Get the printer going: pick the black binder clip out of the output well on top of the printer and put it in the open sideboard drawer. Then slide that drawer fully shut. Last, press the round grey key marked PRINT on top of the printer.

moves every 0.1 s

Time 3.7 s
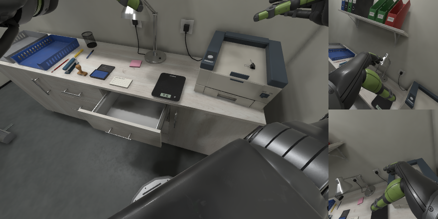C554 R561522342431540561561485578096t515488623i521606624m504606625r487607622l472604602e617572288 L480509322559543569563529428096t515512623i521394624m504394625r487393622l472396602e396521262

R499499499 L499499499
Rm500498500
Ri498500500m500481499r500489501l500498501
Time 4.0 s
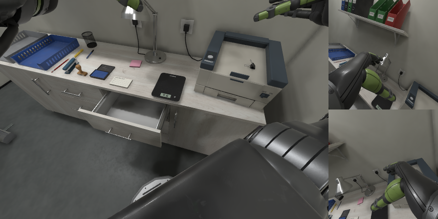C554 R561522342431540561561485578096t515488623i521606624m504605625r487606622l472604602e617573288 L480509322559543569563529428096t515512623i521394624m504394625r487393622l472396602e396521262

Ri496500500m500456485r500458494l502476507
Ri495500500m502445462r502437467l506446496
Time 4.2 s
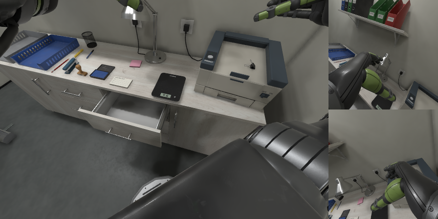C554 R561522342431540561561485578086t515488623i518605624m504572617r487577620l473589608e617573288 L480509322559543569563529428096t515512623i521394624m504394625r487393622l472396602e396521262

Rm502459456r503450448l507439468
Ri498500500m502483469r502477457l504463454
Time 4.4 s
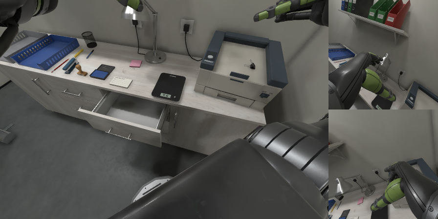C554 R561522342431540561561485578072t515488623i516604624m506545585r490540581l478541586e617573288 L480509322559543569563529428096t515512623i521394624m504394625r487393622l472396602e396521262

Rl502489463
Rm500499494l501500487
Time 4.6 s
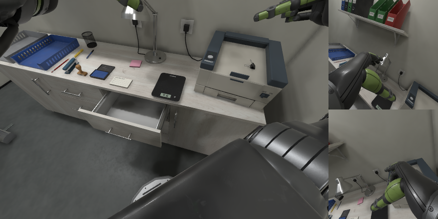C554 R561522342431540561561485578072t515488623i516605624m506544578r490539571l479539563e617573288 L480509322559543569563529428096t515512623i521394624m504394625r487393622l472396602e396521262

Rm500500496r500500498l501500498
R499499500m500500497r500500498l500500498
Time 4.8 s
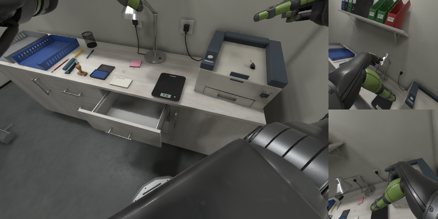C554 R561522342431540561561485578072t515488623i515605624m506544575r490539570l479538563e617573288 L480509322559543569563529428096t515512623i521394624m504394625r487393622l472396602e396521262

R499499501l500501497
R500500504499500499500r500500498
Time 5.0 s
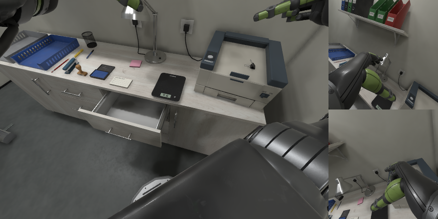C554 R561522343431540561561485578072t515488623i515605624m506544575r490539569l479539560e617573288 L480509322559543569563529428096t515512623i521394624m504394625r487393622l472396602e396521262

R502501507498500498500r500500498e498501505
R503502510498500498500e497503506
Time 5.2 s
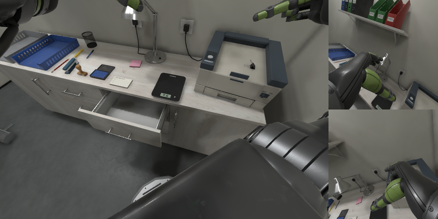C553 R562522345432542560560486579072t515488623i515605624m506544575r490539567l479539560e617572289 L480509322559543569563529428096t515512623i521394624m504394625r487393622l472396602e396521262

R503503512498500497500r500501499e497503506
R504505515497500497500r500501499e497502506
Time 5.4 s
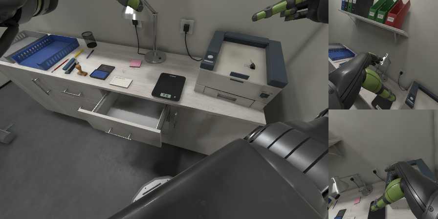C554 R563524347433545559560486579072t515488623i515605624m506544575r490540567l479539560e616573290 L480509322559543569563529428096t515512623i521394624m504394625r487393622l472396602e396521262

R504506518496500496500e496501508
R504508521496500495500e495501509
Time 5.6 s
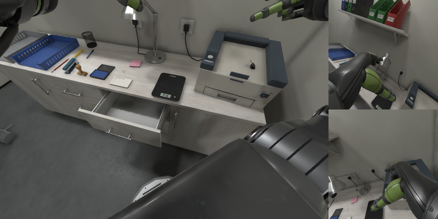C554 R564525352434549557559487579072t515488623i515605624m506544575r490540567l479539560e615573292 L480509322559543569563529428096t515512623i521394624m504394625r487393622l472396602e396522262

R504510523495500493500e495501511
R505513525494500492500e495501511
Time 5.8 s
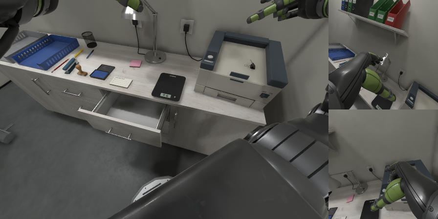C554 R566528357437555555558487580072t515488623i515605624m506544575r490540567l479539560e614573294 L480509322559543569563529428096t515512623i521394624m504394625r487393622l472396602e396521262

R505515526494500492500e494500511
R505517527493500491500e494500512
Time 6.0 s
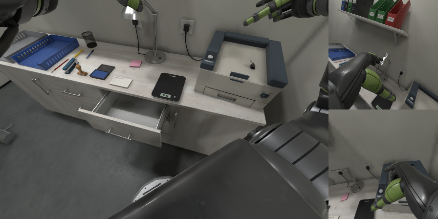C554 R567532363440561552557487581072t515488623i515606624m506544575r490540567l479539560e613573296 L480509322559543569563529428096t515512623i521394624m504394625r487393622l472396602e396521262

R505519528492500489500e493499514
R505521529492499487500e493498513
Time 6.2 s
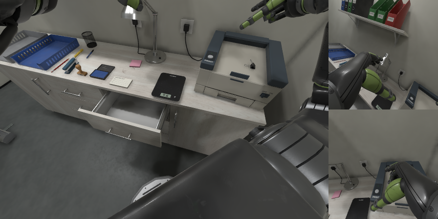C554 R569537369446570547556488582072t515488623i515606624m506544575r490540567l479539560e611573299 L480509322559543569563529428096t515512623i521394624m504394625r487393622l472396602e396521262

R505524528492499486500e493498512
R506526527491500486500e493498512
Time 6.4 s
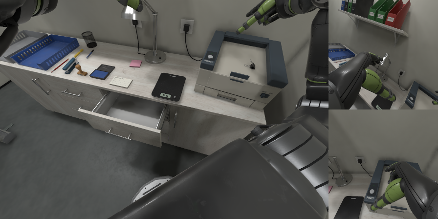C554 R571543376453578542554488583072t515488623i515606624m506544575r490540567l479539560e610572302 L480509322559543569563529428096t515512623i521394624m504394625r487393622l472396602e396521262

R507526526490500485500e493495513
R508527524490499483500e493495512
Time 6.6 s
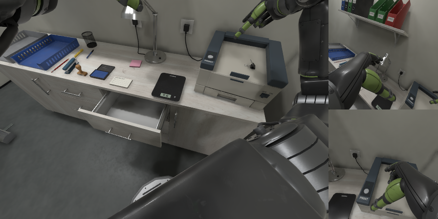C554 R573550381463586535552488585072t515488623i515606624m506544575r490540567l479539560e609571305 L480509322559543569563529428096t515512623i521394624m504394625r487393622l472396602e396521262

R509527521490499483500e493497511
R511526519490499483500e494496510
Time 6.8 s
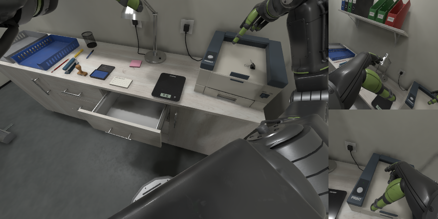C554 R576556386474593527550489586072t515488623i515606624m506544575r490540567l479539560e607570307 L480509322559543569563529428096t515512623i521394624m504394625r487393622l472396602e396521262

R513526517489499482500e495495509
R515524514489499482500e495493509
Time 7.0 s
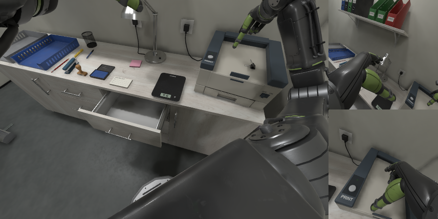C554 R579563389487597518547490587072t515488623i515606624m506544575r490540567l479539560e606568309 L480509322559543569563528428096t515512623i521394624m504394625r487393622l472396602e396521262

R516522512489499482500e495495508
R518520510489499482500e495494508
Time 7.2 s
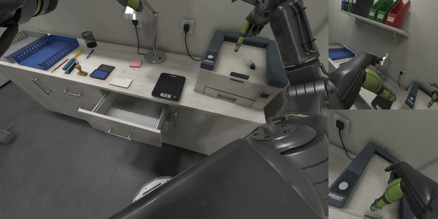C554 R584568392500600510545491589072t515488623i515606624m506544575r490540567l479539560e605567311 L480509322559543569563529428096t515512623i521394624m504394625r487393622l472396602e396521262

R519518507489500483500
R520515504490500484500
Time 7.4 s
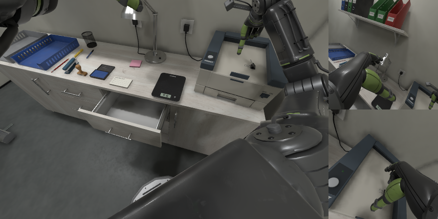C554 R589572393513599501545493589072t515488623i515606624m506544575r490540567l479539560e604565313 L480509321559543569563528428096t515512623i521394624m504394625r487393622l472396602e396521262

R520512503490500484500
R520509501491500486500e498494504
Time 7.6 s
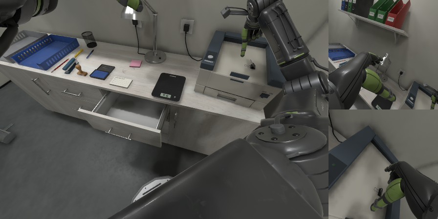C554 R594574393524597493544495590072t515488623i515606624m506544575r490540567l479539560e603564314 L480509321559543569563529428096t515512623i521394624m504394625r487393622l472396602e396521262

R519507500492500487500e500493502
R518505499493501489500e500493502
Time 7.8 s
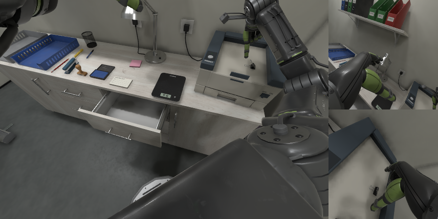C554 R598576393533594487544497590072t515488623i515606624m506544575r490540567l479539560e603563315 L480509321559543569563528428096t515512623i521394624m504394625r487393622l472396602e396521261

R515504498493501490500e499495502
R513502498494500492500e499496502
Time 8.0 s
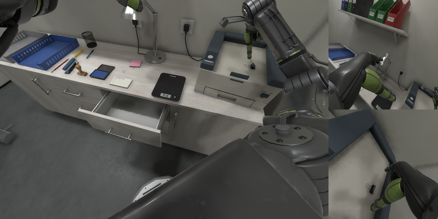C554 R602577393539590482544499590072t515488623i515606624m506544575r490540567l479539560e602562315 L480509321559543569563529428096t515512623i521394624m504394625r487393622l472396602e396521262

R510501498495500493500e499497502
R507500498497500495500
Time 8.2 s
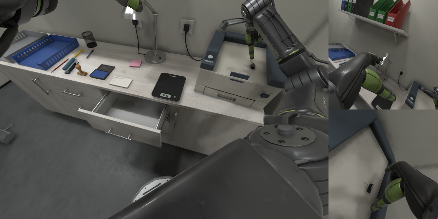C554 R604577393543588479544500590072t515488623i515606624m506544575r490540567l479539560e602561316 L480509321559543569563528428096t515512623i521394624m504394625r487393622l472396602e396521261

R505500498498500497500
hold
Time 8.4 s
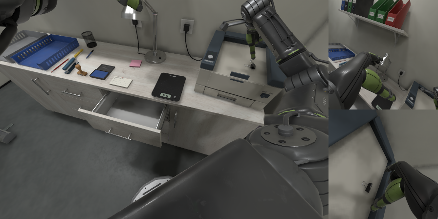C554 R605578392545587478544500590072t515488623i515606624m506544575r490540567l479539560e602561316 L480509321559543569563528428096t515512623i521394624m504394625r487393622l472396602e396521261

hold
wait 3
R499497498
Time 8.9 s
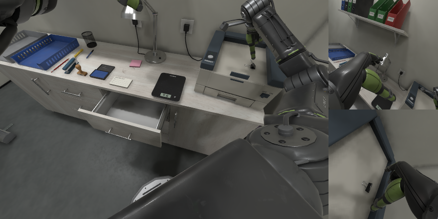C554 R605578392545587478544500590072t515488623i515606624m506544575r490540567l479539560e602561316 L480509321559543569563528428096t515512623i521394624m504394625r487393622l472396602e396521261

R499496497
hold
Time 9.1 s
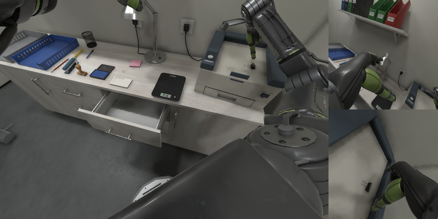C554 R605577392545587478544500590072t515488623i515606624m506544575r490540567l479539560e602560316 L480509321559543569563528428096t515512623i521394624m504394625r487393622l472396602e396521261

hold
hold
R503509495500499500500t500510501i500490501
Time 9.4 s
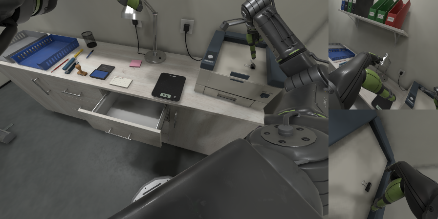C554 R605577392545587478544500590072t515488623i515606624m506544575r490540567l479539560e602560316 L480509321559543569563528428096t515512623i521394624m504394625r487393622l472396602e396521261

R507519492500498500500t500512501i500489501
R508522490500498500500t500514501i500487501
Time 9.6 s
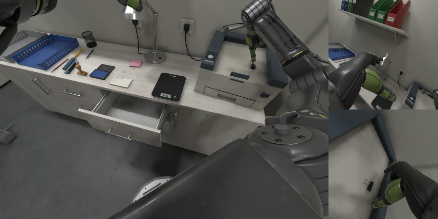C554 R607581391545587478543500590059t515496624i515596625m506544575r490540567l479539560e606560312 L480509321559543569563528428096t515512623i521394624m504394625r487393622l472396602e396521261

R507520491500498500500t500512500i500487500
R505517494t500513500i500487500
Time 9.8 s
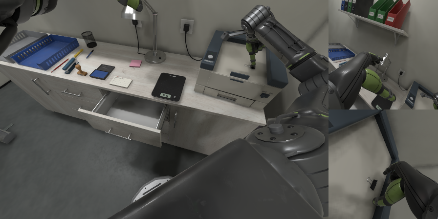C554 R608586389546586479541500591048t515503624i515589625m506544575r490540567l479539560e609557309 L480509321559543569563529428096t515512623i521394624m504394625r487393622l472396602e396521262

R503514496t500504500i500499500
R502512497t500511500i500491500m500500498r500500498l500500499
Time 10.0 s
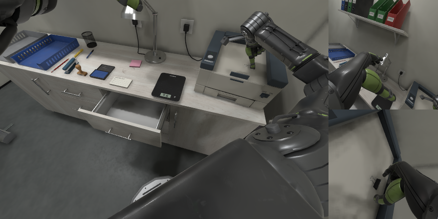C554 R609590388546586479541500591039t515510624i515583625m506544575r490540567l479539560e610556308 L480509321559543569563529428096t515512623i521394624m504394625r487393622l472396602e396521262

R502510498t500504500i500495500m500500499r500500499l500499500
R501506498i500495500l500499500
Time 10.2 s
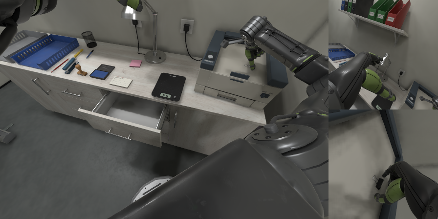C554 R610592388546586479541500591032t515514625i515579625m506544573r490540565l479539559e611556307 L480509321559543569563528428096t515512623i521394624m504394625r487393622l472396602e396521261

Rt500506499i500493499l501500500
Rt501518497i501482497m500500498r500501498l501501498
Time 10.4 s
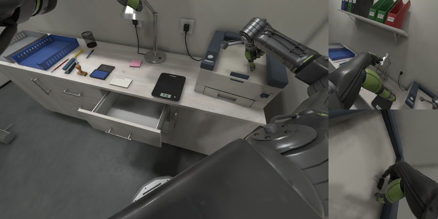C554 R610593388546587479541500591030t515515624i515577625m506544573r490540565l479539559e611555307 L480509321559543569563528428096t515512623i521394624m504394625r487393622l472396602e396521261

R500498499t500499500i500501500m500500501r500500501l500501500
Rr500500501l500500501
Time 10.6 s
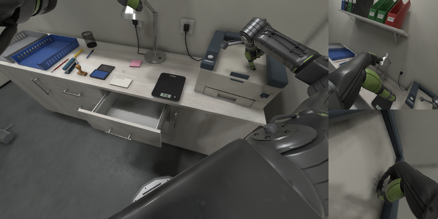C554 R610593388546586479541500591016t516525623i516568624m506544573r490540565l479539558e611555307 L480509321559543569563528428096t515512623i521394624m504394625r487393622l472396602e396521262

Ri499511501
R500498499
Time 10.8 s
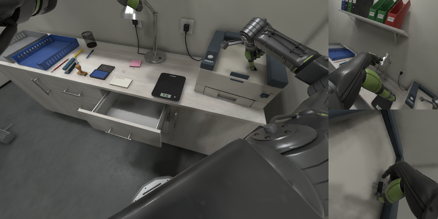C554 R610593388546586479541500591030t515516624i515578625m506544574r490540566l479539560e611555307 L480509321559543569563528428096t515512623i521394624m504394625r487393622l472396602e396521261

Rt500499500
R500498499
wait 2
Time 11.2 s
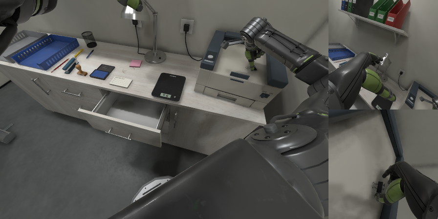C554 R610593388546586479541500591032t515515624i515579625m506544574r490540566l479539560e611555307 L480509321559543569563528428096t515512623i521394624m504394625r487393622l472396602e396521262

R500498498501496500500
R499498496501493500500
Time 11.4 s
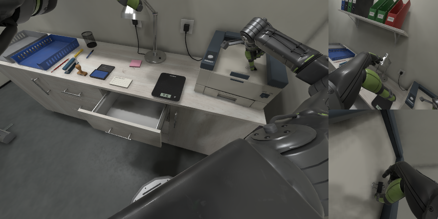C554 R610593388546587481539500592032t515515624i515579625m506544574r490540566l479539560e611554306 L480509321559543569563528428096t515512623i521394624m504394625r487393622l472396602e396521261

R499498494500489500500
R499499493500486500500
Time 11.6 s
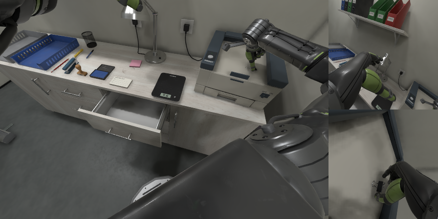C554 R610593387548586484531500595032t515515624i515579625m506544574r490540566l479539560e613548303 L480509321559543569563528428096t515512623i521394624m504394625r487393622l472396602e396521261

R499498493500486500500
R499498494500487501500
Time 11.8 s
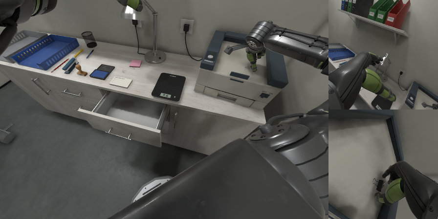C554 R610593387550586490521500598032t515515624i515579625m506544574r490540566l479539560e615540300 L480509321559543569563529428096t515512623i521394624m504394625r487393622l472396602e396521262

R499498495500489501500
R500498496500492501500
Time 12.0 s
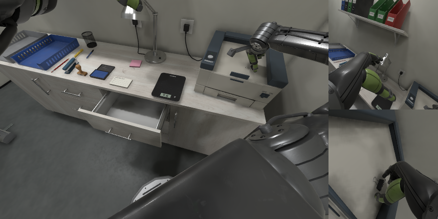C554 R610593386550586494512500599032t515515624i515579625m506544574r490540566l479539560e615534297 L480509321559543569563529428096t515512623i521394624m504394625r487393622l472396602e396521262

hold
R499499499500499500500
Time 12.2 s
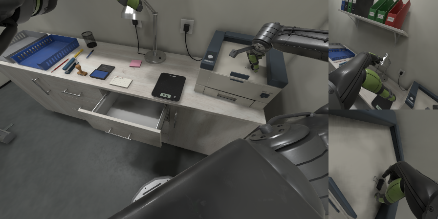C554 R610593386550587496509500600032t515515624i515579625m506544574r490540566l479539560e616532296 L480509322559543569563529428096t515512623i521394624m504394625r487393622l472396602e396521262

R499499499
hold
Rt500505500i500495500
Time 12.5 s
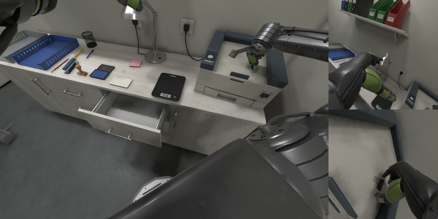C554 R610593385550587496509500600032t515515624i515579625m506544574r490540566l479539560e616533296 L480509321559543569563528428096t515512623i521394624m504394625r487393622l472396602e396521262

hold
R500498499t500505500i500495500
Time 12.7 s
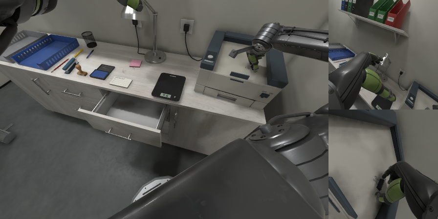C554 R610593385550587496509500600027t515518624i515576625m506544574r490540566l479539560e616533296 L480509321559543569563529428096t515512623i521394624m504394625r487393622l472396602e396521262

Rt500504500i500496500
Rt500504500i500496500
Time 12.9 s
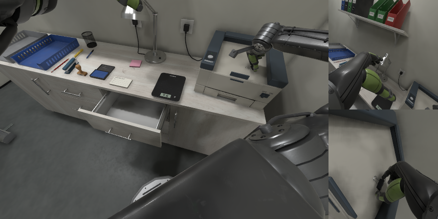C554 R610593385550587496509500600023t515520624i515574625m506544574r490540566l479539560e616533296 L480509321559543569563529428096t515512623i521394624m504394625r487393622l472396602e396521262

Rt500504500i500496500
Rt500504500i500496500
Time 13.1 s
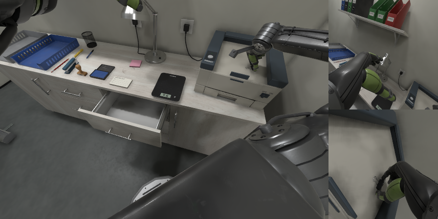C554 R610593385550587496509500600020t515522624i515571625m506544574r490540566l479539560e616532296 L480509321559543569563529428096t515512623i521394624m504394625r487393622l472396602e396521262

Rt500504500i500496500
Rt500504500i500496500
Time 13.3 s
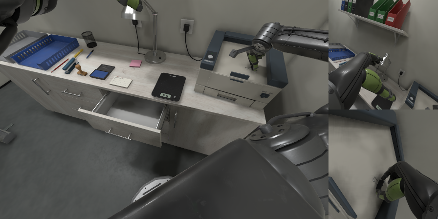C554 R610593386550587496509500600017t515524624i515570625m506544574r490540566l479539560e616532296 L480509321559543569563529428096t515512623i521394624m504394625r487393622l472396602e396521262

Rt500499500i499500500
Rt500504499i500495499m500500499r500500499l500500499
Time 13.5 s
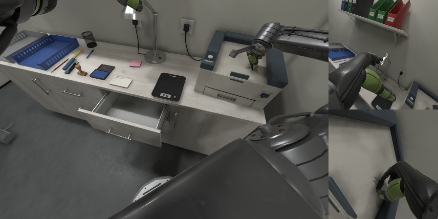C554 R610593386550587496509500600016t515525625i515569626m506544574r490540566l479539560e616532296 L480509321559543569563529428096t515512623i521394624m504394625r487393622l472396602e396521262

Rt500509498i501491498m500500497r500500497l500500497
Rt501512497i502488497l501500497
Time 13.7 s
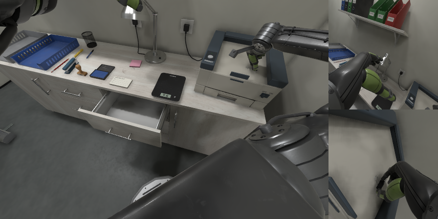C554 R610593386550587496509500600012t515528624i515566625m506544573r490540565l479539559e616532296 L480509321559543569563529428096t515512623i521394624m504394625r487393622l472396602e396521262

Rt501511497i502489497m500500497r500500497
Rt500505499i500495499m500500497r500500497l501501497
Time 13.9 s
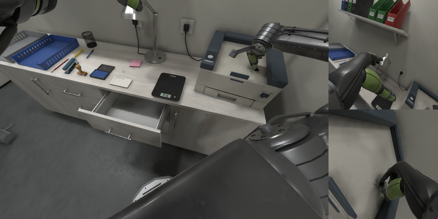C554 R610593386550587496509500600001t516535622i517558623m506544571r490540563l479539557e616532296 L480509321559543569563529428096t515512623i521394624m504394625r487393622l472396602e396521262

Rt500502500i500498500m500500497r500500497
Rt499495503i498505503m500500504r500500504l500500504
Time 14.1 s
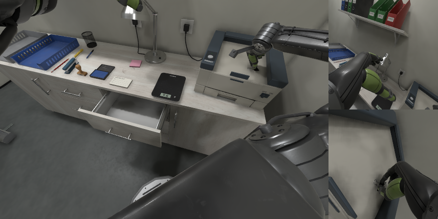C554 R610593385550587496509500600000t516536622i517557623m506544569r490540561l479540555e616533296 L480509321559543569563529428096t515512623i521394624m504394625r487393622l472396602e396521262

Rt499497503i499504503l500499505
Rt499499502i499501502
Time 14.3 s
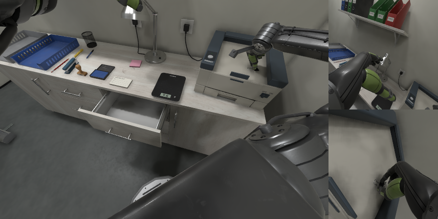C554 R610593385550587496509500600004t515533624i516561625m506543573r490540565l479539559e616533296 L480509321559543569563529428096t515512623i521394624m504394625r487393622l472396602e396521262

Rt500504500i500496500
Rt500502500i500498500
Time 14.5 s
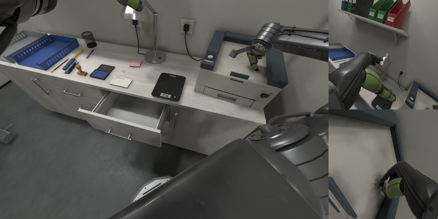C554 R610593385550587496509500600002t515535625i516559626m506544574r490540566l479539560e616533296 L480509321559543569563529428096t515512623i521394624m504394625r487393622l472396602e396521262

Rt500485500i499515500
R499499498t500479500i499521500
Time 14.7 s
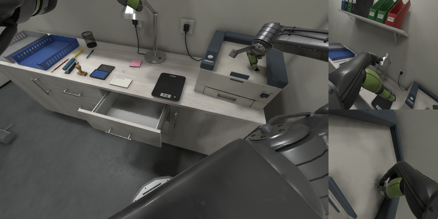C554 R610593385550587496509500600005t515533625i515562626m506544574r490540566l479539560e616533296 L480509321559543569563529428096t515512623i521394624m504394625r487393622l472396602e396521262

R499499496
R500498496
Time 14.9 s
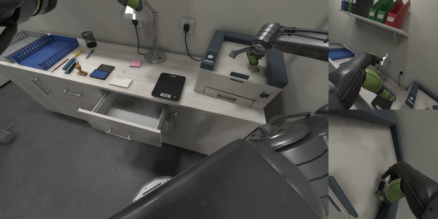C554 R610593385550587495509500600027t515518625i515577626m506544574r490540566l479539560e616532295 L480509321559543569563529428096t515512623i521394624m504394625r487393622l472396602e396521262

R500498497i500502500
R499498497
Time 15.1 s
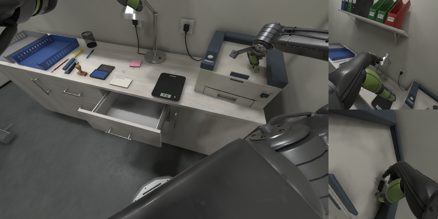C554 R610593384550587496509500600031t515515624i515579626m506544574r490540566l479539560e616531295 L480509321559543569563529428096t515512623i521394624m504394625r487393622l472396602e396521262

hold
hold
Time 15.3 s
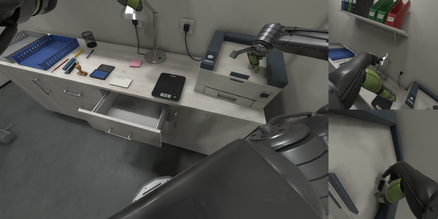C554 R610593384550587496509500600031t515515624i515579626m506544574r490540566l479539560e616531295 L480509321559543569563529428096t515512623i521394624m504394625r487393622l472396602e396521262

R503499499500497500500
R507500499500494500500
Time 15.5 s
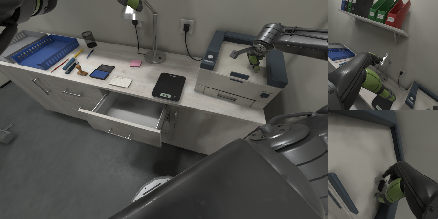C554 R610593384550587496507500600031t515515624i515579626m506544574r490540566l479539560e616530294 L480509321559543569563528428096t515512623i521394624m504394625r487393622l472396602e396521262

R508501499500495500500
R505502499501497500500
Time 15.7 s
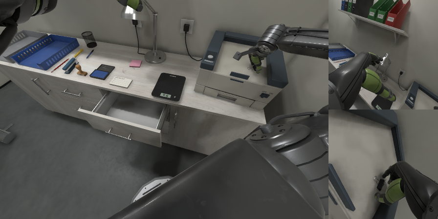C554 R612593384550587498503500600031t515515624i515579626m506544574r490540566l479539560e616528293 L480509321559543569563529428096t515512623i521394624m504394625r487393622l472396602e396521262

R502501499501498500500
hold
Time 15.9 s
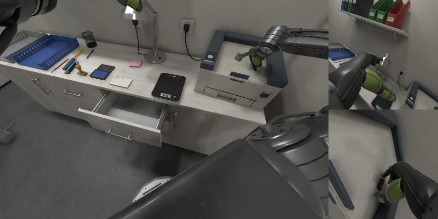C554 R613594384550587500501499600031t515515624i515579626m506544574r490540566l479539560e616528293 L480509321559543569563529428096t515512623i521394624m504394625r487393622l472396602e396521262

R500500499
hold
Rt500506500i500495500
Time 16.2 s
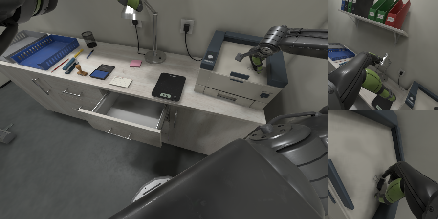C554 R613594384550587500501499600031t515515624i515579626m506544574r490540566l479539560e616528293 L480509322559543569563529428096t515512623i521394624m504394625r487393622l472396602e396521262

hold
Ri500494500
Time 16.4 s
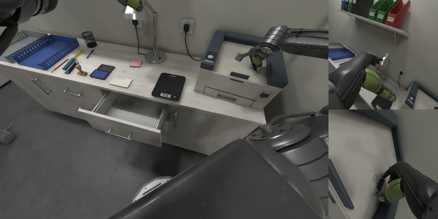C554 R613594384550587500501499600026t515519624i514576626m506544574r490540566l479539560e616528293 L480509322559543569563529428096t515512623i521394624m504394625r487393622l472396602e396521262

Rt501504500i501494500
R499499499t501504500i501493500
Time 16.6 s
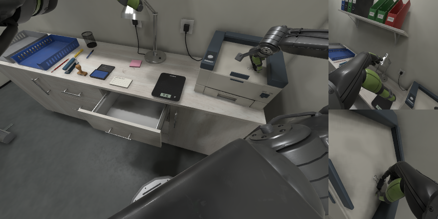C554 R613593384550587500501499600023t515521624i515574626m506544574r490540566l479539560e616528293 L480509322559543569563529428096t515512623i521394624m504394625r487393622l472396602e396521262

Ri500493500
Rt500504500i500493500
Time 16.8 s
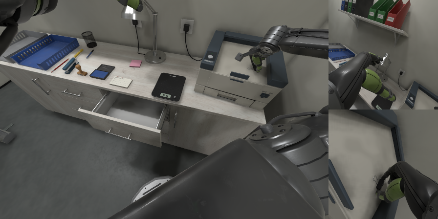C554 R613593384550587500501499600019t515523624i515570626m506544574r490540566l479539560e616528292 L480509322559543569563529428096t515512623i521394624m504394625r487393622l472396602e396521262

Rt500504500i500493500
Rt500504500i501492500
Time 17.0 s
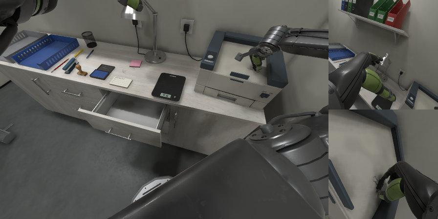C554 R613593384550587500501499600016t515524625i514568626m506544574r490540566l479539560e616528293 L480509322559543569563529428096t515512623i521394624m504394625r487393622l472396602e396521262

Rt500502499i501494498
Rt501508498i502489497m500500498r500501498l500500498
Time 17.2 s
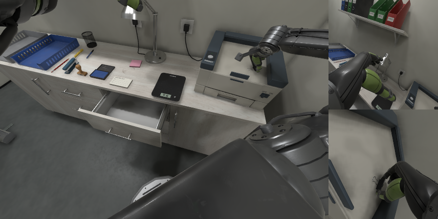C554 R613593384550587500501499600016t515524624i515566626m506544574r490540566l479539560e616528293 L480509322559543569563529428096t515512623i521394624m504394625r487393622l472396602e396521262

Rt501514496i502486495m500500497r500500497
Rt501511498i501491498m500500497r500500497l501500497
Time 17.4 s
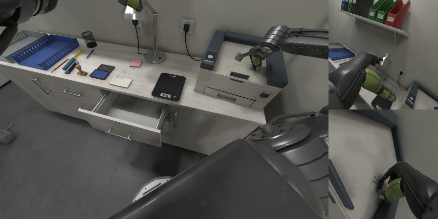C554 R613594384550587500501499600014t515525624i515564625m506544572r490540564l479539558e616528292 L480509322559543569563529428096t515512623i521394624m504394625r487393622l472396602e396521262

Rt501508498i501493498m500500497r500500497
Rt501506499i501495499m500500497r500500497l501501497
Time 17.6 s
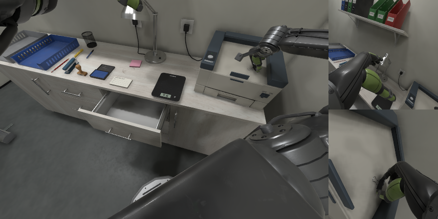C554 R613594384550587500501500600014t515525624i515565625m506544570r490540562l479539557e616528293 L480509322559543569563529428096t515512623i521394624m504394625r487393622l472396602e396521262

Rm500500497r500500497
Rm500500497r500500497l500500498
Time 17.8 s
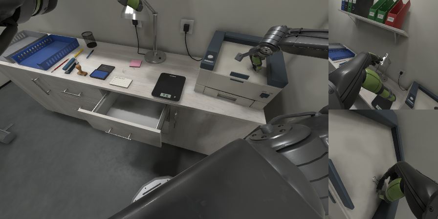C554 R613593384550587500501500600014t515525624i515565625m506544568r490540560l479540555e616528293 L480509322559543569563529428096t515512623i521394624m504394625r487393622l472396602e396521262

Rt501508498i501493498m500500497r500500497l500500498
Rt501510498i501491498m500500497l500500498
Rt501511497i502490497m500500497r500501498l500501498
Rt501507499i501494499m500501498
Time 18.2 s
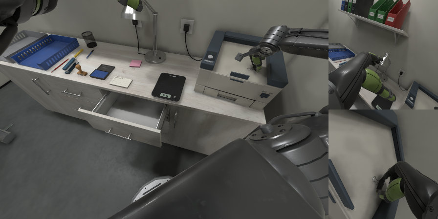C554 R613593384550587500501500600014t515525624i515565625m507544564r491541558l479540552e616528293 L480509322559543569563529428096t515512623i521394624m504394625r487393622l472396602e396521262

R500497499t500506499i500495499r499502499l500501499
R498488499502500499500t500507499i500494499
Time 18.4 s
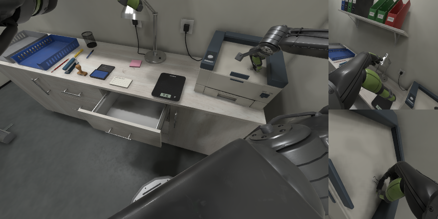C554 R613593384550586500501499600015t515525624i515565625m507545564r490542557l479541552e616527292 L480509322559543569563529428096t515512623i521394624m504394625r487393622l472396602e396521262

R497476499505500497500t500506499i500494499l500501500
R495466498507500496500m500500501
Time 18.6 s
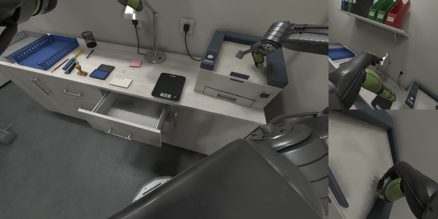C554 R612587384553585504501495600015t515525624i515565626m507545564r490542557l478541552e616526291 L480509321559543569563529428096t515512623i521394624m504394625r487393622l472396602e396521261

R490463497508499496500i501494498
R476471496508498497500r500500501
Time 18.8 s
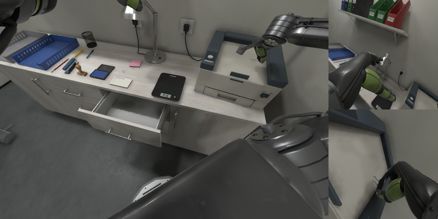C554 R609579384555583510500489599015t515525624i515565625m507545564r490542557l478542552e616523289 L480509321559543569563529428096t515512623i521394624m504394625r487393622l472396602e396521262

R461482495509496497500
R451491494509495498500
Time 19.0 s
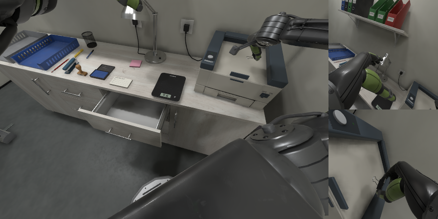C554 R600576383556581517496482598015t515525624i515565625m507545564r490542558l478542552e616523289 L480509321559543569563529428096t515512623i521394624m504394625r487393622l472396602e396521262

R446496493508494498500
R444500493507494498500t501507499i501493499
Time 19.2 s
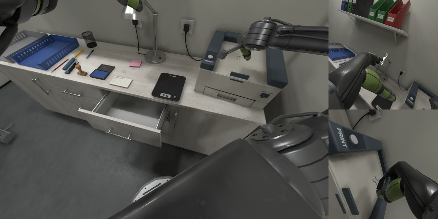C554 R588576382556579525491476597015t515525624i515565625m507545564r490542558l478542552e616526292 L480509322559543569563529428096t515512623i521394624m504394625r487393622l472396602e396521262

R445501493507494498500t501509498i501492498m500500499r500501499
R444501493508493498500t501510498i501490498
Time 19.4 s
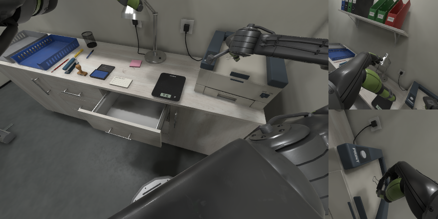C554 R576576381556577532486471595014t515525624i515565625m507545564r490542557l478542552e615535297 L480509322559543569563529428096t515512623i521394624m504394625r487393622l472396602e396521262

R445501493507492498500t501511497i502488497r500501498l500500499
R446503493506491498500t501513497i502487496m500500499
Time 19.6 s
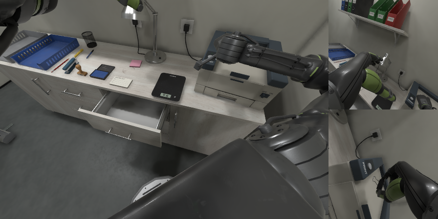C554 R564577380555574539480466592014t515526624i515565625m507545564r490543557l478542551e613551304 L480509322559543569563529428096t515512623i521394624m504394625r487393622l472396602e396521262

R446505493505490498500
R445507492503488497500
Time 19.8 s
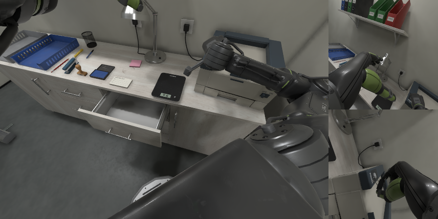C554 R552578379552572545473464589014t515526624i515564625m507545563r490543556l478542551e606566310 L480509322559543569563528428096t515512623i521394624m504394625r487393622l472396602e396521262

R445509492502487496500t501511497i502490497
R446512492501485495500t501506499i501494499
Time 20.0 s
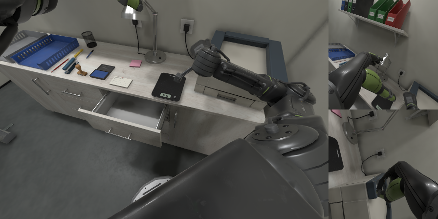C554 R541581378550570551463464586014t515526624i515565625m507545563r490543556l478542551e599575315 L480509322559543569563528428096t515512623i521394624m504394625r487393622l472396602e396521262

R448514492500483495500t501505499i501496499m500500501
R452515493499483495500i500495499r500500501l501500501e480515509
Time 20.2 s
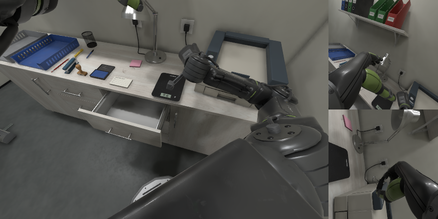C554 R529584376546568557450466580014t516525624i515565625m507545563r490543556l478542551e592581317 L480509322559543569563528428096t515512623i521394624m504394625r487393622l472396602e397521262

R454516494498482495500m500500502
R457516494497482495500t500506499
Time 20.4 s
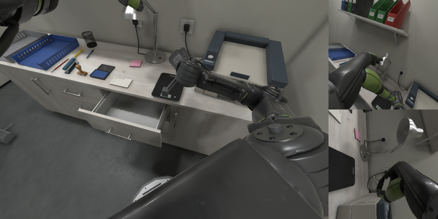C554 R519588376541567562439470573014t516525624i515565625m507545564r490543557l478542552e588583319 L480509322559543569563529428096t515512623i521394624m504394625r487393622l472396602e397521262

R460515494497482495500t500508498i501492498
R463515494496482494500t500509498i501491498m500500499
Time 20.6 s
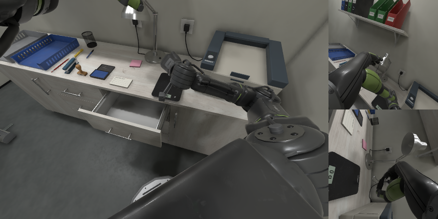C554 R511591375535567565428475565014t516526624i515565625m507545565r490543557l479542552e584585320 L480509322559543569563528428096t515512623i521394624m504394625r487393622l472396602e397521262

R465515494496482494500t501510498i502489497r500500499l500500499
R468515495496483495500t501512498i502488497
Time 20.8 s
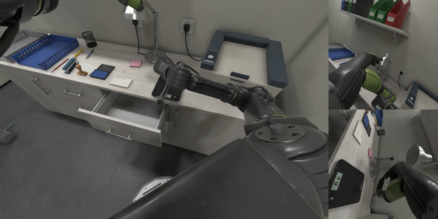C554 R503595374530568567419480556014t516526624i515565625m507545564r490543557l478542551e581587321 L480509322559543569563528428096t515512623i521394624m504394625r487393622l472396602e397521262

R469515495495483495500t501513497i502487496m500500499
R470514496495483494500
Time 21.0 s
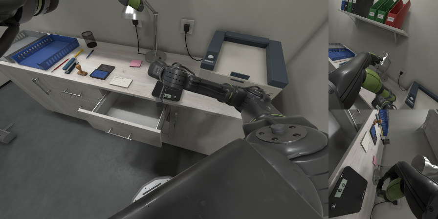C554 R496599373524569568412486546013t516526624i515565625m507545563r490543556l478542551e579587322 L480509322559543569563529428096t515512623i521394624m504394625r487393622l472396602e397521262

R471514496495483494500
R471515496495483494500
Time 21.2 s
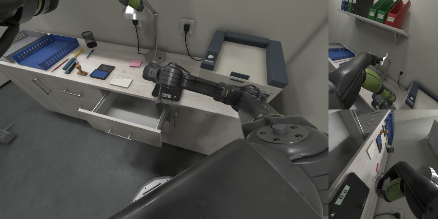C554 R490602373519571568406492534013t516526624i515564625m507545563r490543556l478542551e576588324 L480509322559543569563528428096t515512623i521394624m504394625r487393622l472396602e397521262

R472514496495483494500
R471514496495482494500
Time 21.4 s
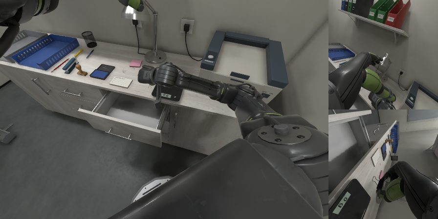C554 R483606372514573567403498522013t516526624i515564625m507545563r490543556l478542551e573587325 L480509322559543569563528428096t515512623i521394624m504394625r487393622l472396602e397521262

R471514496495483494500
R471515496495483494500
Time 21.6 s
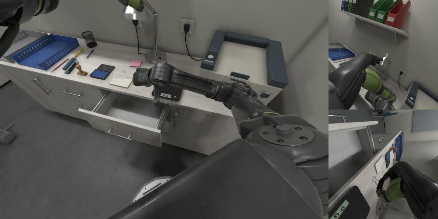C554 R477609372509575566401504510013t516526624i515564625m507545563r490543556l478542551e569587327 L480509322559543569563528428096t515512623i521394624m504394625r487393622l472396602e397521262

R471515496495483494500
R470515496495483494500t501511497i502489497
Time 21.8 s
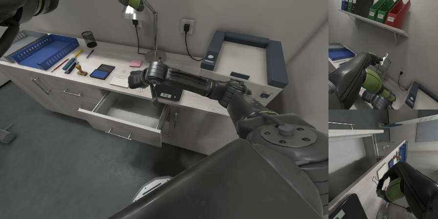C554 R470613371504577564400509496013t516526624i515564625m507545563r490543556l478542551e565586328 L480509321559543569563528428096t515512623i521394624m504394625r487393622l472396602e397521262

R469515496495483494500t501513497i502488497
R468515496495483494500
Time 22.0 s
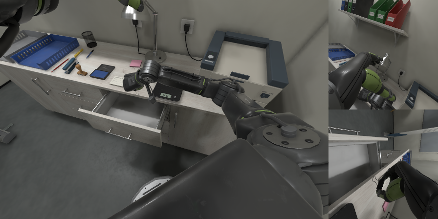C554 R463617370500579561402513483013t516526624i515565625m507545563r490543556l478542551e559586330 L480509321559543569563528428096t515512623i521394624m504394625r487393622l472396602e397521262

R468516496495483494500
R468516496495483494500
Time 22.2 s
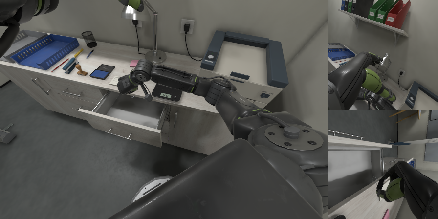C554 R456621370496582557406517470013t516526624i515565625m507545563r490543556l478542551e552585332 L480509321559543569563528428096t515512623i521394624m504394625r487393622l472396602e397521262

R469515497496484494500
R474512497497488496500
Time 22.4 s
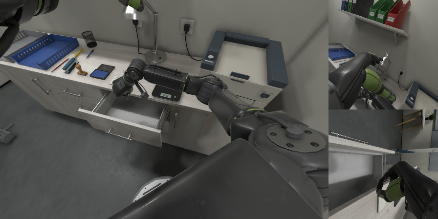C554 R449625369494584554411520459013t516526624i515565625m507545563r490543556l478542551e544584332 L480509321559543569563528428096t515512623i521394624m504394625r487393622l472396602e397521262

R482509497497491497500
R491504498t501510497i502489497
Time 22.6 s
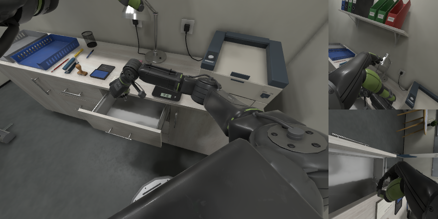C554 R446626369492585552414521454013t516526624i515565625m507545563r490543556l478542551e539584332 L480509321559543569563528428096t515512623i521394624m504394625r487393622l472396602e397521262

Rt500506499i501493499
Rt500505499i500495499m500500501
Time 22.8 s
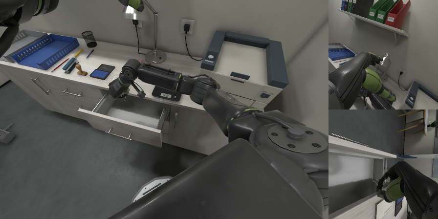C554 R445627369492585552414521454014t516526624i515565626m507545563r490543556l478542551e538583332 L480509321559543569563528428096t515512623i521394624m504394625r487393622l472396602e397521262

Rr500500501l500500501
Rm500500502
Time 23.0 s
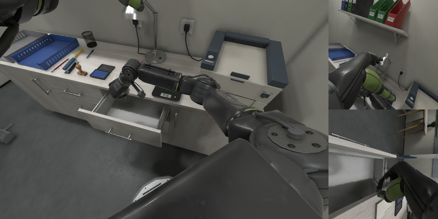C554 R445627369492585552414521454014t515525624i515565626m507544564r490543557l478542551e538584332 L480509321559543569563529428096t515512623i521394624m504394625r487393622l472396602e397521262

hold
R502504500
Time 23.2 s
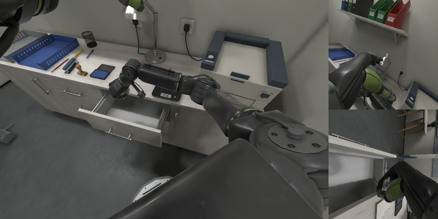C554 R445627369492585552414520454014t515525624i515565626m507544565r490543557l478542552e538584332 L480509321559543569563528428096t515512623i521394624m504394625r487393622l472396602e397521262

R504515501
R505527501
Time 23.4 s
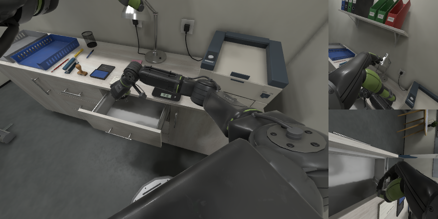C554 R446631369492585552414521454014t515525624i515565626m507544565r490543557l478542552e539585331 L480509321559543569563528428096t515512623i521394624m504394625r487393622l472396602e397521262

R504537500e500512494
R503542500
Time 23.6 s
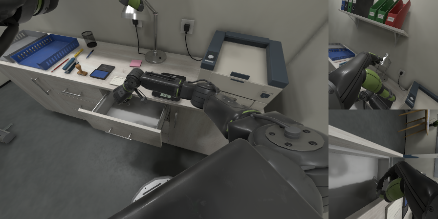C554 R447640369493585552414521454014t515525624i515565626m507544565r490543557l478542552e539587330 L480509321559543569563528428096t515512623i521394624m504394625r487393622l472396602e397521262

R502545499
R500545498
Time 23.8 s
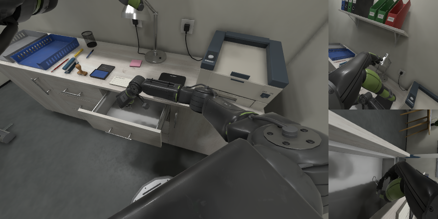C554 R447650369492585552414521454014t515525624i515565626m507544565r490543557l478542552e538591328 L480509321559543569563528428096t515512623i521394624m504394625r487393622l472396602e397521262

R500545499i501494499l501499501
R500543499t500508498i501492498l501500500
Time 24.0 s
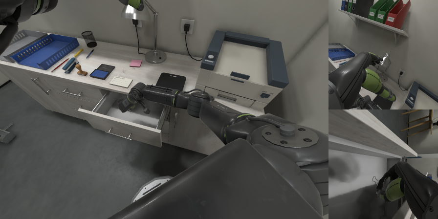C554 R447660370493585552414521454014t515526624i515565626m507544565r490543557l478541552e535594325 L480509321559543569563528428096t515512623i521394624m504394625r487393622l472396602e397521262

R500543499t501509498i502491498m500500499r500500499
R500537499t501511498i502489497l500501499
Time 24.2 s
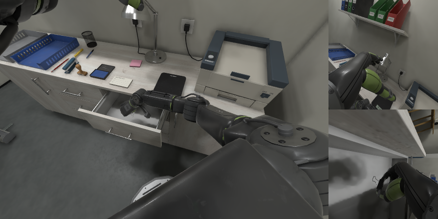C554 R447670369493585552414521454014t515526624i515565626m507544564r490543557l479542552e531597322 L480509321559543569563528428096t515512623i521394624m504394625r487393622l472396602e397521262

R501529499t501512497i502488496m500501498
R501517499t501513497i501487496
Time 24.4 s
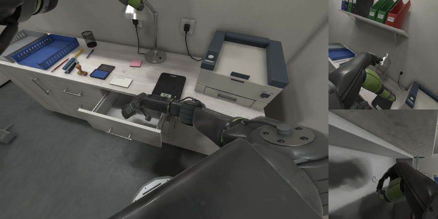C554 R448676369493585552414521454014t515526624i516564625m507545563r490543557l478542551e528599319 L480509321559543569563528428096t515512623i521394624m504394625r487393622l472396602e397521262

R500506499t501509498i501492498
Rt500505499i500496499
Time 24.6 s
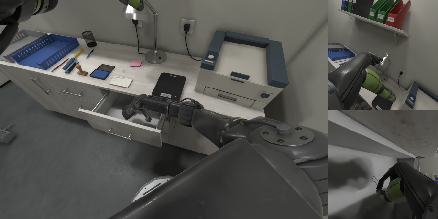C554 R447677369492585552414521454014t515526624i515565625m507545563r490543557l478542551e526600319 L480509321559543569563528428096t515512623i521394624m504394625r487393622l472396602e397521262

Rm500499501
Rm500499502r500500501l500499501
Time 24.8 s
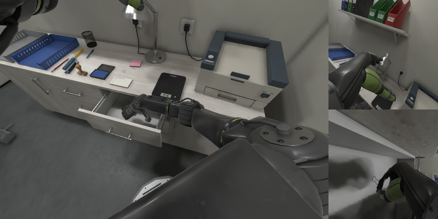C554 R447677369492585552414521454014t515526624i515566625m507545563r490543557l478542551e526600319 L480509321559543569563529428096t515512623i521394624m504394625r487393622l472396602e397521262

R501501499i501494499 L500502499
R501508499e500507501 L500508499e499510500
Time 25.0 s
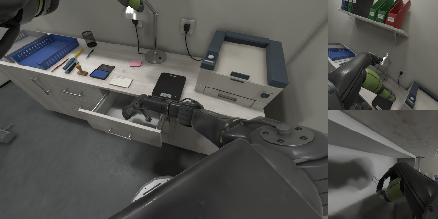C554 R447677369492585552414521454014t515526624i515566625m507544564r490543557l478541552e526599318 L480510321559543569563529428096t515512623i521394624m504394625r487393622l472396602e397521262

R500516499e500516501 L501516499e500518500
R501520500e500522501 L501520499e500522500
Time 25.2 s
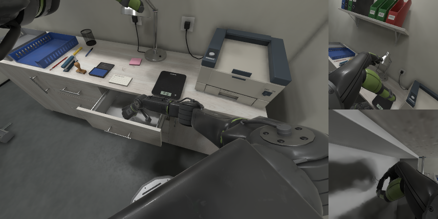C554 R447677369492585552414521454014t515526624i515566626m507544564r490543558l478541552e526598319 L480510321559543569563528428096t515512623i521394624m504394625r487393622l472396602e397520262

R500517500e500520500 L501518499e500520500
R500511499e500514500 L500512498e500515500
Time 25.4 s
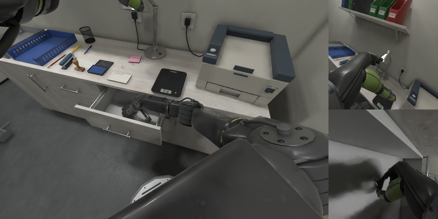C554 R447677369492585552414520454014t515525624i515565625m507544564r490543558l478541552e526599319 L480509321559543569563528428096t515512623i521394624m504394625r487393622l472396602e397520262

R500504499 Le500506500
Rt501508498l501500500 L500500499
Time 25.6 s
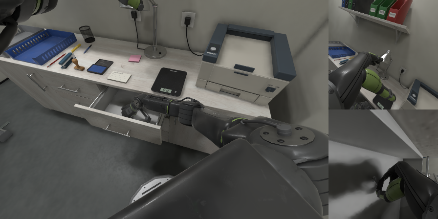C554 R447676370492585552414520454014t515525624i515564625m507544564r490543558l478541552e526599319 L480509321559543569563529428096t515512623i521394624m504394625r487393622l472396602e397521262

Rt501510498i501494499
Rt501511497i501492498m500500499r500500499l501501499
Rt501512497i501491497
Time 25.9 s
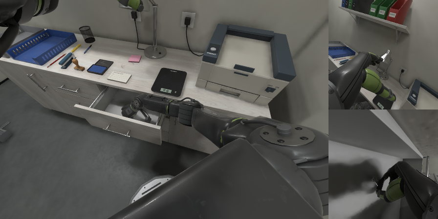C554 R447676370492585552414520454014t515525624i515564625m507544564r490543557l479541552e526599319 L480509322559543569563529428096t515512623i521394624m504394625r487393622l472396602e397521262

Rt501508498i501494498
R501500498t500502500i500499500m500500501r500500501l500499501
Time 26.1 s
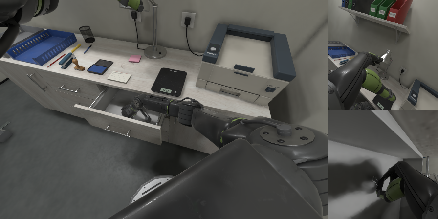C554 R447676370492585552414520454014t515525624i515564625m507544564r490543557l479542551e526599319 L480509322559543569563528428096t515512623i521394624m504394625r487393622l472396602e397521262

R501499497t500498500i500502500m500500501r500500501
R501498497t500496500i500504500 L501499499
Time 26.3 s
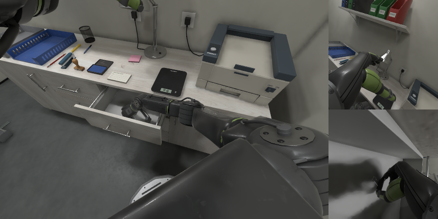C554 R447676369492585552414520454015t515524624i515565625m507544564r490543558l478541552e527599319 L480509321559543569563528428096t515512623i521394624m504394625r487393622l472396602e397521262

R501495498t500493500i500509500m500500501r500500501l500500501
R500486499t500490500i500513500m500499505r500499504l500500502
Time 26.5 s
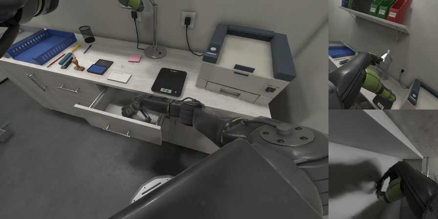C554 R447676369492585552414521454020t515521624i515569625m507544565r490543558l478541553e528599319 L480509321559543569563528428096t515512623i521394624m504394625r487393622l472396602e397521262

R500474499t500495500i500509500m500499507r500498504l501498503
R500461500i500504500m499500506r499500504l501498503
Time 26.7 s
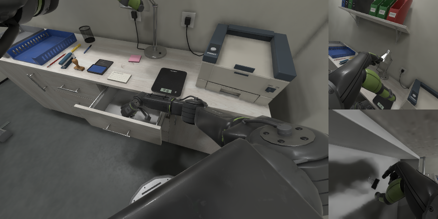C554 R447670369492585552414521454030t515515624i515577625m507543569r490541561l478540554e531598321 L480509321559543569563528428096t515512623i521394624m504394625r487393622l472396602e397521262

R500452500m499500505r499500503l500499503
R500448500i500499500r500500502l500499502
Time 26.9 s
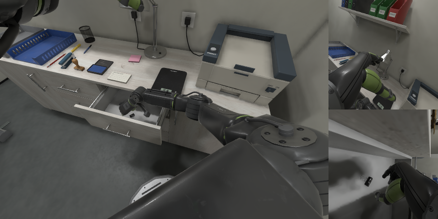C554 R447660369492585552414521454030t515516624i515578625m506543572r490541563l479539556e535595324 L480509321559543569563528428096t515512623i521394624m504394625r487393622l472396602e397521262

R500448499m500500502r500500502l500500502
R500447499r500500502
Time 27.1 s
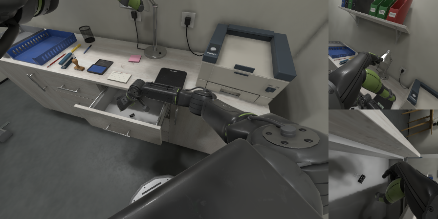C554 R447649369492585552414521454029t515516624i515577625m506543574r490541564l479539558e538592327 L480509321559543569563528428096t515512623i521394624m504394625r487393622l472396602e397521262

R500448498499500500500l500500502
R500450493499502501500r500499501e507481512
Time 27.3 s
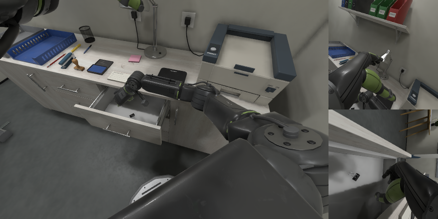C554 R447638369492585552414520454029t515516624i515577625m506543574r490541565l478539559e539588330 L480509321559543569563528428096t515512623i521394624m504394625r487393622l472396602e397521262

R501457483500505502500
R502474467500510503500
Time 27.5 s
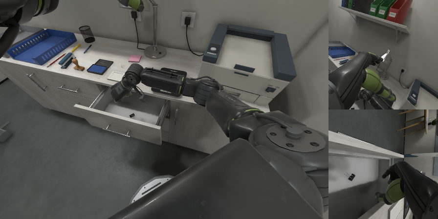C554 R447628365493585552412519457029t515516624i515577625m506543574r490541566l478539559e542585332 L480509321559543569563528428096t515512623i521394624m504394625r487393622l472396602e397521262

R502488454500515505500
R501497447499517505500
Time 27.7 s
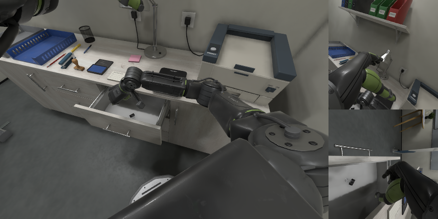C554 R448625356495585553407516467029t515516624i515577625m506543574r490540566l478539559e545587331 L480509321559543569563528428096t515512623i521394624m504394625r487393622l472396602e397521262

R502500448499517505500
R503503449500517506500
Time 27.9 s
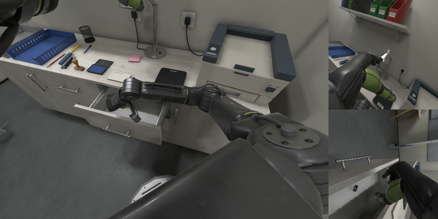C554 R448625344499585553403512479029t515516624i515577625m506543574r490540566l478539559e545592328 L480509321559543569563529428096t515512623i521394624m504394625r487393622l472396602e397521262

R506506452500517506500
R509511456500517505500
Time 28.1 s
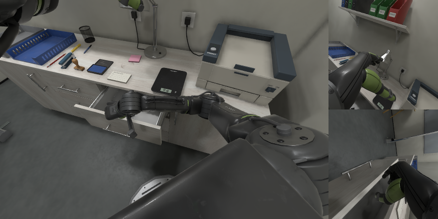C554 R449627334501585553401507491029t515516624i515577625m506543574r490540566l478539559e545598323 L480509321559543569563528428096t515512623i521394624m504394625r487393622l472396602e397521262

R513517460500517505500
R517524465500517506500
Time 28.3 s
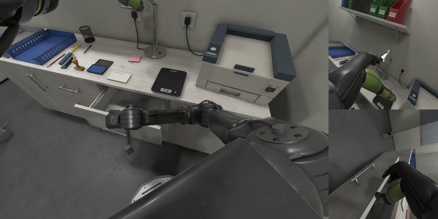C554 R452630325505585552400503504029t515516624i515577625m506543574r490540566l478539559e545604318 L480509321559543569563528428096t515512623i521394624m504394625r487393622l472396602e397521262

R522530471500516506500
R525536477500515505500
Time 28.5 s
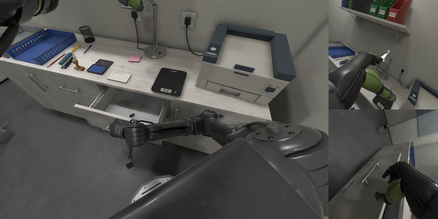C554 R457637319507586551401498516029t515516624i515577625m506543574r490540566l478539559e549611311 L480509322559543569563528428096t515512623i521394624m504394625r487393622l472396602e397521262

R527539483500515504500
R527540488500514504500
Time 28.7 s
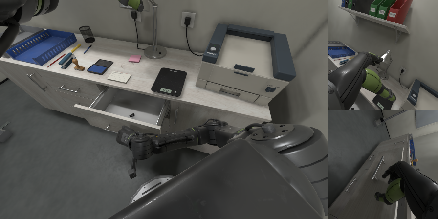C554 R463646315510586550404495528029t515516624i515577625m506543574r490540566l478539559e554615304 L480509322559543569563528428096t515512623i521394624m504394625r487393622l472396602e397521262

R528541490500513504500e525510476
R527540491501512504500e523507478
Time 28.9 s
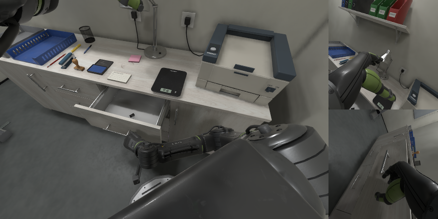C553 R469655313512586549407492537029t515516624i515577625m506543574r490540566l478539559e560617299 L480509322559543569563528428096t515512623i521394624m504394625r487393622l472396602e397521262

R524536491501511504500e519506479
R519528492500508503500
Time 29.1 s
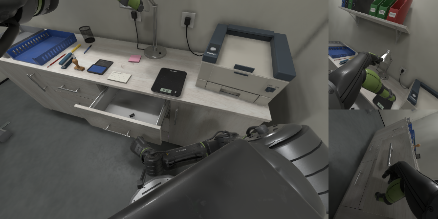C554 R474663311514586548411489545029t515516624i515577625m506543574r490540566l478539559e564619294 L480509322559543569563529428096t515512623i521394624m504394625r487393622l472396602e397521262

R513519496500506502500
R506509498
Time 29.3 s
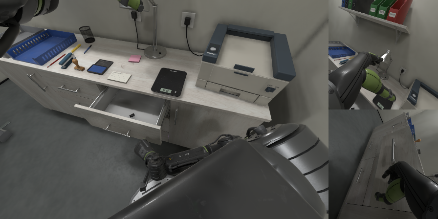C553 R477668310514587548414487549029t515516624i515577625m506543574r490540566l478539559e566619292 L480509322559543569563529428096t515512623i521394624m504394625r487393622l472396602e397521262

hold
hold
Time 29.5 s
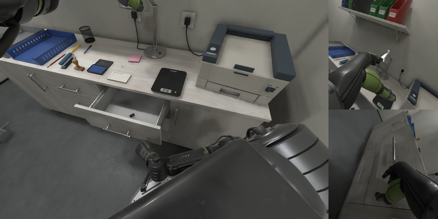C553 R478669309515587548414487549029t515516624i515577625m506543574r490540566l478539559e566620291 L480509322559543569563529428096t515512623i521394624m504394625r487393622l472396602e397521262

hold
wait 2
R500499501
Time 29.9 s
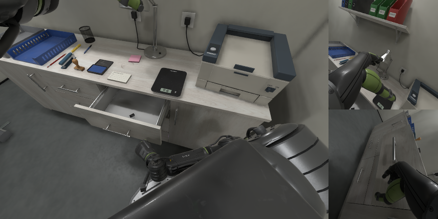C553 R478669310515587548414487549029t515516624i515577625m506543574r490540566l478539559e566620291 L480509322559543569563529428096t515512623i521394624m504394625r487393622l472396602e397521262

hold
R500500500
hold
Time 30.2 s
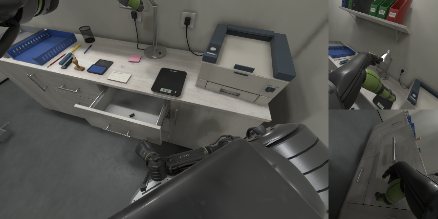C553 R478669310515587548414487549029t515516624i515577625m506543574r490540566l478539559e566619291 L480509322559543569563529428096t515512623i521394624m504394625r487393622l472396602e397521262

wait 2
Rt508504501i500507500m500500503
R500499500t533520497i502520499m499503521r500498509l501500502
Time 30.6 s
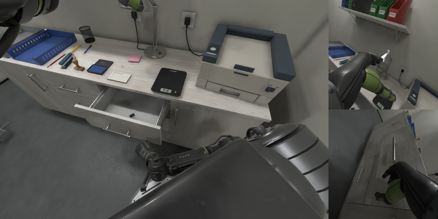C553 R478669310515587548414487549029t517517624i515578625m506543575r490540566l478539559e566620291 L480509322559543569563529428096t515512623i521394624m504394625r487393622l472396602e397521262

Rt550542484i505544489m497538549r498512539l499502520
Rt544560466i508552478m498591537r494558553l491531543
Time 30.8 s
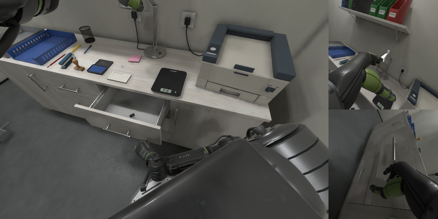C553 R478669310515587548414487549025t548534622i517600623m505549601r490538580l478537565e566620291 L480509322559543569563529428096t515512623i521394624m504394625r487393622l472396602e397521262

Rt513566455i509542475m499600507r493601523l482573531
Rt490549465i507522483l483576506
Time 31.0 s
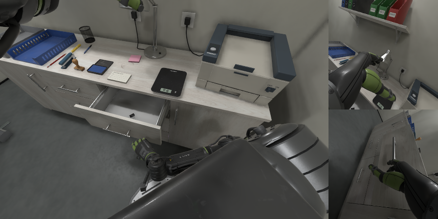C553 R478669310515587548414487549037t573577593i523634606m503625623r484595622l471570604e566620291 L480509322559543569563529428096t515512623i521394624m504394625r487393622l472396602e397521262

Rt490523482i504509492m501523485l489548486
Rt492506497i499497504m500501498r500509493
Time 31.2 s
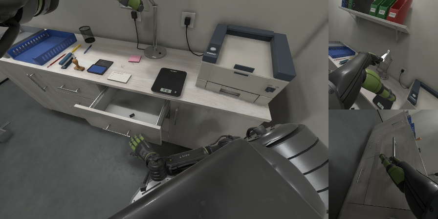C553 R478669310515587548414487549029t562600576i526642599m504647609r483638605l461615593e566620291 L480509322559543569563529428096t515512623i521394624m504394625r487393622l472396602e397521262

Rt497491507i493471522m500470515r501487508l499500500
Rt490477513i491438530m500424511r503445516l503475513
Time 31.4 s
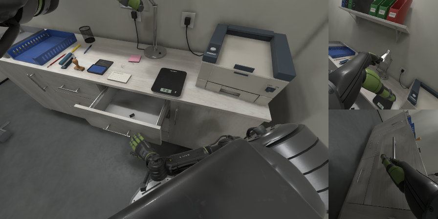C553 R478669310515587548414487549022t559599579i523634607m504639614r483635607l461617591e566620291 L480509322559543569563529428096t515512623i521394624m504394625r487393622l472396602e397521262

Rt480464510i493423519m502405473r506410489l512435503
Rt469456499i498440505m502432455r506421457l516428474
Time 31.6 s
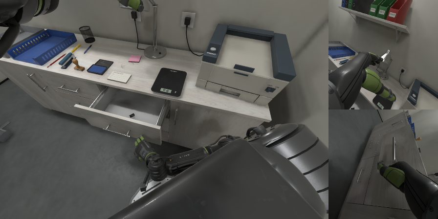C553 R478669310515587548414487549000t549580589i517585629m504570617r483580618l467586604e566620291 L480509322559543569563529428096t515512623i521394624m504394625r487393622l472396602e397521262

Rt472465493i501464496m502473461r507460448l511452457
Rt482478493i501485497r502492470
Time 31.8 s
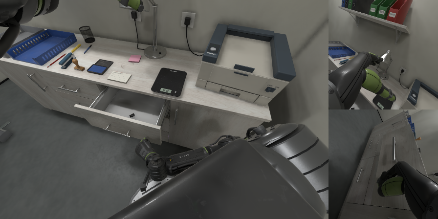C553 R478669310515587548414487549000t530553585i517555626m506544582r490540577l475539573e566620291 L480509322559543569563529428096t515512623i521394624m504394625r487393622l472396602e397521262

Rt494493497m500498493
Rt497497498i500497499m500500495r500500497l501500496
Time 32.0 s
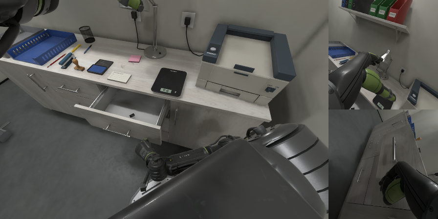C553 R478669310515587548414487549000t522545581i517550625m506543578r490540568l477538561e566620291 L480509322559543569563529428096t515512623i521394624m504394625r487393622l472396602e397521262

R502499507
R504499517
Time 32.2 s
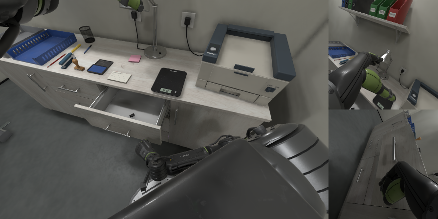C553 R478669311515587548414487549000t521545581i517548624m506543575r490540566l478538560e567619292 L480509322559543569563529428096t515512623i521394624m504394625r487393622l472396602e397521262

R506499524
R508499528
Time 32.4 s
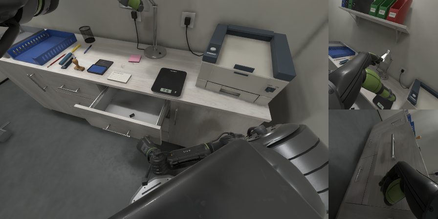C553 R479669316515587548414488549000t521544580i517548624m506543574r490540566l478538560e568618294 L480509322559543569563529428096t515512623i521394624m504394625r487393622l472396602e397521262

R510499534i500499500
R512500540
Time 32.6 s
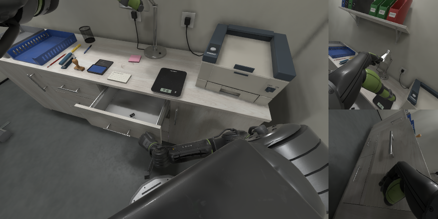C553 R481668322514587548414487549000t521544580i517548624m506543574r490540566l479538559e570616297 L480509322559543569563529428096t515512623i521394624m504394625r487393622l472396602e397521262

R515500547i500500501l499501501e512483522
R515500547e511482522
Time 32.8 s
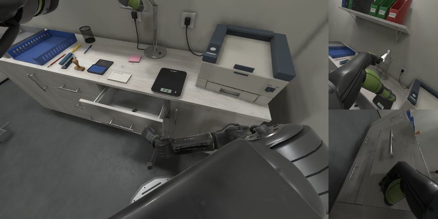C553 R484668332515586548414487549000t521544580i517547624m506543574r490540566l479538559e573612302 L480509322559543569563529428096t515512623i521394624m504394625r487393622l472396602e397521263

R515500547l499501501
R515500547
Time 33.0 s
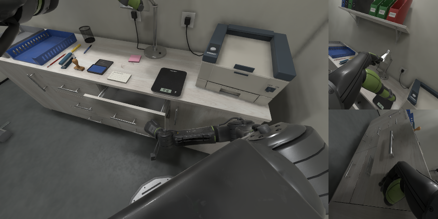C553 R487668342514586548414487549000t521544580i518547624m506543574r490540566l478539559e575609305 L480509322559543569563528428096t515512623i521394624m504394625r487393622l472396602e397521262

R514500544l498501501
R513500543
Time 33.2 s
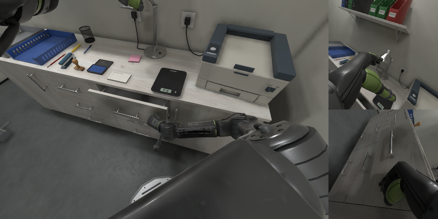C553 R490668351515586548414487549000t521544580i518547624m506543574r490540566l478539560e576606308 L480509322559543569563529428096t515512623i521394624m504394625r487393622l472396602e397521262

R511500536l499500501
R509499527
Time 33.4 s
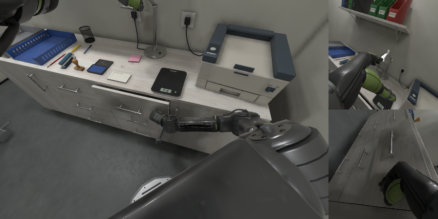C554 R492668359515586548414487549000t521544580i518547624m506543574r490540566l477539560e577603310 L480509322559543569563529428096t515512623i521394624m504394625r487393622l472396602e397521262

R506499519
R505499516
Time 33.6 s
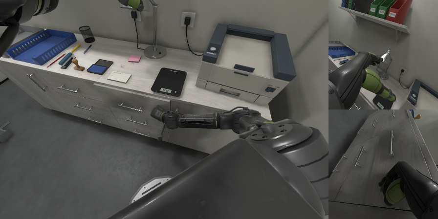C554 R493668363514587548414487549000t521544580i518547624m506543574r490540566l477539560e577602311 L480509322559543569563528428096t515512623i521394624m504394625r487393622l472396602e397521262

R505499516
R505499514
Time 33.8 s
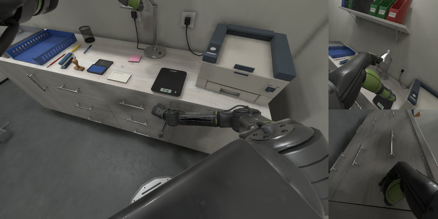C554 R495668367515587548414487549000t521544580i518547624m506543574r490540566l477539560e577601312 L480509322559543569563528428096t515512623i521394624m504394625r487393622l472396602e397521262

R503499509l501500499
hold
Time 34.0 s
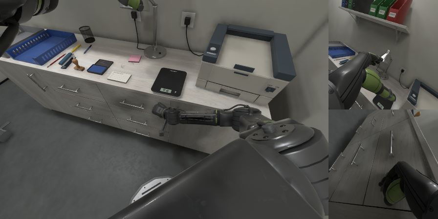C553 R495668368514586548413487548000t521544580i518547624m506543574r490540566l478539559e577601313 L480509322559543569563529428096t515512623i521394624m504394625r487393622l472396602e397521262

hold
hold
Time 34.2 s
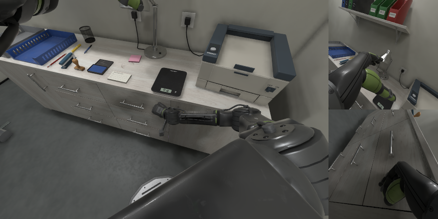C553 R495668368514586549413487548000t521544580i518547624m506543574r490540566l479539559e577601313 L480509322559543569563529428096t515512623i521394624m504394625r487393622l472396602e397521262

R498495492499501500500l498500501
R494487479500500500500l498500502e503498500
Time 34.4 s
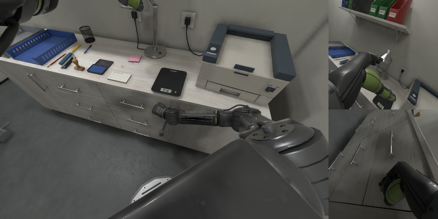C554 R495667367515586549414487549000t521544580i518547624m506543574r490540566l479539559e577601312 L480509322559543569563528428096t515512623i521394624m504394625r487393622l472396602e397521262

R493475471l499500501
R499462475
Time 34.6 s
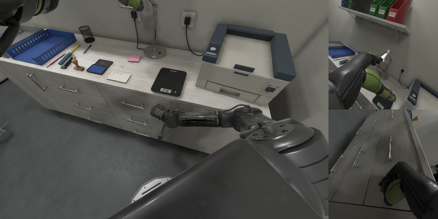C554 R493663361514586549413487548000t521544580i518547624m506543574r490540566l478539560e579600312 L480509322559543569563528428096t515512623i521394624m504394625r487393622l472396602e397521262

R505454485
R510449495
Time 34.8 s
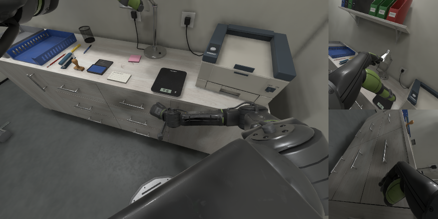C554 R494653357514586549413487548000t521544580i518547624m506543574r490540566l478539560e582597313 L480509322559543569563529428096t515512623i521394624m504394625r487393622l472396602e397521262

R513448500499500501500 L500499499
R513449501e518471509
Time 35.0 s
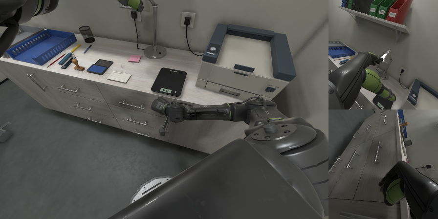C554 R497642357513586549413486548000t521544580i518547624m506543574r490540566l478539560e587591315 L480509322559543569563528428096t515512623i521394624m504394625r487393622l472396602e397521262

R513448502e517470509
R513448501500500500500e516471506
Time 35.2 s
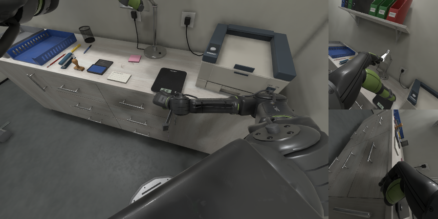C554 R500631358513586549413486548000t521544580i518547624m506543574r490540566l478539560e590584317 L480509322559543569563528428096t515512623i521394624m504394625r487393622l472396602e397521262

R513448501500500501500e516471504
R514449502e516470502 L499499498
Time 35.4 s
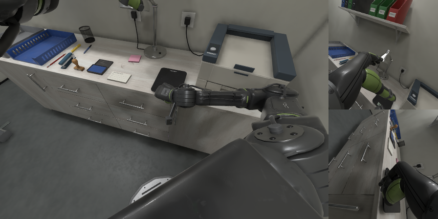C554 R502619358512587549413485548000t521544580i518547624m506543574r490540566l478539560e594578318 L480509322559543569563529428096t515512623i521394624m504394625r487393622l472396602e397521262

R516450504e517469500
R518450506501500501500
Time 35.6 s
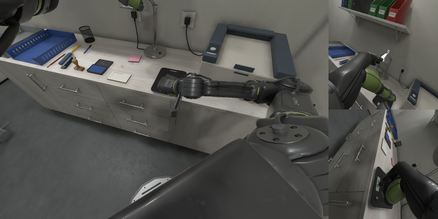C554 R506609359512587549414485548000t521544580i518547624m506543574r490540566l478539560e597571318 L480509322559543569563529428096t515512623i521394624m504394625r487393622l472396602e397521262

R521452508
R523453510500500501500
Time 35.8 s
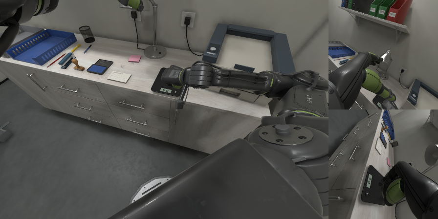C554 R511598361511586549414484548000t521544580i518547624m506543574r490540566l478539560e602564316 L480509322559543569563528428096t515512623i521394624m504394625r487393622l472396602e397521262

R526456513500500501500
R528459515500500501500
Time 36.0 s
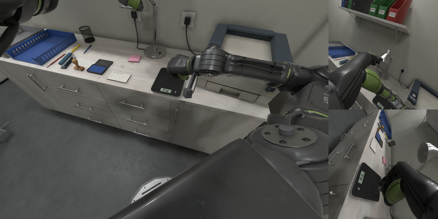C554 R516589364510586549414483548000t521544580i518547624m506543574r490540566l478539560e606558313 L480509322559543569563529428096t515512623i521394624m504394625r487393622l472396602e396521262

R531462518500500501500
R533466520500500502500
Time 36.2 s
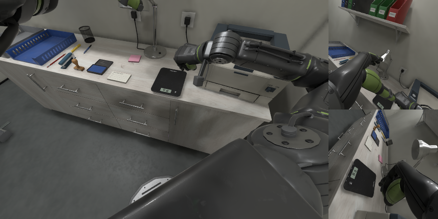C554 R523580368510586549414483548000t521544580i518547624m506543574r490540566l478539560e610552308 L480509322559543569563529428096t515512623i521394624m504394625r487393622l472396602e396521262

R536470523500500502500
R538473525500500502500
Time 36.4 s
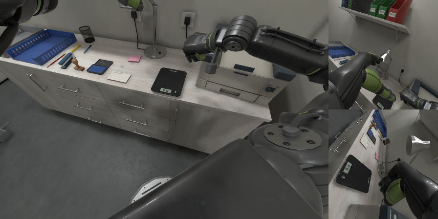C554 R531574373508587549414481547000t521544580i518547624m506543574r490540566l478539560e614547303 L480509322559543569563529428096t515512623i521394624m504394625r487393622l472396602e396521262

R539476525
R539477526500499502500
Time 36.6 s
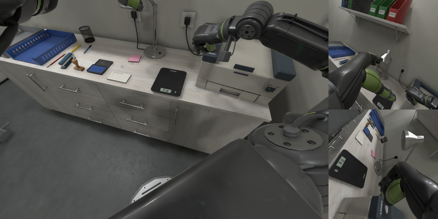C554 R540569378507587549414480547000t521544580i518547624m506543574r490540566l478539560e616544299 L480509322559543569563529428096t515512623i521394624m504394625r487393622l472396602e396521262

R537478526
R535480524501500501500
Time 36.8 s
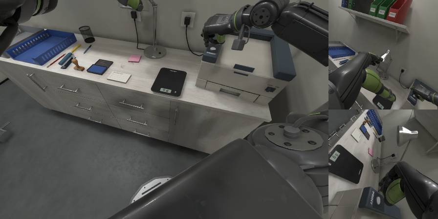C554 R548564384505587549414479547000t521544580i518547624m506543574r490540566l478539560e616543297 L480509322559543569563529428096t515512623i521394624m504394625r487393622l472396602e396521262

R528484518501500501500
R519487513
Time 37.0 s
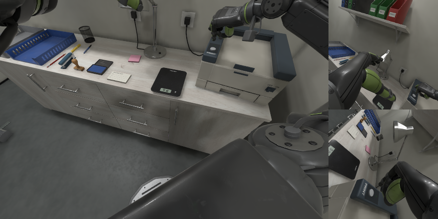C554 R555561389504587550414478547000t521544580i518547624m506543574r490540566l478539560e617543297 L480509322559543569563529428096t515512623i521394624m504394625r487393622l472396602e396521262

R509493506
R502498501
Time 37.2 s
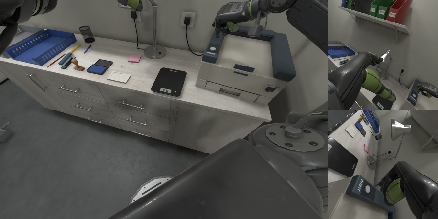C554 R557559391504587550414477546000t521544580i518547624m506543574r490540566l478539560e616543298 L480509322559543569563529428096t515512623i521394624m504394625r487393622l472396602e396521262

hold
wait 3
R499499498
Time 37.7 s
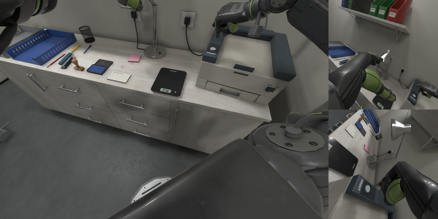C554 R557559391505587550414478547000t521544580i518547624m506543574r490540566l478539560e616543298 L480509322559543569563529428096t515512623i521394624m504394625r487393622l472396602e396521262

hold
hold
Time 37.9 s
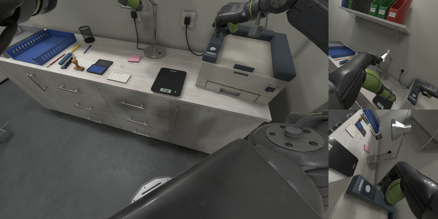C554 R557559390505587550414478547000t521544580i518547624m506543574r490540566l478539560e616543297 L480509322559543569563529428096t515512623i521394624m504394625r487393622l472396602e396521262

hold
R501507503
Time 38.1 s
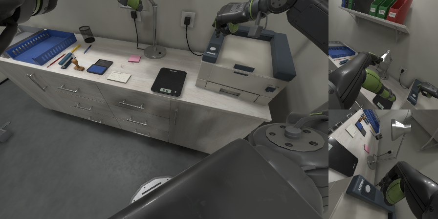C554 R557560390505587550414478546000t521544580i518547624m506543574r490540566l478539560e616543297 L480509322559543569563529428096t515512623i521394624m504394625r487393622l472396602e396521262

R502515507
R503519509500500501500
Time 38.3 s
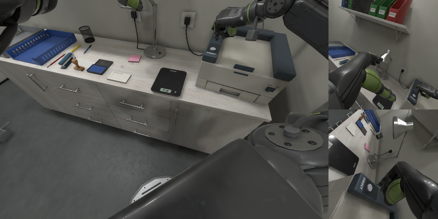C554 R558564393504587550414478547000t521544580i518547624m506543574r490540566l478539560e616543298 L480509322559543569563529428096t515512623i521394624m504394625r487393622l472396602e396521262

R503520508
R502517505
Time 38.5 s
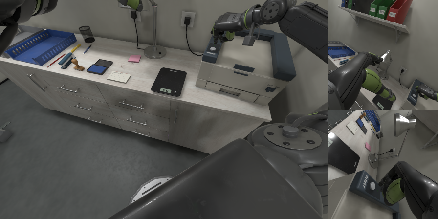C554 R559569394504587549415477547000t521544580i518547624m506543574r490540566l478539560e616543298 L480509322559543569563529428096t515512623i521394624m504394625r487393622l472396602e396521262

R501514502
R500511500
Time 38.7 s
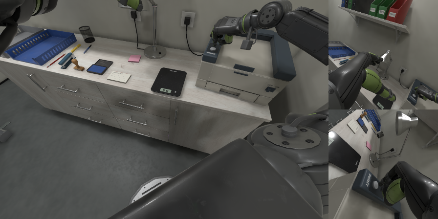C554 R559572395504587550415477547000t521544580i518547624m506543574r490540566l478539560e616543298 L480509322559543569563529428096t515512623i521394624m504394625r487393622l472396602e396521262

R500509499
R499508499
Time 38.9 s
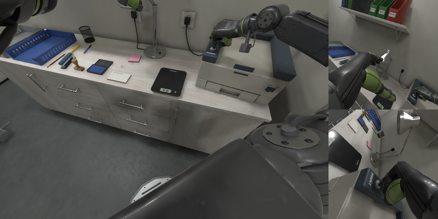C554 R559574395504587550415477547000t521544580i518547624m506543574r490540566l478539560e616543297 L480509322559543569563529428096t515512623i521394624m504394625r487393622l472396602e396521262

R499507499
R499505499
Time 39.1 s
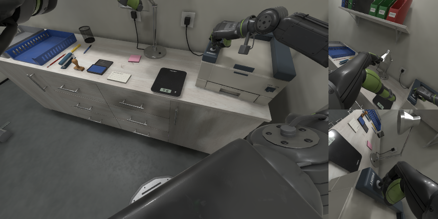C554 R559574395504586550415476546000t521544580i517547624m506543574r490540566l478539560e617543297 L480509322559543569563529428096t515512623i521394624m504394625r487393622l472396602e396521262

hold
hold
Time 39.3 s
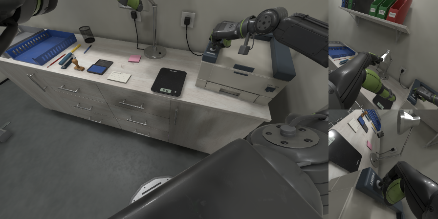C553 R559574395503586551415476546000t521544580i517547624m506543574r490540566l478539560e617543297 L480509322559543569563529428096t515512623i521394624m504394625r487393622l472396602e396521262

R499492499i499502501
R499480498
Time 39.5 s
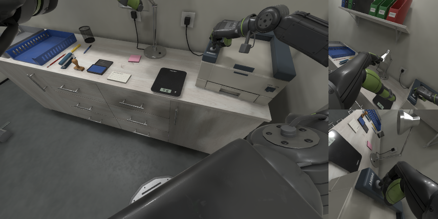C554 R559572395504587550415477546000t521544580i517548625m506543574r490540566l478539560e617543297 L480509322559543569563529428096t515512623i521394624m504394625r487393622l472396602e396521262

R498468491
R498463481
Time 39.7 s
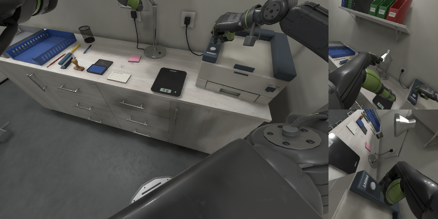C554 R559565392504587550415477546000t521544580i517549625m506543574r490540566l478539560e617542297 L480509322559543569563528428096t515512623i521394624m504394625r487393622l472396602e396521261

R497465470i500499500e507492484
R496470464
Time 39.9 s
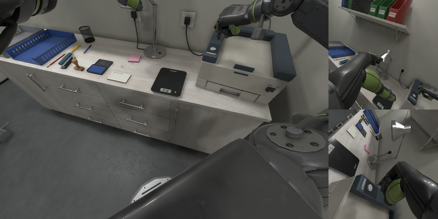C554 R558558385504586550415477547000t521544580i517549625m506543574r490540566l478539560e618541294 L480509321559543569563529428096t515512623i521394624m504394625r487393622l472396602e396521262

R497478469
R498485478
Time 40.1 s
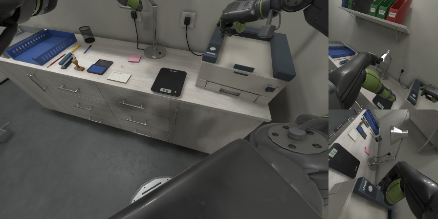C553 R558554380504586550415477547000t521544580i517547624m506543574r490540566l478539560e620538289 L480509322559543569563529428096t515512623i521394624m504394625r487393622l472396602e396521262

R498492488
hold
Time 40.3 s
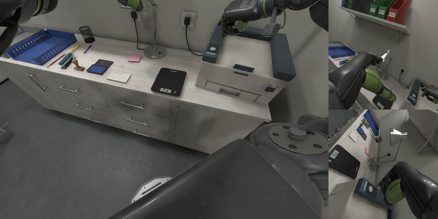C554 R557553377504587550415477547000t521544580i517547624m506543574r490540566l478539560e620537287 L480509322559543569563529428096t515512623i521394624m504394625r487393622l472396602e396521262

hold
hold
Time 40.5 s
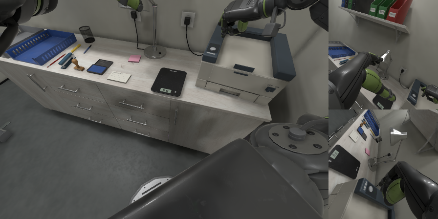C554 R557553378504587550415477547000t521544580i517547624m506543574r490540566l478539560e620537287 L480509322559543569563529428096t515512623i521394624m504394625r487393622l472396602e396521262

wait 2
Rt500500502i499504501
Rt499499516i498517504m500501511r500499505
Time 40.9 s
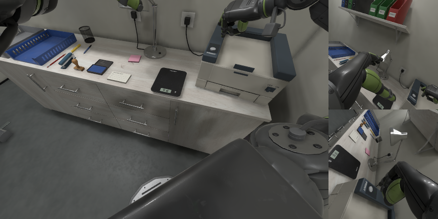C554 R557553378504587550415477547000t521544582i517548625m506543575r490540566l478539560e620537287 L480509322559543569563529428096t515512623i521394624m504394625r487393622l472396602e396521262

Rt497482537i500538504m499512532r499502526l501498514
Rt495454541i502545502m498539547r497528551l499510538
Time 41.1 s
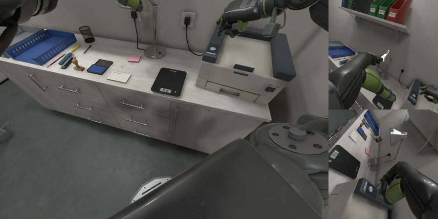C554 R557553378504587550415477547008t519536608i516571629m505548598r490539584l479536569e620537287 L480509322559543569563529428096t515512623i521394624m504394625r487393622l472396602e396521262

Rt496450526i505541497m498559537r496557549l494543546
Rt498462506i503523497m499550517r498558527l493564527
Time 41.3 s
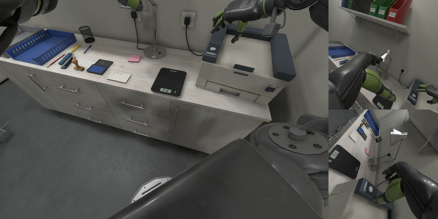C554 R557553378504587550415477547079t516499626i519596627m504590626r487578623l475563607e620537287 L480509322559543569563529428096t515512623i521394624m504394625r487393622l472396602e396521262

Rt499482497i503515496m500526502r500540504l496553504
Rm500509499r501518498l500522495
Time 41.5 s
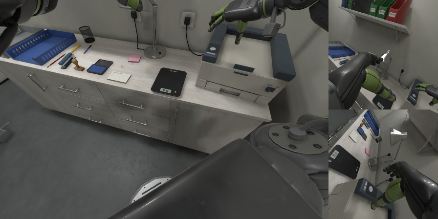C554 R557553378504587550415477547096t515490624i521604625m504604625r487602623l472599605e620537287 L480509322559543569563529428096t515512623i521394624m504394625r487393622l472396602e396521262

Ri501504499l500509496
Rl500505497
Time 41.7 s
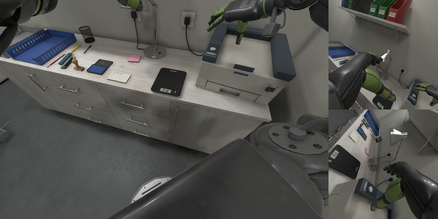C554 R557553378504587550415477547096t515488623i521606624m504606625r488606622l472600604e620537287 L480509322559543569563529428096t515512623i521394624m504394625r487393622l472396602e396521262

hold
Rr500501500
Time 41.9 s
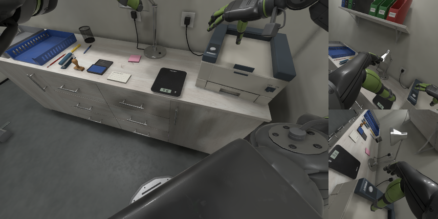C554 R557553378504587550415477547096t515488623i521606624m504606625r488606622l473602604e620537287 L480509322559543569563529428096t515512623i521394624m504394625r487393622l472396602e396521262

hold
hold
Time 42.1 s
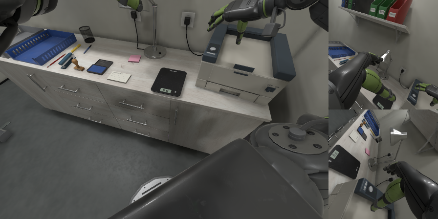C554 R557553378504587550415477547096t515487623i521606624m504606625r488607622l473602604e620537287 L480509322559543569563529428096t515512623i521394624m504394625r487393622l472396602e396521262

hold
hold
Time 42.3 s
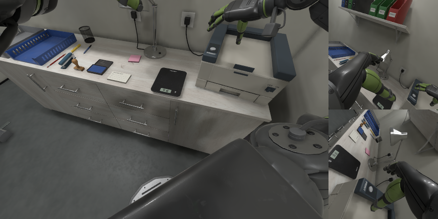C554 R557553378504587550415477547096t515487623i521606624m504606625r488607622l473602604e620537287 L480509322559543569563529428096t515512623i521394624m504394625r487393622l472396602e396521262

hold
hold
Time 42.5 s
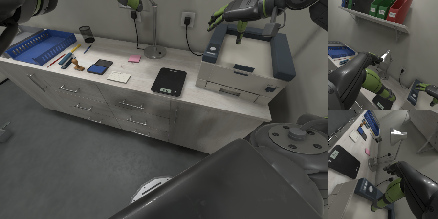C554 R557553378504587550415477547096t515487623i521606624m504606625r488607622l473602604e620537287 L480509322559543569563529428096t515512623i521394624m504394625r487393622l472396602e396521262

done
